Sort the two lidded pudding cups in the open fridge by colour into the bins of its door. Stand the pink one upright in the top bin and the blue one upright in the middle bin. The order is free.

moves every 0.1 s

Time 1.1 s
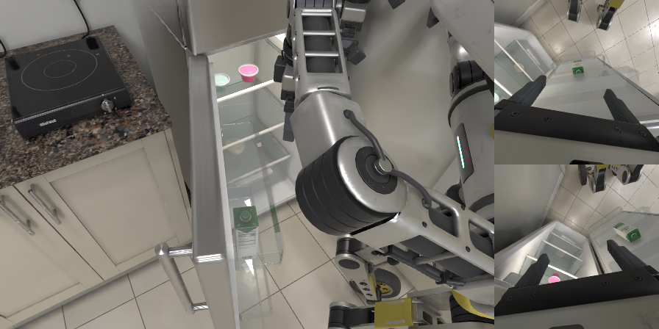C550 R559611437499600500473500404110e624575462 L522608371500600500474500403110e524568300

hold
R489509494494505503500 L500500498
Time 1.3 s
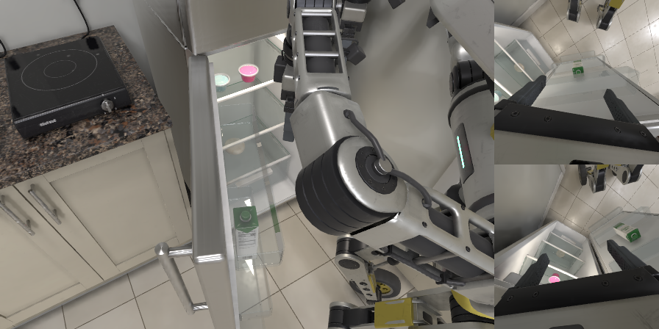C550 R558611436498600500472499404110e624575462 L522608371500600500474500403110e524568300

R471523485485513507500e491517506 L501500495
R459532481479520509500e488525508 L502500490
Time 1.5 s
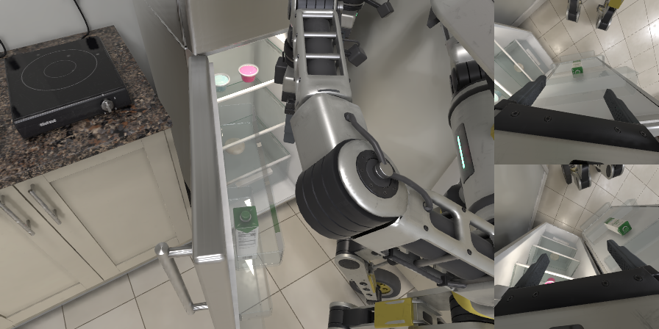C550 R551617433492599487462485409110e622578463 L522608369500600500474500403110e524568299

R455534480476523510500e491525507 L502500484
R455531481475526510500 L503500480
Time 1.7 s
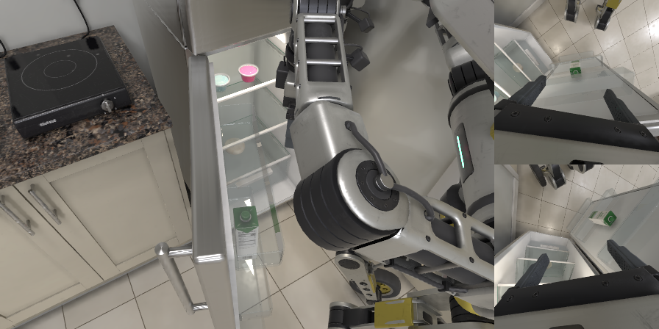C550 R541625428481594472448466421110e619583465 L522608365500600500474500403110e524567296

R455530484474528509500 L504500478
R456529489474529508500 L504500479
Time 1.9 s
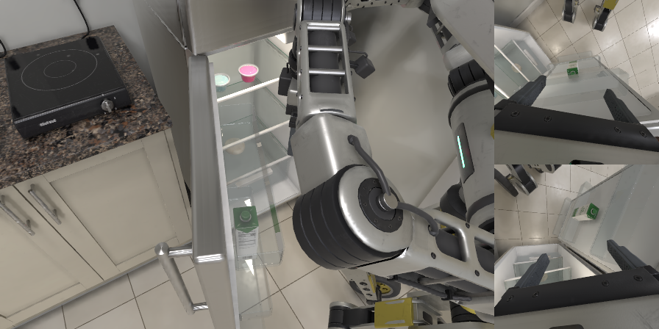C550 R531631425469586459437449442110e618587465 L523608361500600500474500403110e523568291

R458527493474530508500 L503500480
R461525499474531508500 L503500484
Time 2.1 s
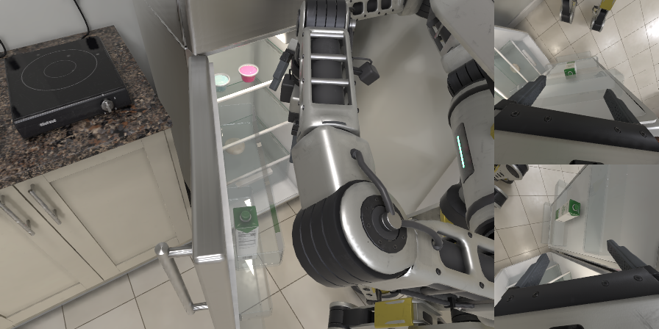C550 R523637424454575453430437468110e618590466 L524608356500600500474500403110e523568287

R464524504475531507500 L502500488
R469524509476531507500 L501500493
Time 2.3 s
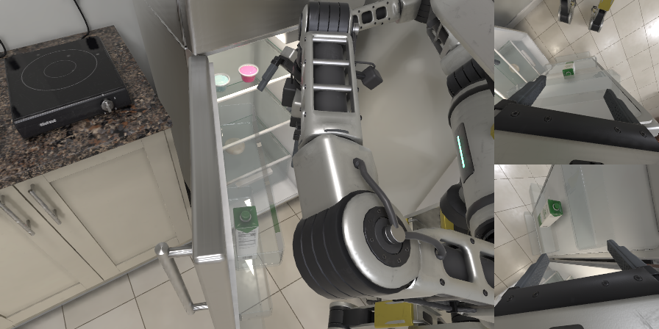C550 R515642425440564452429430496110e617593466 L524608354500600500474500403110e522568284

R473524514476532506500e502518502
R478523519477532506500e501516501
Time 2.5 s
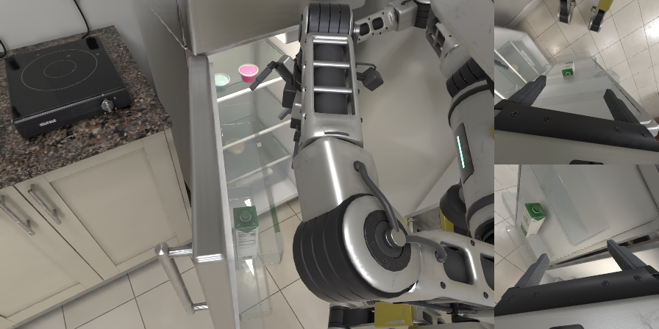C550 R510647429427553457434429525110e617597467 L524608354500600500474500403110e522568283

R483522524478533506500
R488521527479534506500
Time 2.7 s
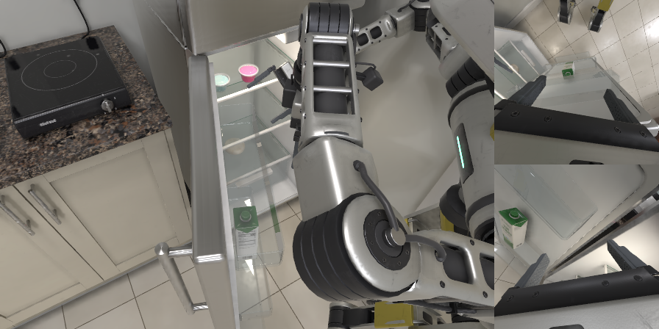C550 R506651434415543469447433551110e617599467 L524608354500600500474500403110e522568283

R494522529480534506500e497510500 Le500500499
R498521532481534505500e499516499 L500500500
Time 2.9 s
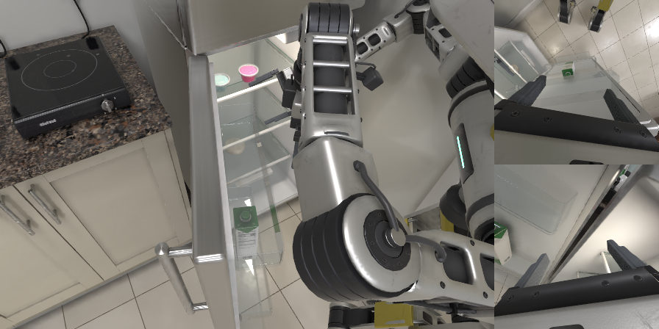C550 R505656440408535485465440572110e616600467 L524608354500600500474500403110e522568283

R504523535481535502500e498513500
R504520535481535500500
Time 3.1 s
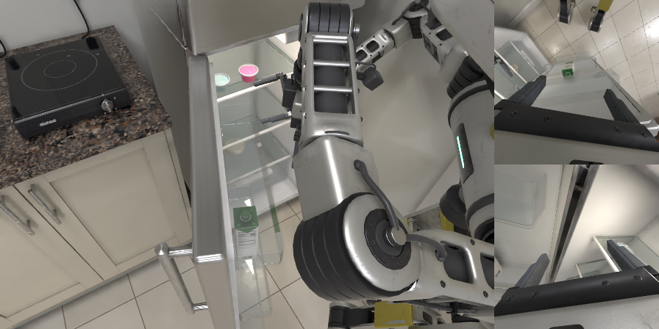C550 R506660448406533505487452587110e616604467 L524608354500600500474500403110e522568283

R503520535480534497500
R500519538479532494500
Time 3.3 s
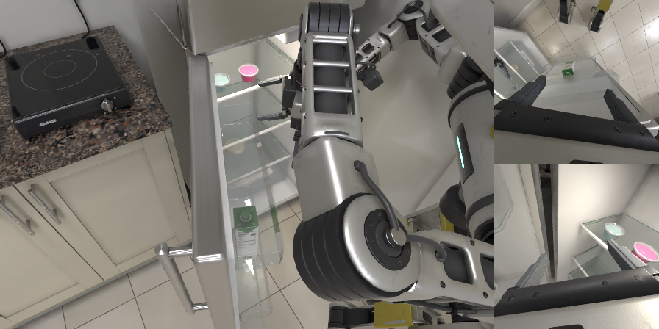C550 R507665455410538522508466594110e613605466 L524608354500600500474500403110e522568283

R497517541477530493500
R495513545476530494500
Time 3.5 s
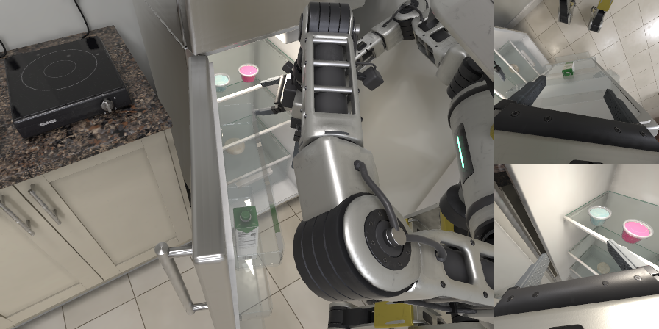C550 R506668465418547533528482594110e609604466 L524608354500600500474500403110e522568283

R494510550476530495500
R496506541482527497500
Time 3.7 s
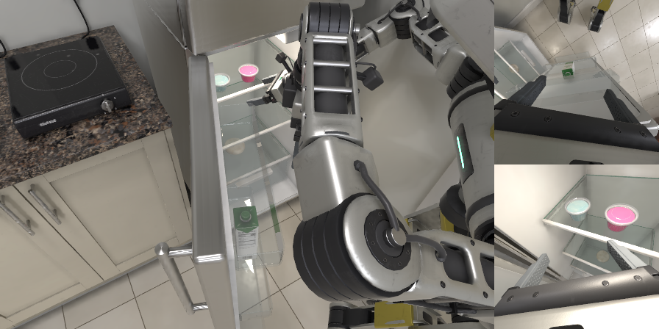C550 R505670476428556542548497588110e606603466 L524608354500600500474500403110e522568283

R500502523491522498500
R502501512497519498500
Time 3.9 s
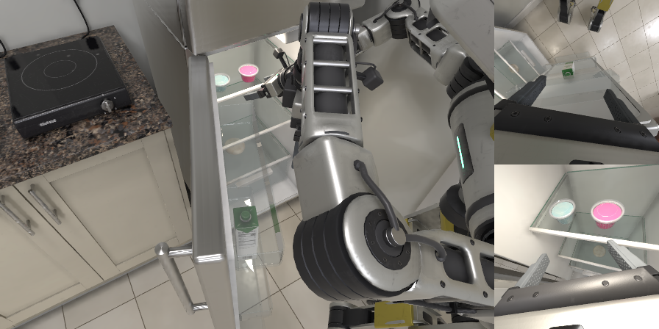C550 R505670480436559549561500579110e603603465 L524608354500600500474500403110e522568283

R502500509498518498500
R502501509498518498500e479498494
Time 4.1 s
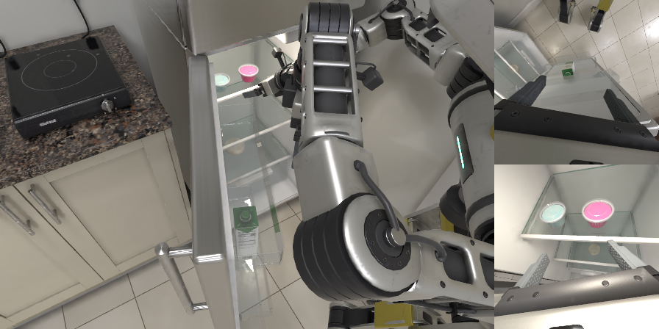C550 R506671482444561556571501570110e599603464 L524608354500600500474500403110e522568283

R502500509499518498500e481496494
R502500509499517498500
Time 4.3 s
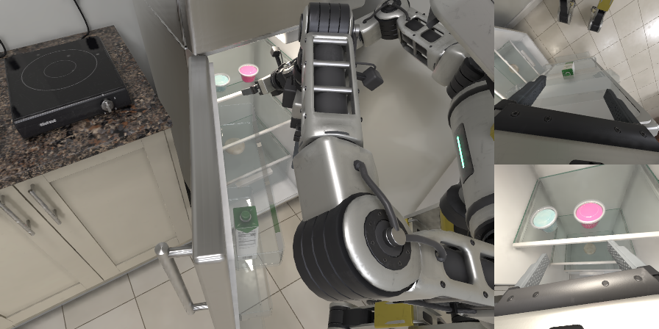C550 R506671484453562563580500560110e595602463 L524608354500600500474500403110e522568283

R503501508498517498500
R502500508498517498500
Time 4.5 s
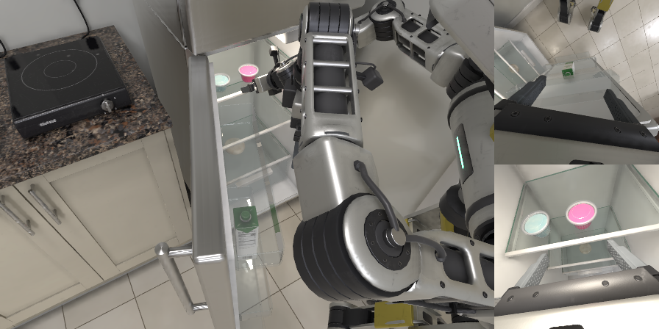C550 R507671486462564567587500549110e591602461 L524608354500600500474500403110e523568283

R502500508498518499500
R502500505498513499500
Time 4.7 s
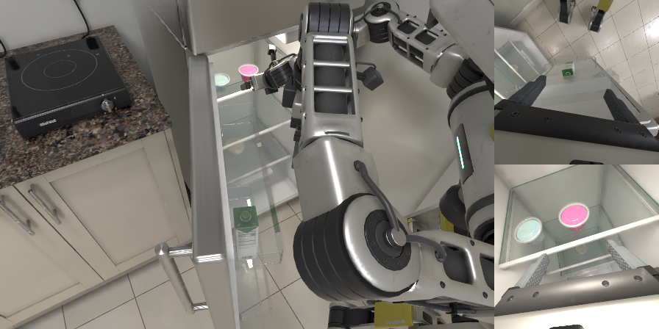C550 R507671487471565570593500538110e587603460 L524608354500600500474500403110e523568283

R501500502
R500499501500501500500
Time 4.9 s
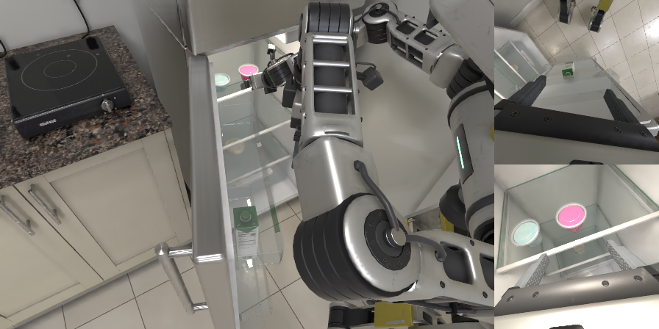C550 R507671487473566570593500536110e586603459 L524608354500600500474500403110e523568283

hold
R500500500500500500496
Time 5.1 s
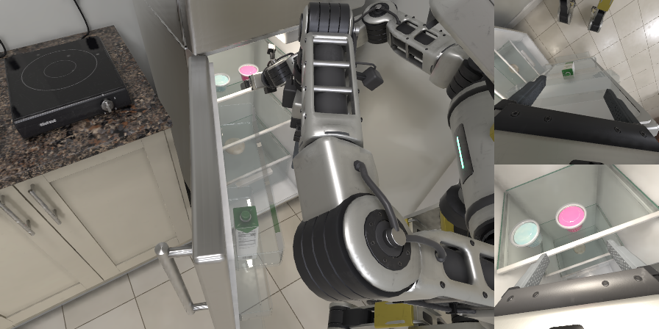C550 R507671488473566571594500535109e586603459 L524608354500600500474500403110e523568283

R496501510
R490503525500500500496
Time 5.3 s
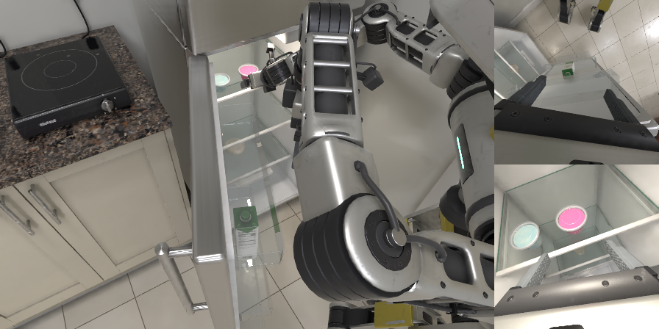C550 R506671491473566571594500535102e585603459 L524608354500600500474500403110e523568283

R486505534
R485505535
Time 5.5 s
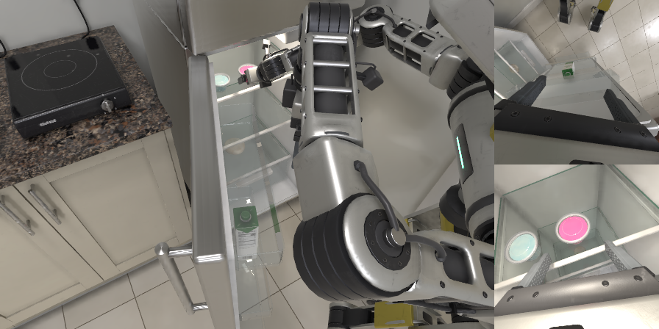C550 R503672499474566571594500535102e583605458 L524608354500600500474500403110e522568283

R486503532
R488502528
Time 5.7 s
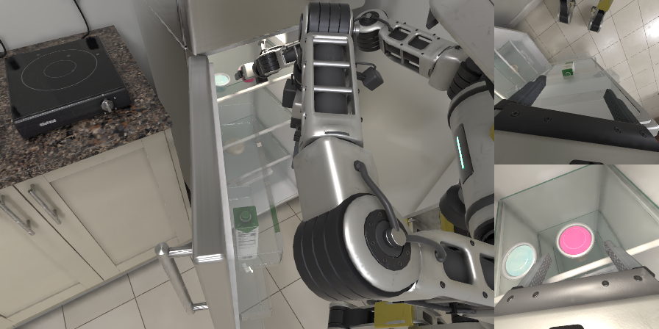C550 R500673505474566571594500535102e580607456 L524608354500600500474500403110e523568283

R490501523
R492501520500499501497
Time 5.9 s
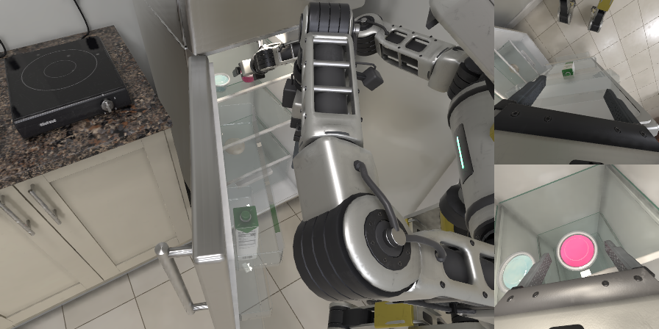C550 R498673510474566570594500535099e577609454 L524608354500600500474500403110e523568283

R495501513501499501497
R498500506
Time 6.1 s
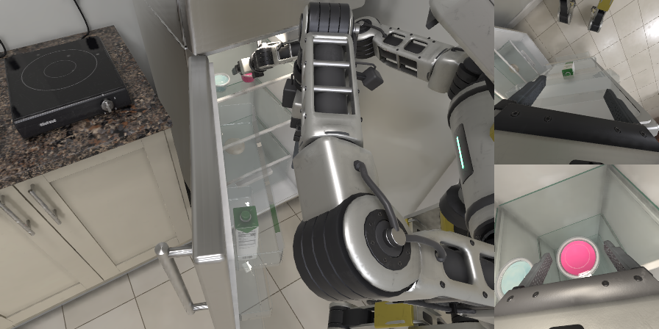C550 R498674512473565571593500536099e576610453 L524608354500600500474500403110e522568283

R499499501500500500500
R500500500500500500496
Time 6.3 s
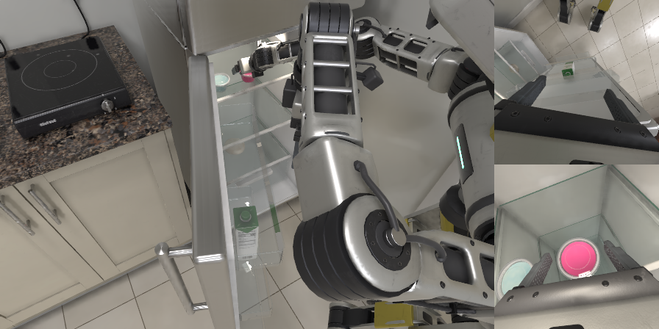C550 R497673513473565571593500536095e575610452 L524608354500600500474500403110e522568283

hold
R500500500500500500496
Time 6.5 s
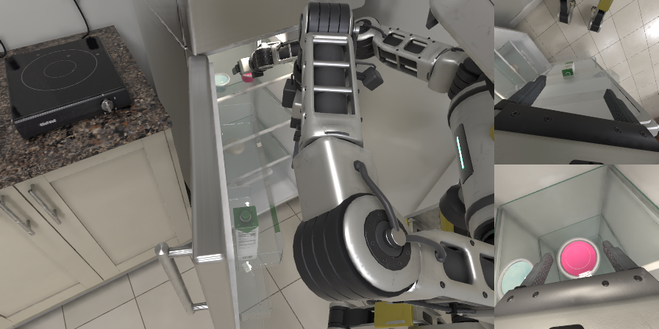C550 R497674513473565571593500536091e575610452 L524608354500600500474500403110e522568283

hold
R500500500500500500496
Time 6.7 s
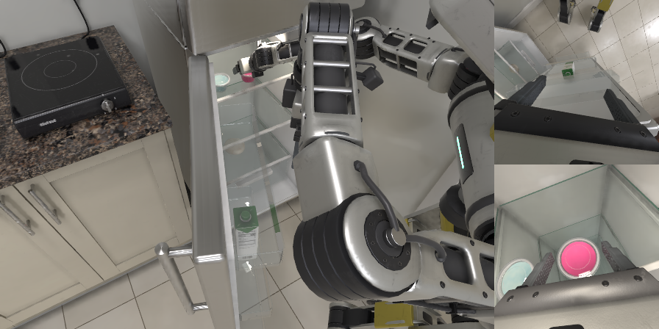C550 R497673513473565571593500536087e575610452 L524608354500600500474500403110e522568283

hold
R500500500500500500496
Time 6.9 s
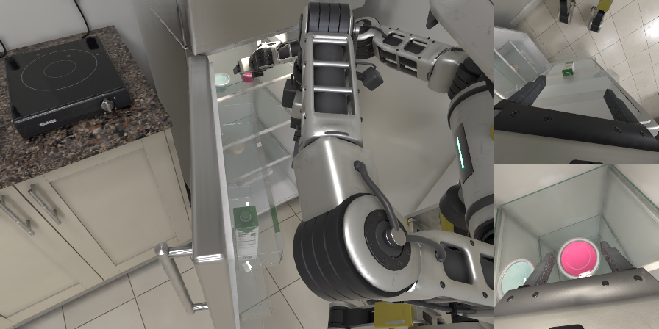C550 R497674513473565571593500536083e575610452 L524608354500600500474500403110e522568283

hold
R500500500500500500496
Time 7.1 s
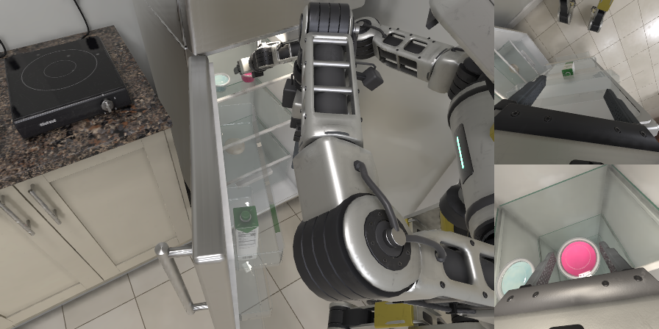C550 R497673513473565571593500536079e575610452 L524608354500600500474500403110e522568283

hold
R500500500500500500496
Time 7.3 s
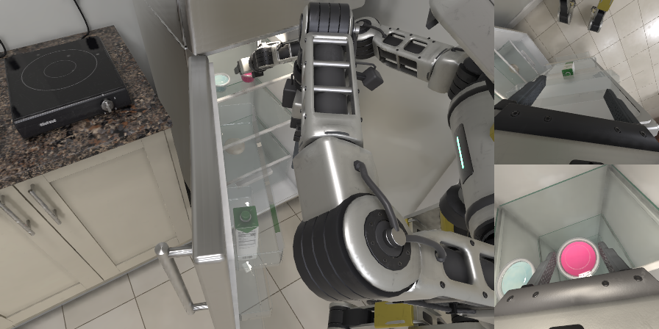C550 R497673513473565571593500536077e575610452 L524608354500600500474500403110e522568283

hold
R500500500500500500496
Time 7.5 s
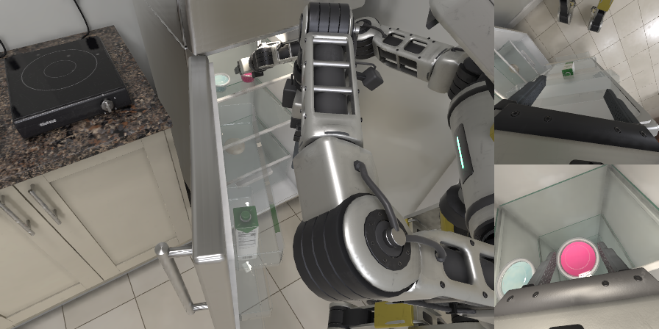C550 R497673513473565571593500536077e575610452 L524608354500600500474500403110e522568283

hold
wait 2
R504496490501500501500e507490506
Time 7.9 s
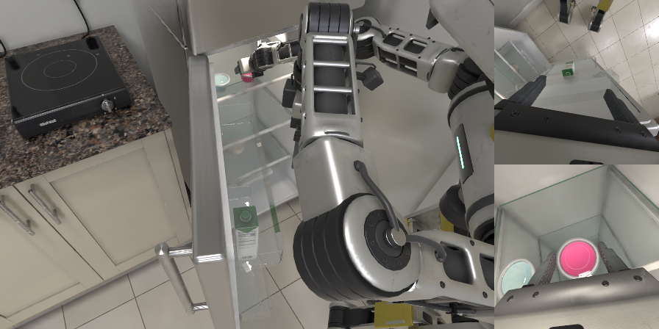C550 R497673513473565571593500536077e575610452 L524608354500600500474500403110e522568283

R509491479503500501500
R514488470504500501500
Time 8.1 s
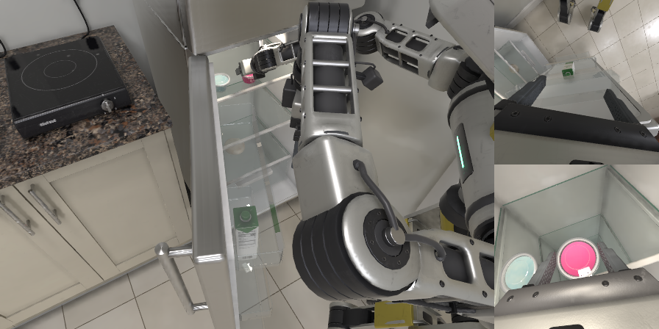C550 R499672508472564572593500536077e578607455 L524608354500600500474500403110e522568283

R517491464505499501500
R520493460505497502500
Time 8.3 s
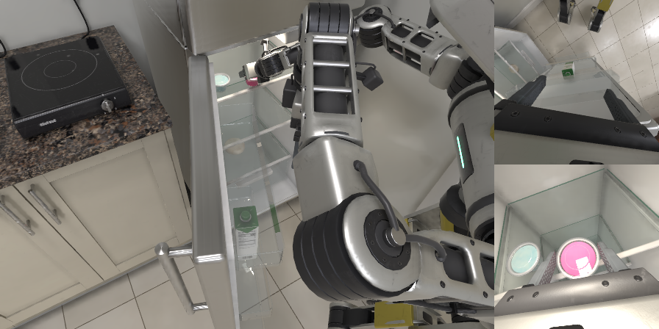C550 R503670500471561574593500537077e583604458 L524608354500600500474500403110e522568283

R524495458504496502500
R528496458502493501500
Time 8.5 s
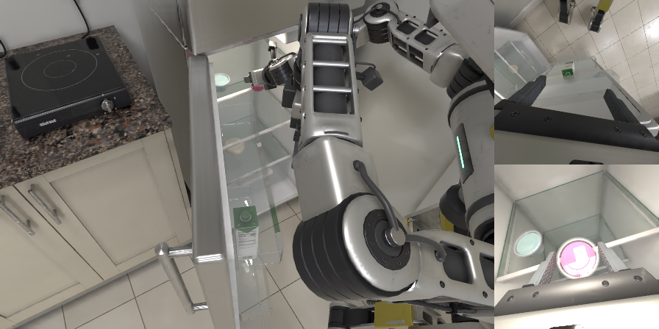C550 R508669491467558575592500540077e588603460 L524608354500600500474500403110e522568283

R529497457501491500500
R527495457500489500500
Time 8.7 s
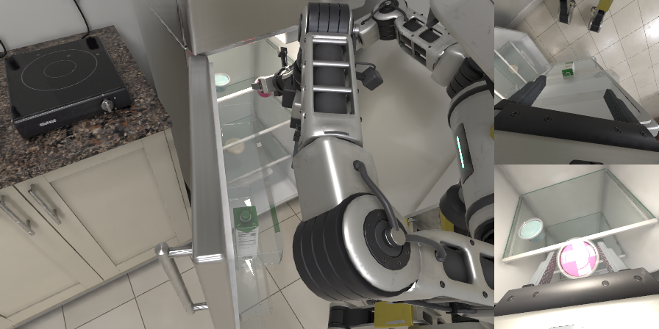C550 R514668482462557573589500546077e594602463 L524608354500600500474500403110e522568283

R523492456500488499500e521495507
R515486456499487499500e515492504 Le500498500
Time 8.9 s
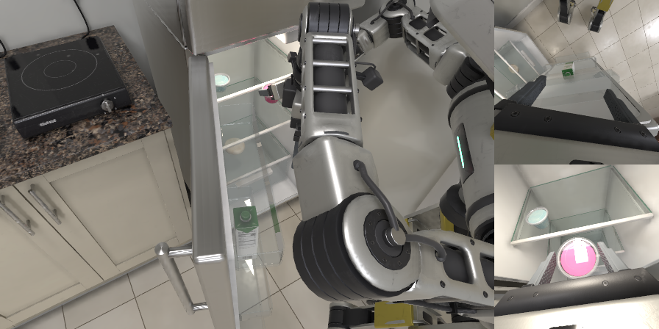C550 R519666472456558569584500554077e599601464 L524608354500600500474500403110e522568283

R507480455499486499500
R499474454499485499500
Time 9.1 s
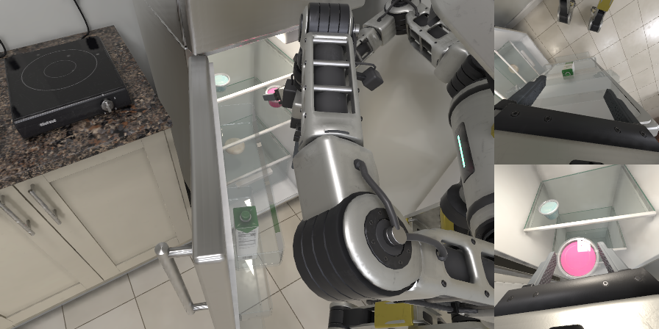C550 R520662462449558563578500562077e602599465 L524608354500600500474500403110e522568283

R494469454498485498500
R492467453498484498500
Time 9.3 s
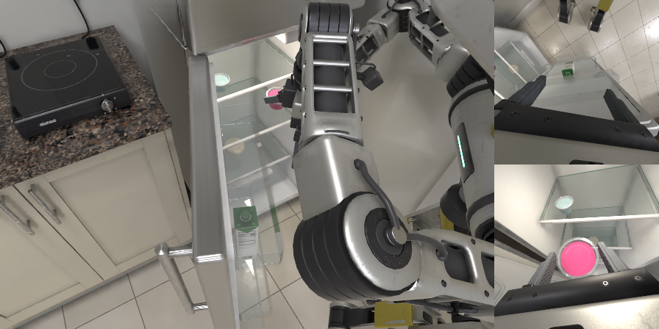C550 R519656452443560557571500571077e602597465 L524608354500600500474500403110e522568283

R491467453499484498500
R491467453499484498500e489483495
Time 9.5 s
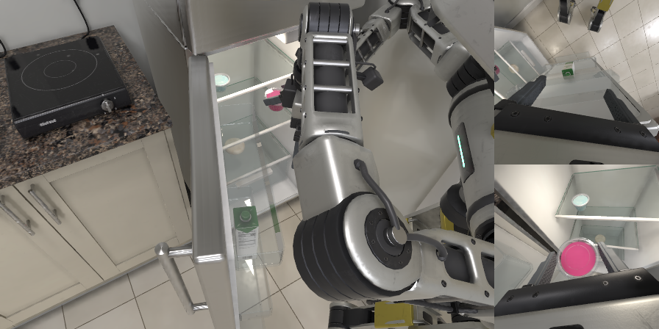C550 R517649442438561549562500579077e600595464 L524608354500600500474500403110e522568283

R492467453498484498500e489480494
R492467453498485498500
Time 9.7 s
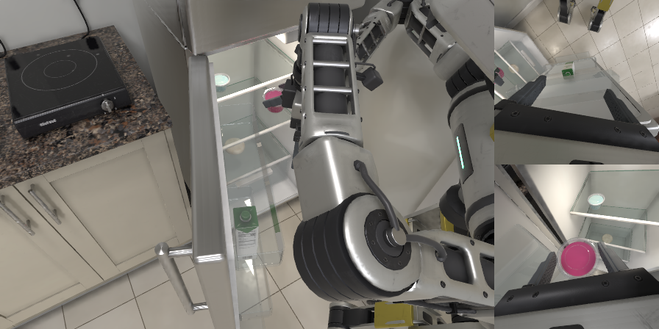C550 R516641432433563540552500586077e598590463 L524608354500600500474500403110e523568283

R492468454499485498500
R490472457499484499500 L500500500
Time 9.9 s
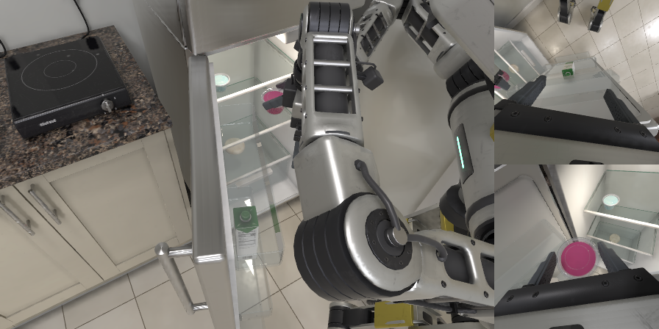C550 R514634422430564532542499591077e594586461 L524608354500600500474500403110e523568283

R487475461499483499500
R482482467499483499500
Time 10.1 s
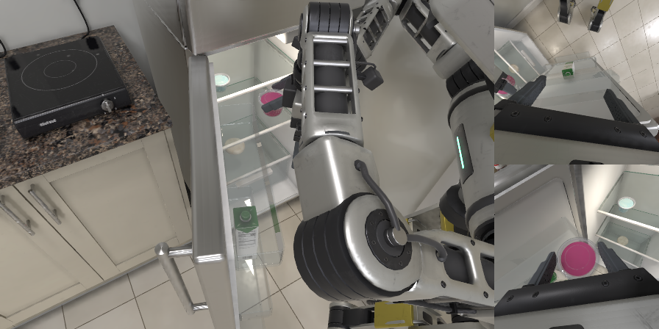C550 R511629413427565523530500595077e591583459 L524608354500600500474500403110e523568283

R477489472499483499500
R472495479500482500500e491495495
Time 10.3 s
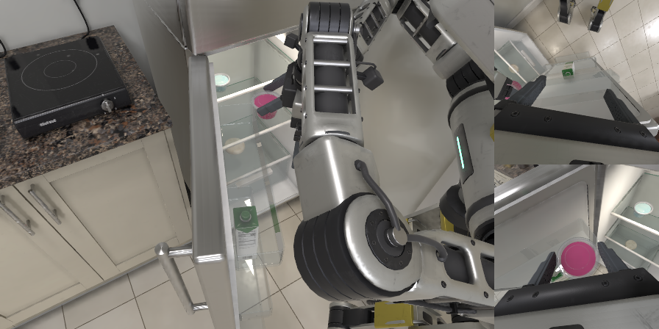C550 R506626407426566513518500598077e589582458 L524608354500600500474500403110e523568283

R469500484500481500500
R468503486499481501500
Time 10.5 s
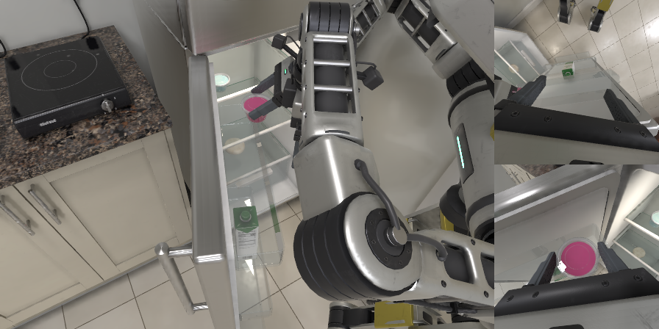C550 R499626403425566503503500600077e586581456 L524608354500600500474500403110e523568283

R470503488499482501500
R482502493500489501500
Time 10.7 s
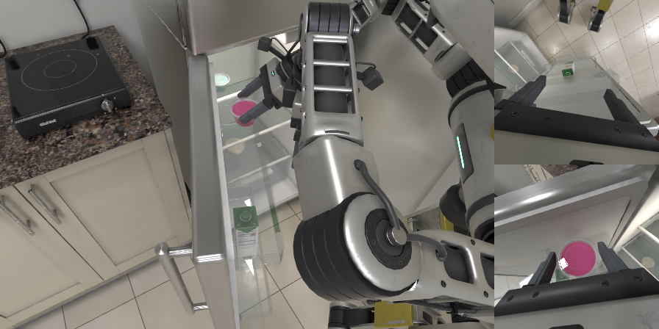C550 R493627400425566492490500599077e584582456 L524608354500600500474500403110e523568283

R494501498
hold
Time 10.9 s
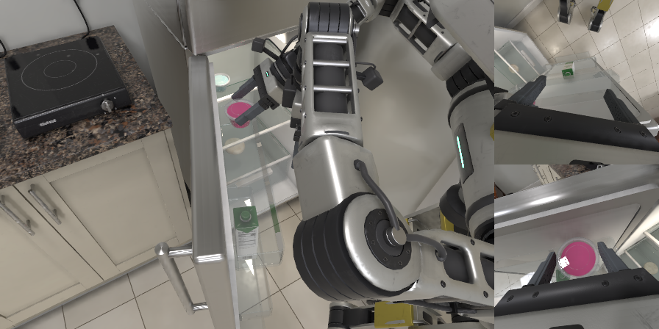C550 R491627400425565490487500599077e583583455 L524608354500600500474500403110e523568283

R500500501
hold
hold
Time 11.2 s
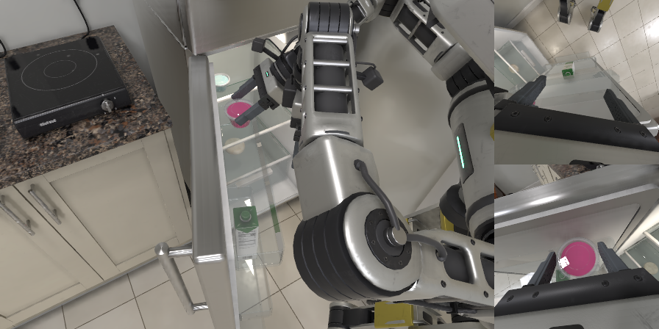C550 R491627400425565490487500599077e583583455 L524608354500600500474500403110e523568283

R499512500500500499500
R497523499
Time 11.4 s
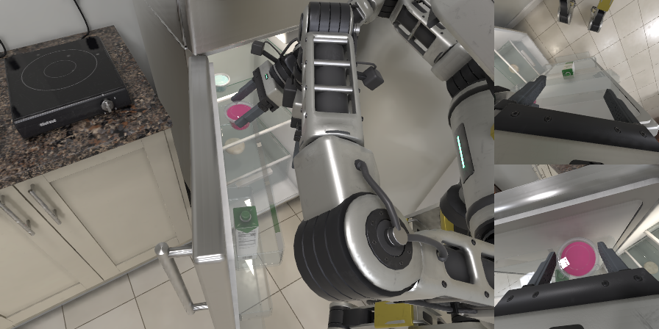C550 R491631400426566490487500599077e583583455 L524608354500600500474500403110e523568283

R497527498
R498525498
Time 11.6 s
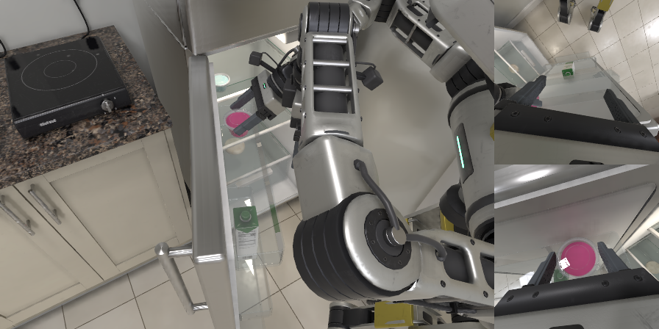C550 R490636399426566490487500599077e581586455 L524608354500600500474500403110e523568283

R498524499500499499500
R498523500
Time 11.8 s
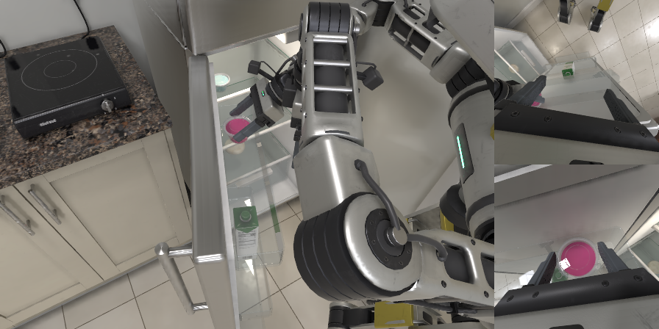C550 R489641399426567489486500599077e580589455 L524608354500600500474500403110e523568283

R499520501500500500500
R500517500
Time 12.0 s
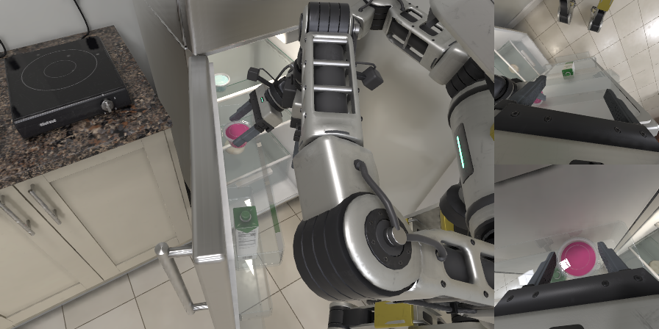C550 R489646399426566489486500599077e579591455 L524608354500600500474500403110e523568283

R500514500
R500512500
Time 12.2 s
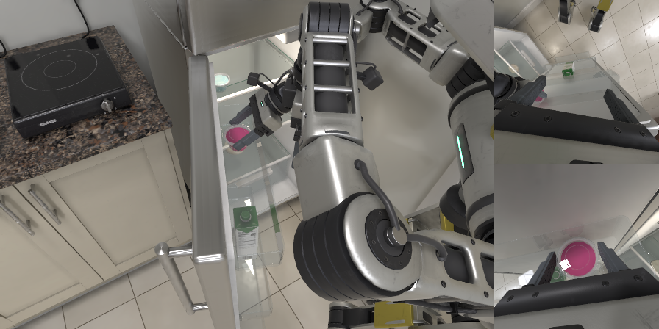C550 R489649399426566489486500599077e579593455 L524608354500600500474500403110e523568283

hold
R501503500
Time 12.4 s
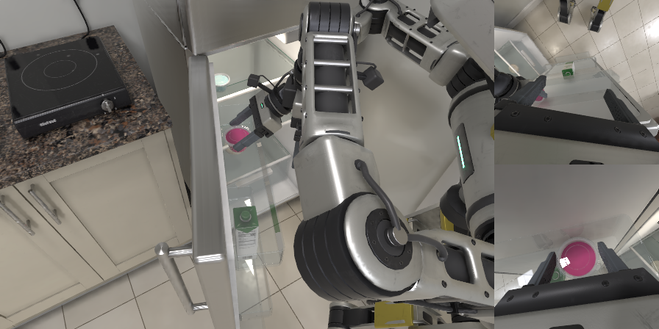C550 R489649399425566490486500599077e579594455 L524608354500600500474500403110e523568283

hold
hold
R501503500500500499521
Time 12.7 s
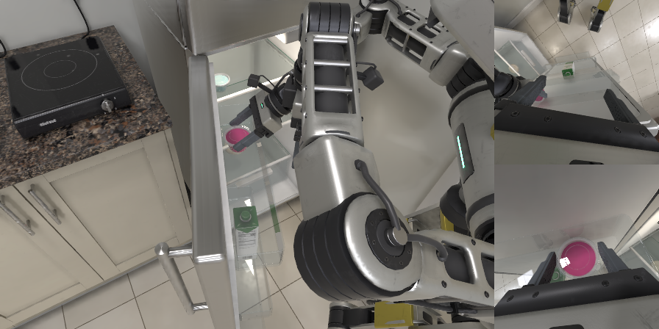C550 R489649399426566490486500599079e579594455 L524608354500600500474500403110e523568283

hold
hold
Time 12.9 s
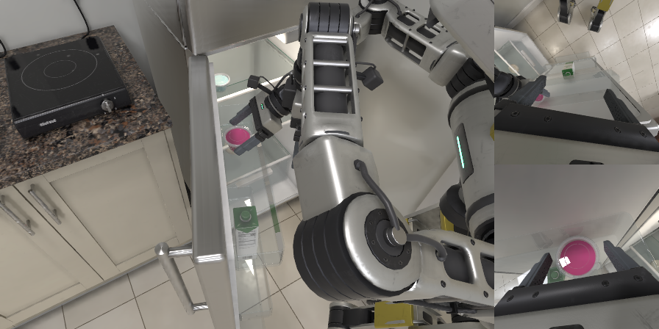C550 R489650399426566490486500599098e579594455 L524608354500600500474500403110e523568283

hold
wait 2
R507489501
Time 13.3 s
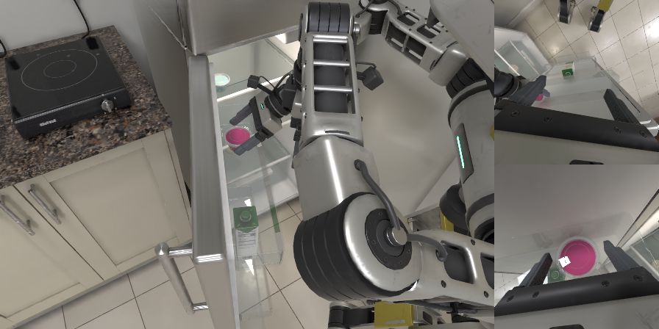C550 R489650399426566489486500599098e578594455 L524608354500600500474500403110e523568283

R516478502
R523472504500501500500
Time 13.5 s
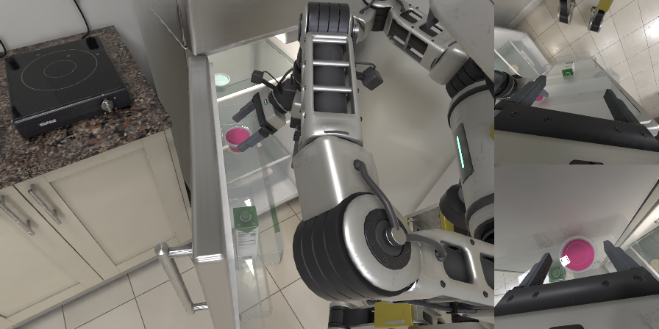C550 R493645400426566490486500599098e582592456 L524608354500600500474500403110e523568283

R525473507500502499500
R527480511500504499500
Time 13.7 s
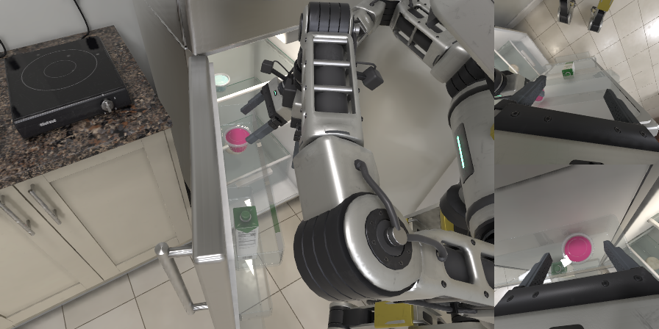C550 R498639401426567491487500599098e586589458 L524608354500600500474500403110e523568283

R529490516500506498512e525495510
R529504522500510496500e524500510
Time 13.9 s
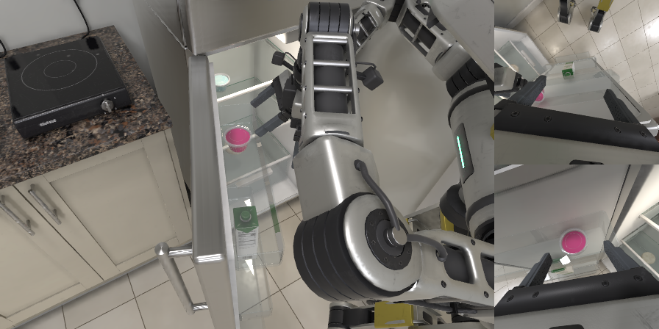C550 R505637404426567494492500600102e592588461 L524608354500600500474500403110e522568283

R528516528501513495500e522505509
R527526532501516495500
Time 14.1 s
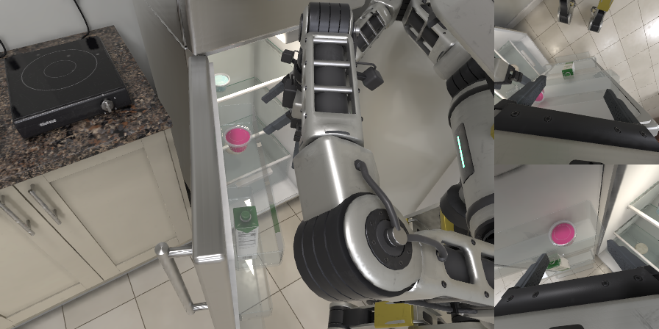C550 R511640410429570501501500600110e597589463 L524608354500600500474500403110e522568283

R526532535500518495500
R527535535499518495500
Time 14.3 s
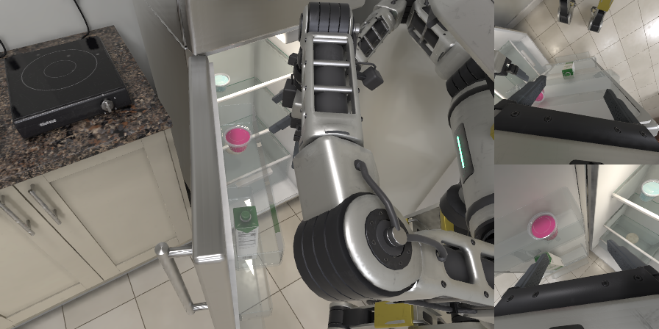C550 R517647418432572510515500599110e601592464 L524608354500600500474500403110e523568283

R526535535499518494500
R523533535499517495500
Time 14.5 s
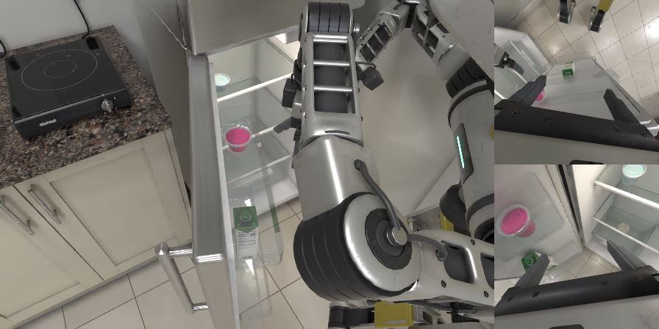C550 R522654425437575518528500596110e606596465 L524608354500600500474500403110e523568283

R517530536499516496500
R508524536500513498500
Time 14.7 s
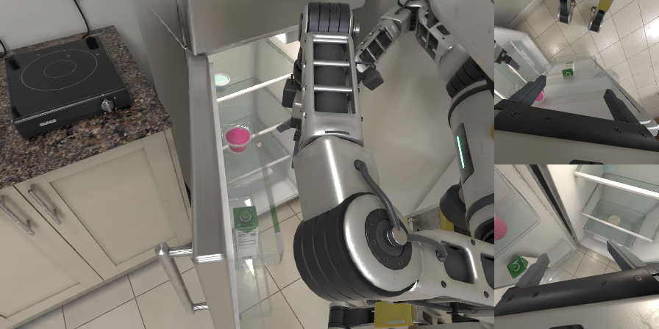C550 R526661433441577525539500592110e609598466 L524608354500600500474500403110e523568283

R498519536501510500500
R486513536501507502500
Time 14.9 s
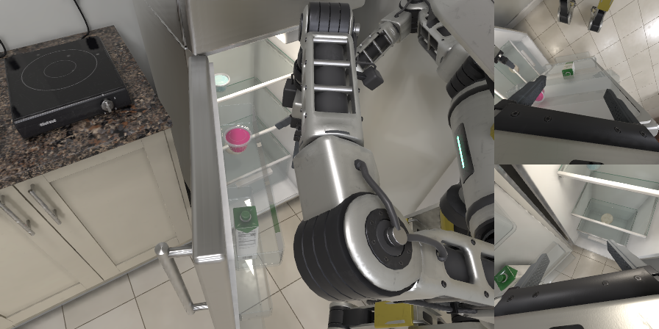C550 R526665441444577530546500589110e611600466 L524608354500600500474500403110e523568283

R476507536502505504500e494499499
R470503536503503505500e487499498
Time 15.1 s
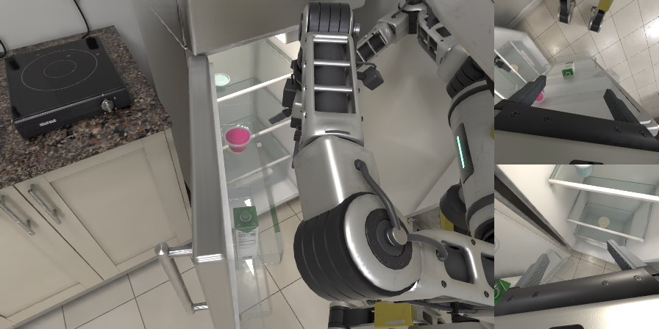C550 R522667449443575533550500587110e610600466 L524608354500600500474500403110e523568283

R468502536503503505500e484499497
R467503536503503505500
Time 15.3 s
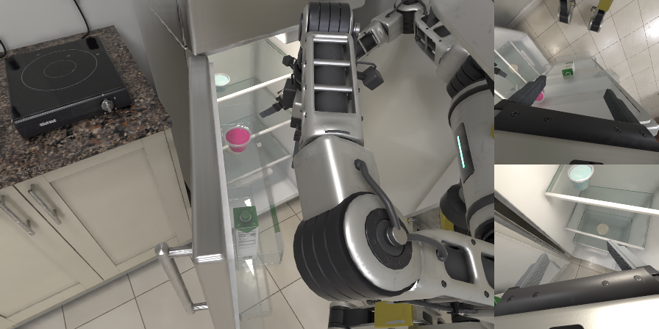C550 R515668457441573536552500586110e607600466 L524608354500600500474500403110e523568283

R466502536503502506500
R467502536503502506500
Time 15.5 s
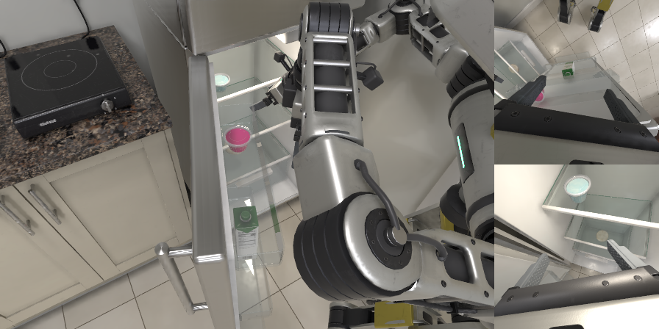C550 R508668465439569538553500585110e603600465 L524608354500600500474500403110e522568283

R467502536504502505500
R467501536504502505500
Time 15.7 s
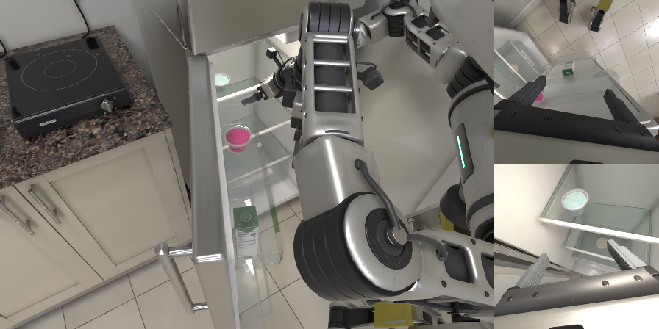C550 R501669473437566541555500584110e598601464 L524608354500600500474500403110e522568283

R469501533503502505500
R481500520502501504500
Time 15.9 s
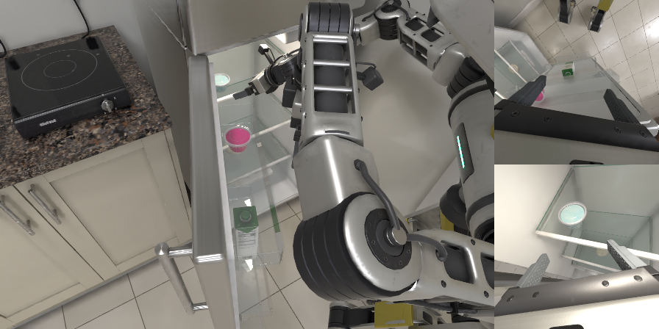C550 R494669481436563544556500583110e593603462 L524608354500600500474500403110e522568283

R493500507
hold
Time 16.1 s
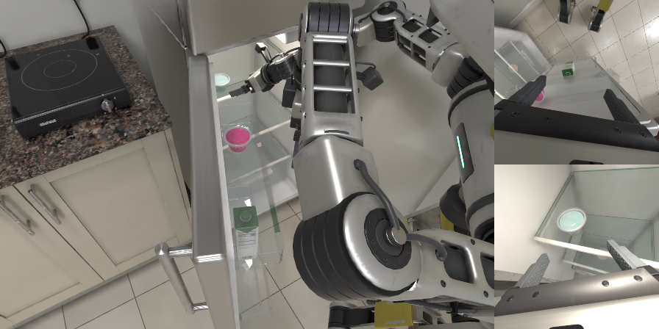C550 R492669482435562545556500583110e592603462 L524608354500600500474500403110e522568283

hold
R500500499
hold
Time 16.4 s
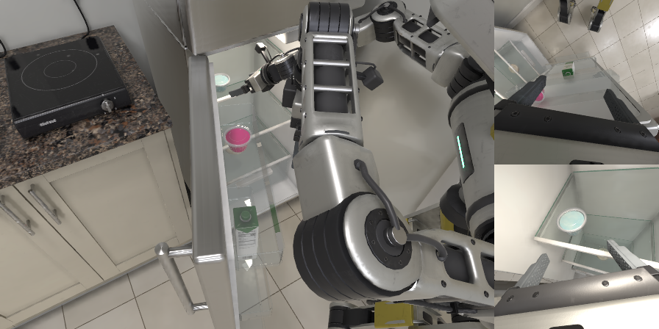C550 R492670482435562545556500583110e592603462 L524608354500600500474500403110e522568283

R493501504500501500496
R479503513
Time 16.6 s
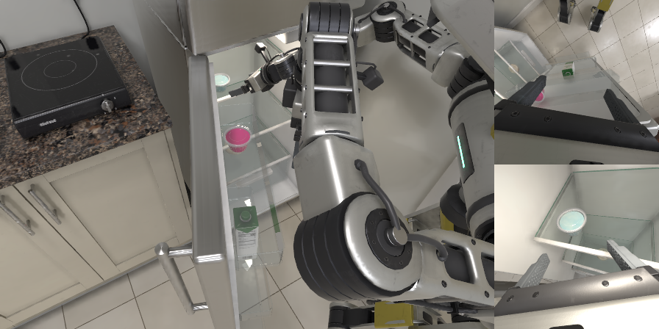C550 R491670483435561545557500582106e591604461 L524608354500600500474500403110e522568283

R470505518500500500496
R469505518
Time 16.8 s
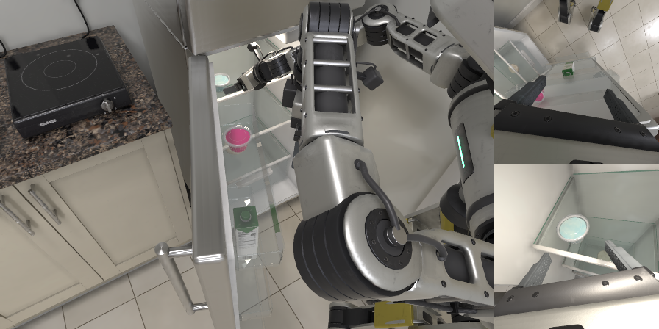C550 R485671487435562545557500582102e585605458 L524608354500600500474500403110e522568283

R473503516
R476502515
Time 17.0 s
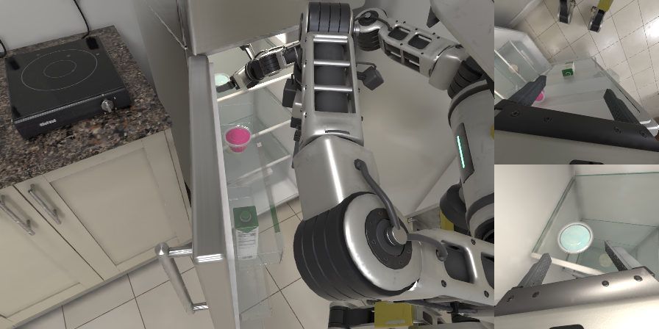C550 R479672491435562545557500582102e578606454 L524608354500600500474500403110e523568283

R479501513
R482501511
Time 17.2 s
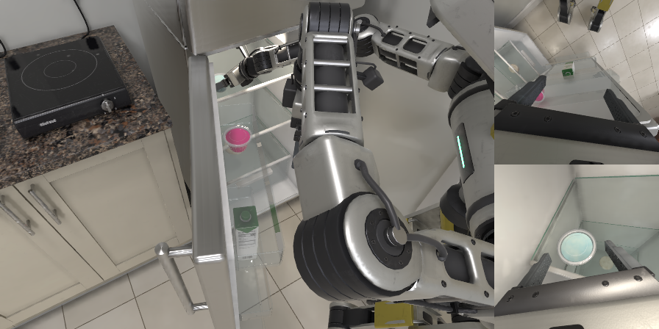C550 R474672494436562545557500582102e573609450 L524608354500600500474500403110e523568283

R488500508500500500497
R494500504500500501497
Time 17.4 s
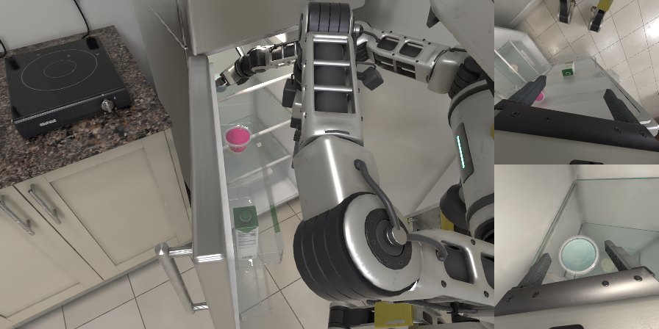C550 R472673496436562545557500582100e569611447 L524608354500600500474500403110e523568283

hold
R500500500
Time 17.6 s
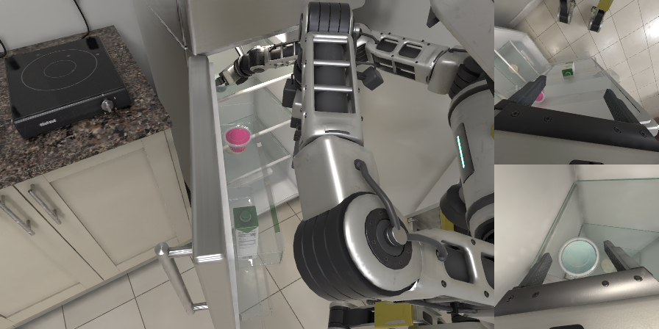C550 R471673496435562545557500582099e569612447 L524608354500600500474500403110e522568283

R500500500500500500496
hold
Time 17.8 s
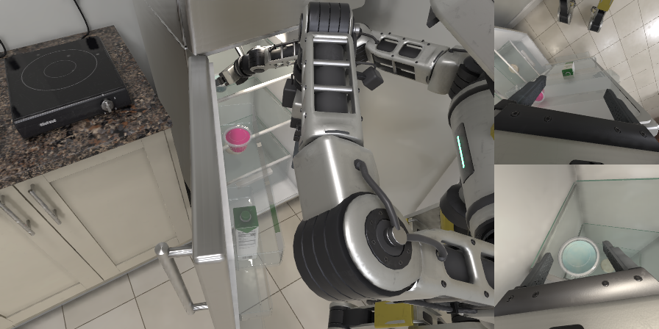C550 R471672496435562545557500582095e569612447 L524608354500600500474500403110e522568283

R500500500500500500496
hold
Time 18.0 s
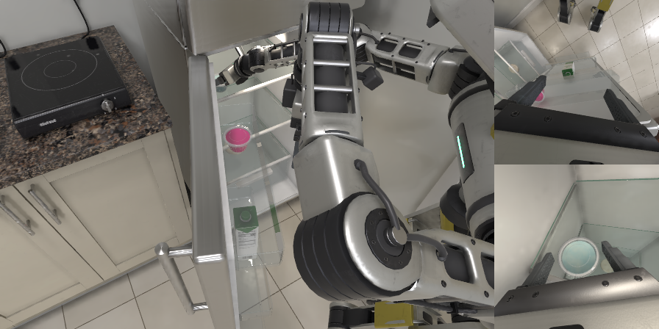C550 R471673496435562545557500582091e569612447 L524608354500600500474500403110e522568283

R500500500500500500496
hold
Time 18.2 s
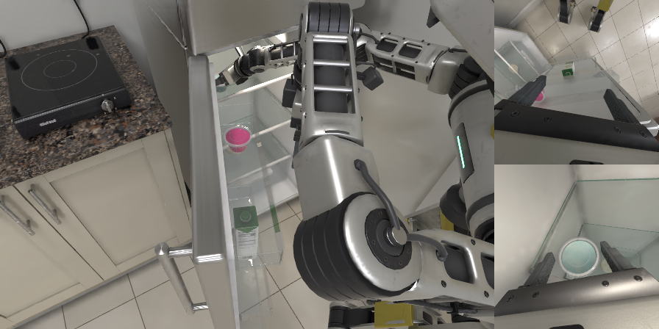C550 R471673496435562545557500582087e569612447 L524608354500600500474500403110e522568283

R500500500500500500496
hold
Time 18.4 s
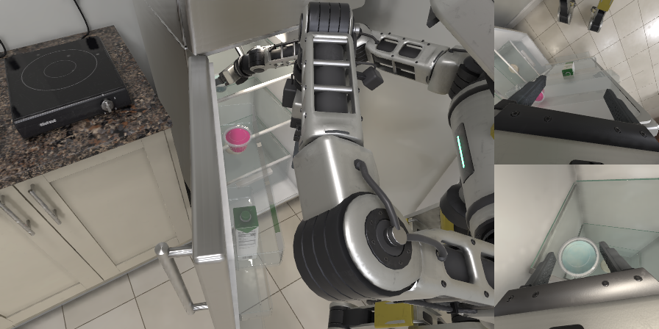C550 R471673496435562545557500582083e569612447 L524608354500600500474500403110e522568283

R500500500500500500496
hold
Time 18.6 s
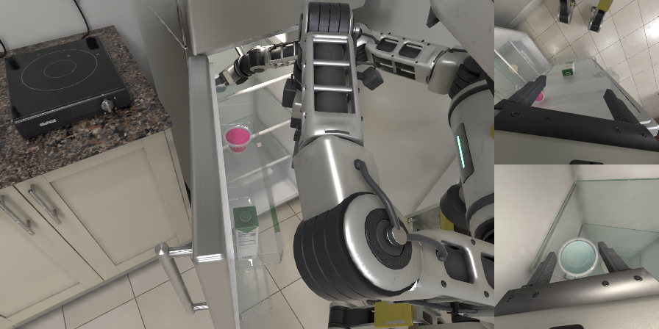C550 R471673496435562545557500582079e569612447 L524608354500600500474500403110e522568283

R500500500500500500496
hold
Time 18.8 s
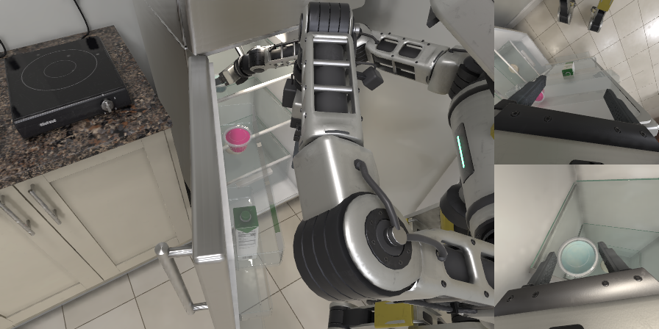C550 R471673496435562545557500582078e569612447 L524608354500600500474500403110e522568283

R500500500500500500496
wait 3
R510496494
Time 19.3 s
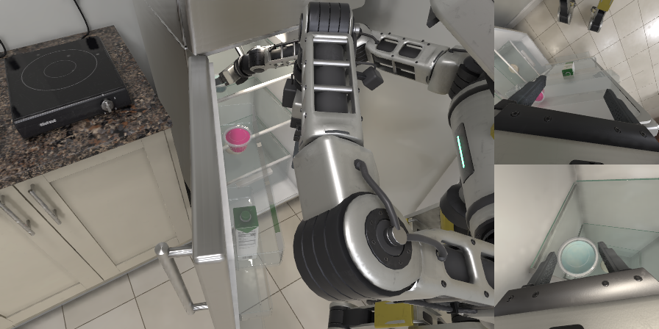C550 R471673496435562545557500582078e569612447 L524608354500600500474500403110e522568283

R520492487
R528491481
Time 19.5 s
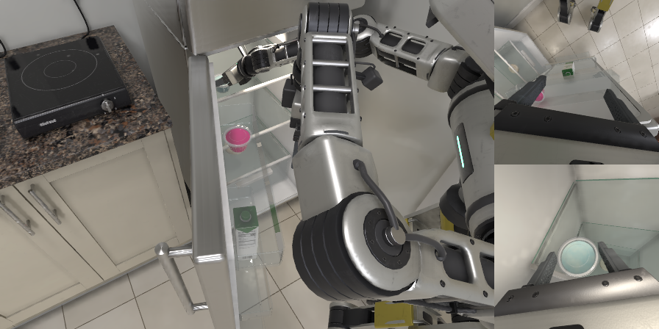C550 R475671493435561545557500582078e574607452 L524608354500600500474500403110e522568283

R530495475501499500500
R528501469501497501500
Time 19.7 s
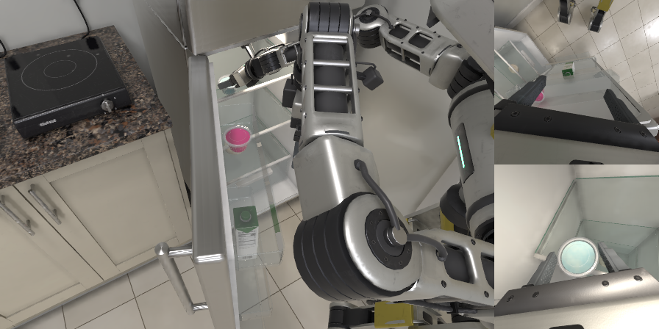C550 R482670488435561545556499583078e581604457 L524608354500600500474500403110e522568283

R524507464500494501500
R518516459500492501500
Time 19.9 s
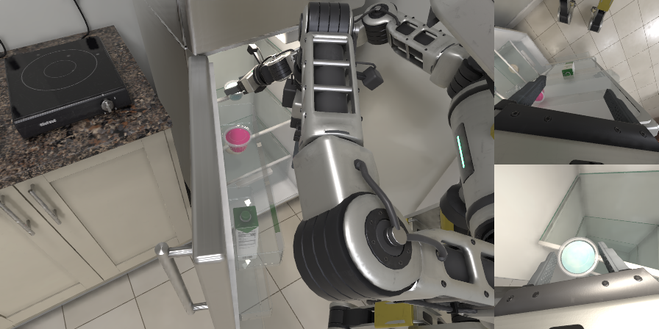C550 R487671480432560542553500585078e587604460 L524608354500600500474500403110e522568283

R512523455500491500500
R508529453500490499500
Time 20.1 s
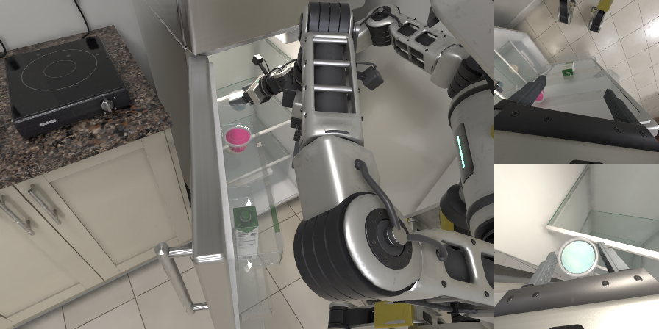C550 R489676470430560538547500588078e589606460 L524608354500600500474500403110e522568283

R506531453499490499500
R506532454499491499500
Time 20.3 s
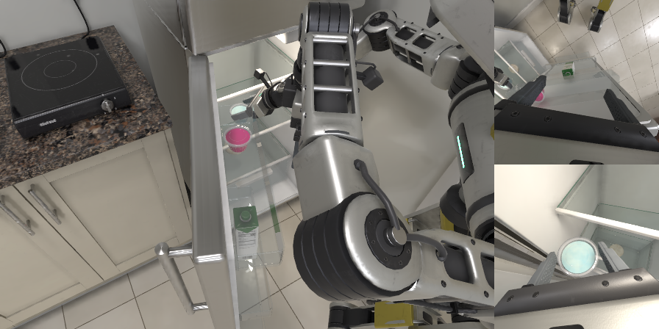C550 R491682460427561532541500591078e588610460 L524608354500600500474500403110e522568283

R505533455500492499500
R505534455500492499500
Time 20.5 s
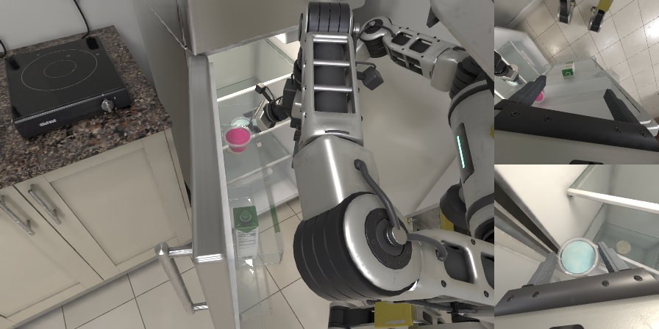C550 R492689450426561528535500594078e586614458 L524608354500600500474500403110e522568283

R505534455499493499500
R506534455499493499500
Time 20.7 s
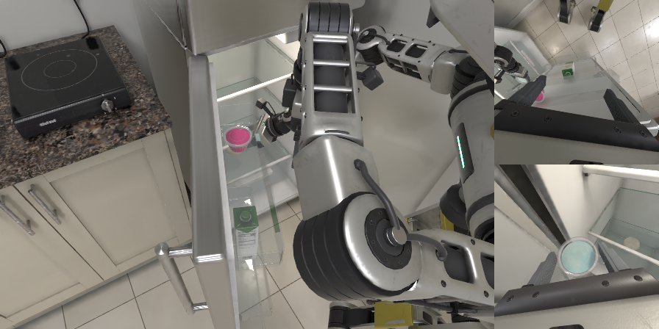C550 R492697441425562523530500595078e584619455 L524608354500600500474500403110e522568283

R506534455500493498500
R505534455500493498500
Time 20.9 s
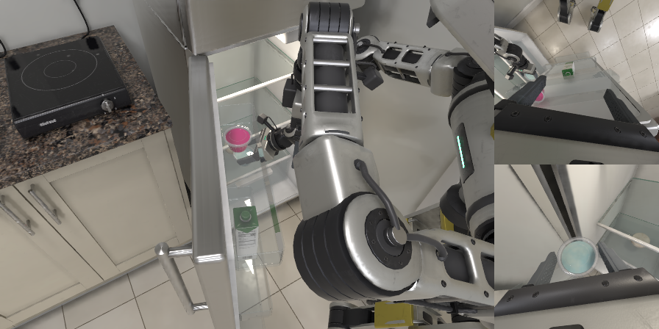C550 R494704431425563519525500597078e581625452 L524608354500600500474500403110e522568283

R505533456499492499500
R504530458499492499500
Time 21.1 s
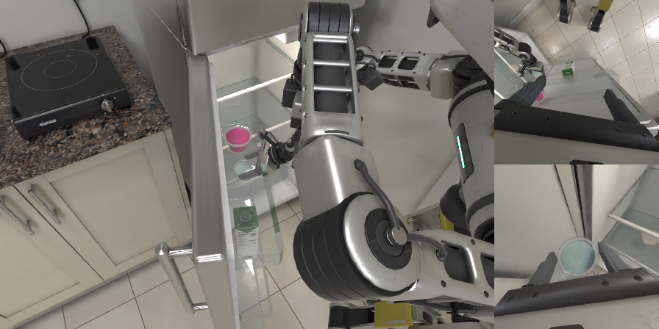C550 R494712421424564515519500598078e578630448 L524608354500600500474500403110e523568283

R503526460500491499500
R500520464500488499500
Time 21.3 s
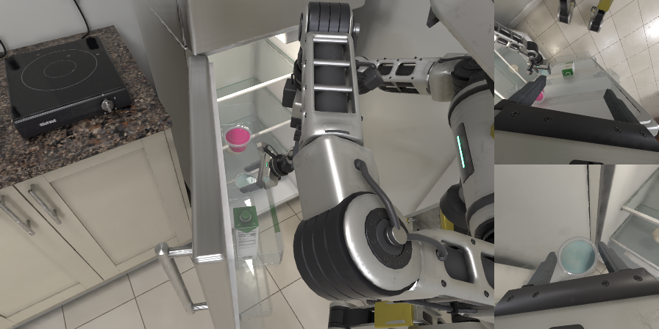C550 R495718412424564510513500599078e576635443 L524608354500600500474500403110e522568283

R497514469500486499500
R494507474500484499500
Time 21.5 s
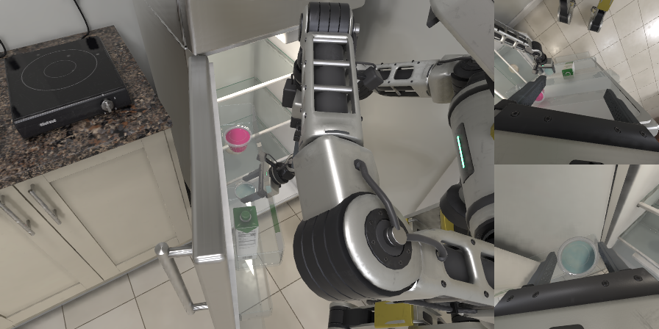C550 R494721406424565502502500600078e575637441 L524608354500600500474500403110e522568283

R493502478500483500500
R495499488500489500500
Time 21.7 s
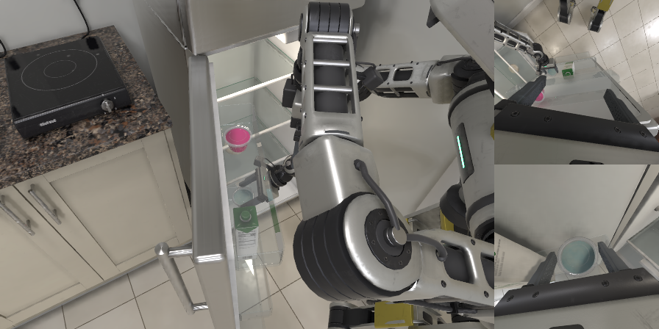C550 R493722401425565492490500599078e573637439 L524608354500600500474500403110e522568283

hold
hold
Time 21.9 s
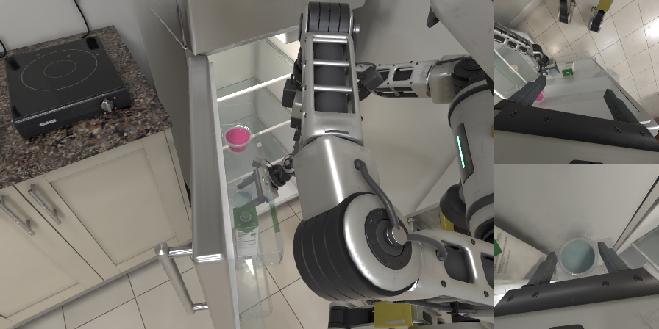C550 R492722399425565490486500599078e573636439 L524608354500600500474500403110e522568283

hold
hold
R498511500
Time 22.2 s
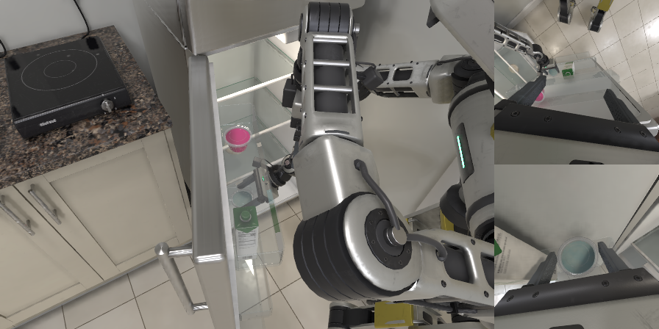C550 R492722400425565490486500599078e573636439 L524608354500600500474500403110e522568283

R496522500500500501500
R496527500
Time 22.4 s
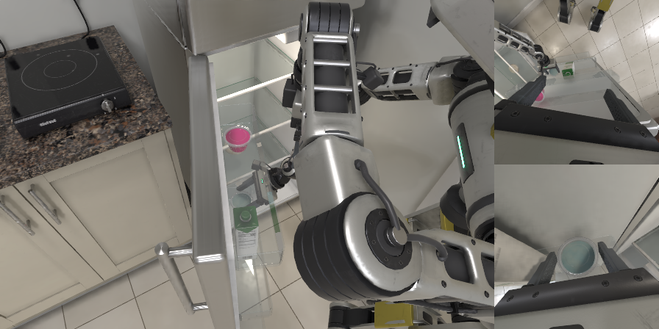C550 R491726400425565490486500599078e573640436 L524608354500600500474500403110e522568283

R497525500
R498523500
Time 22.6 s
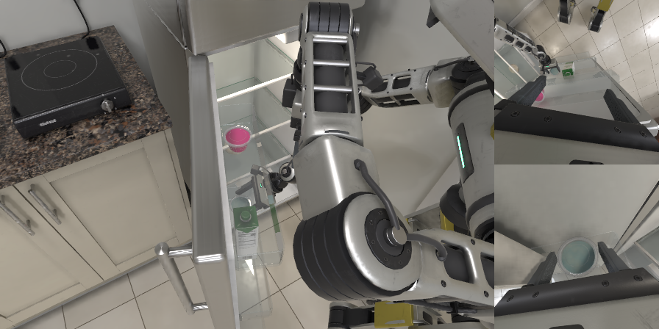C550 R490732400425565490486500599078e574645433 L524608354500600500474500403110e522568283

R499522500
R500520500
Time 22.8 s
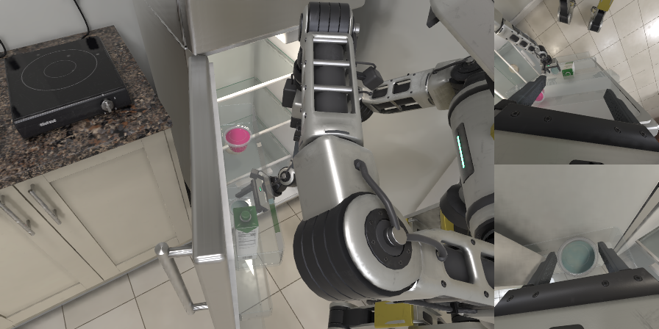C550 R490737400425565490486500599078e575649429 L524608354500600500474500403110e522568283

R500518499499500500500
R500514500
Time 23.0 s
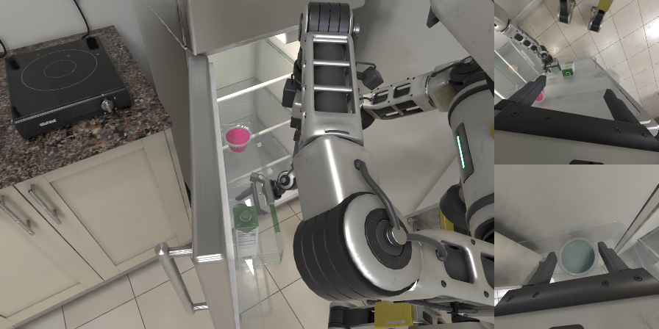C550 R490741400425565489486500599078e576653425 L524608354500600500474500403110e522568283

R500512500
R500507500
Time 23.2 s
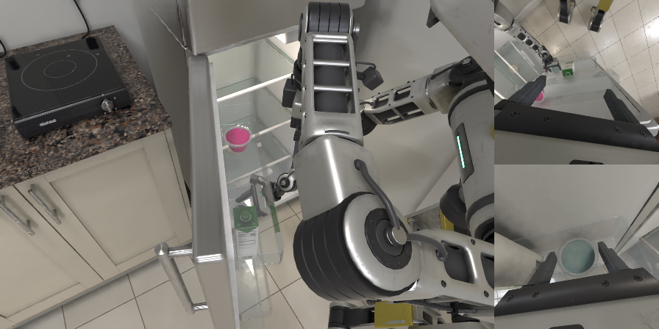C550 R490744400425565489486501599078e577655422 L524608354500600500474500403110e522568283

hold
hold
R501501500500500500520
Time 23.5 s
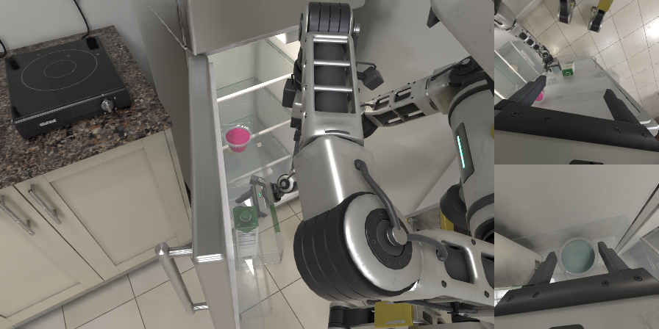C550 R490744400424565489486500599078e578656422 L524608354500600500474500403110e522568283

hold
hold
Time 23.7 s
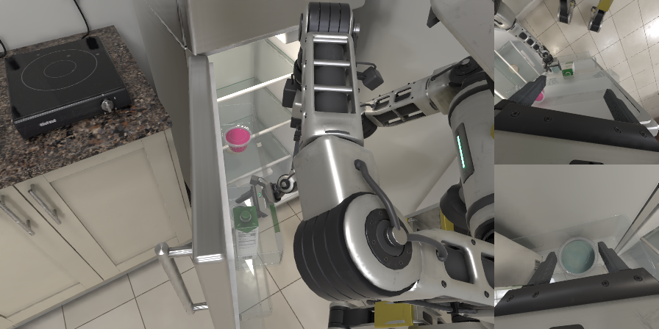C550 R490744400424564489486500599078e578656422 L524608354500600500474500403110e522568283

hold
hold
hold
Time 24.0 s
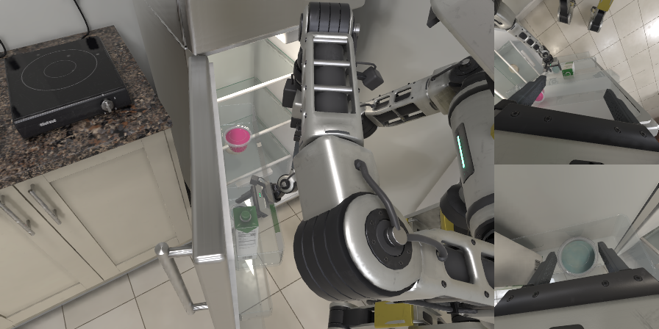C550 R490744400424565489486500599086e578656422 L524608354500600500474500403110e522568283

hold
hold
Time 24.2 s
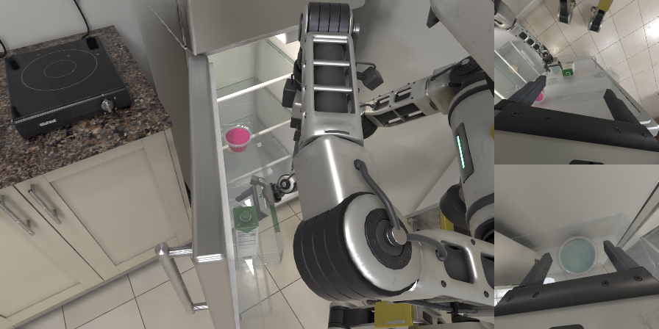C550 R490745400425565489486501599098e578656421 L524608354500600500474500403110e522568283

R500498501
R506489502
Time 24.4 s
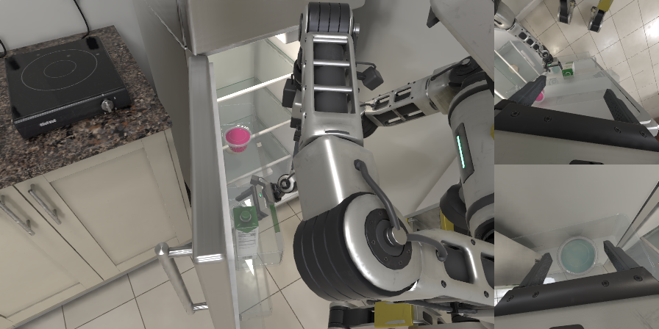C550 R491744400424565489486501599098e578656422 L524608354500600500474500403110e522568283

R514479503501500501512e499480532
R521473504500500502500
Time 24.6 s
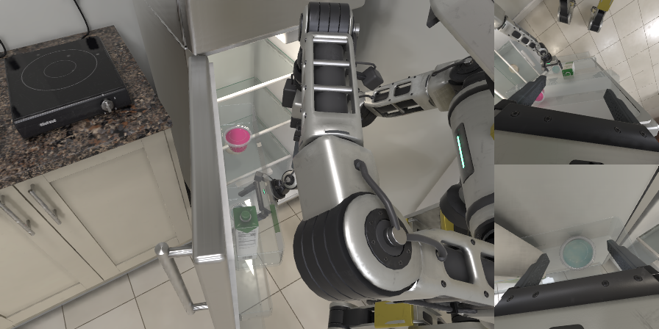C550 R494738400424564490486500599110e578651429 L524608354500600500474500403110e522568283

R526470504499500504500
R531469505499500506500
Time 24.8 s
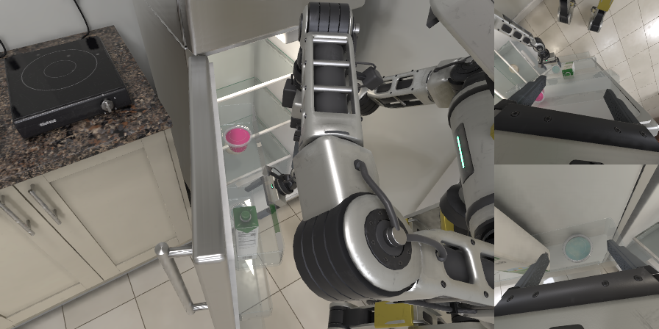C550 R501732401422561489487500599110e581647437 L524608354500600500474500403110e522568283

R536471505499500508500
R540477505498500511500
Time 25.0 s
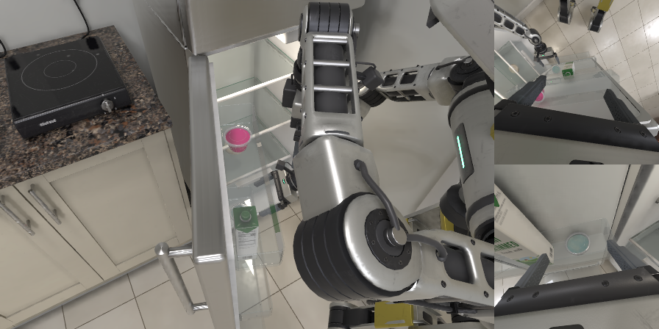C550 R509725402418556489487500599110e588645444 L524608354500600500474500403110e522568283

R540482505498500512500
R526490503498499509500
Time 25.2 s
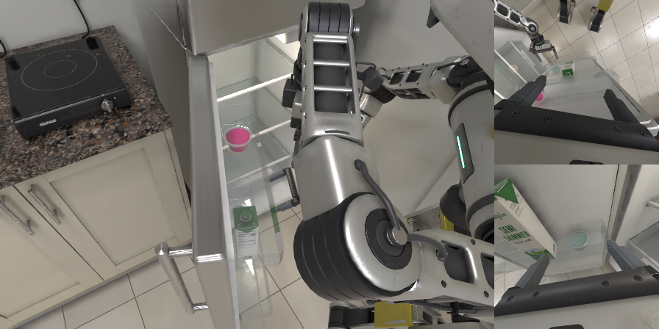C550 R517722403414549489487500599110e597645448 L524608354500600500474500403110e522568283

R508496501
hold
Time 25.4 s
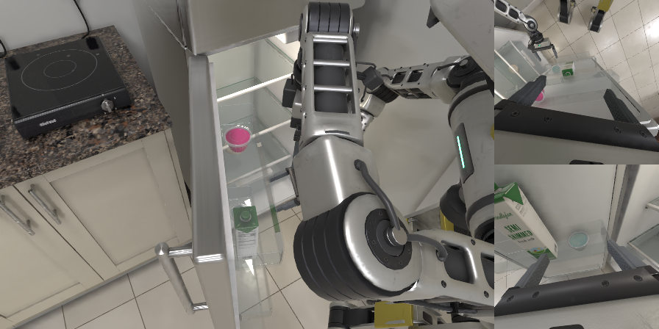C550 R518722404413547488486500599110e599645449 L524608354500600500474500403110e522568283

R500500500500500500500
hold
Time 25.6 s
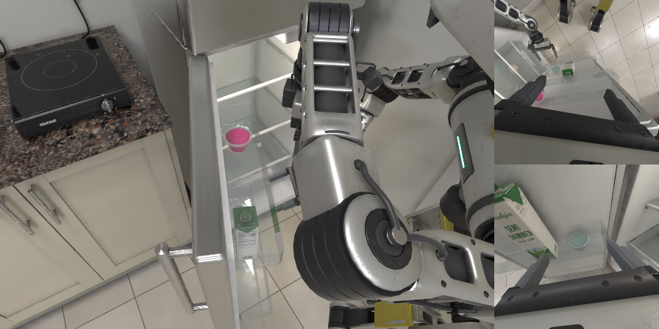C550 R518722403413547488486500599110e599645449 L524608354500600500474500403110e523568283

hold
hold
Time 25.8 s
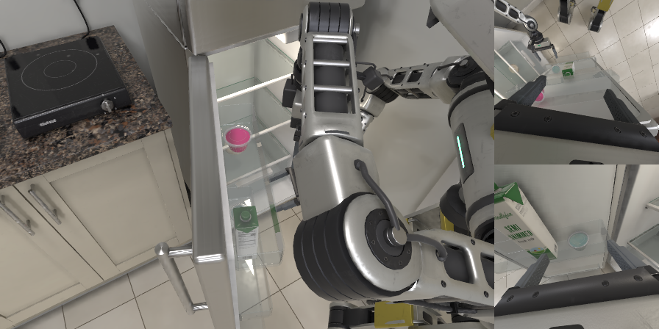C550 R518722403413547488486500599110e599645449 L524608354500600500474500403110e523568283

hold
hold
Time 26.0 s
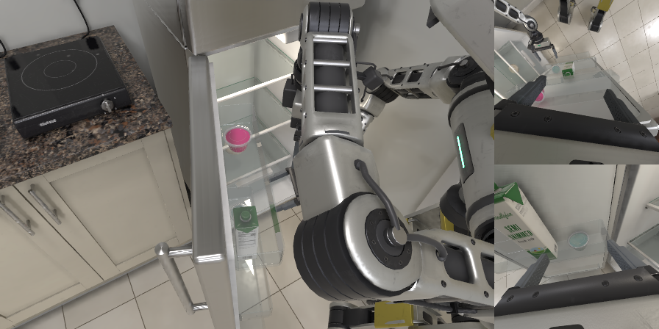C550 R518722404413547488486500599110e599645449 L524608354500600500474500403110e523568283

done
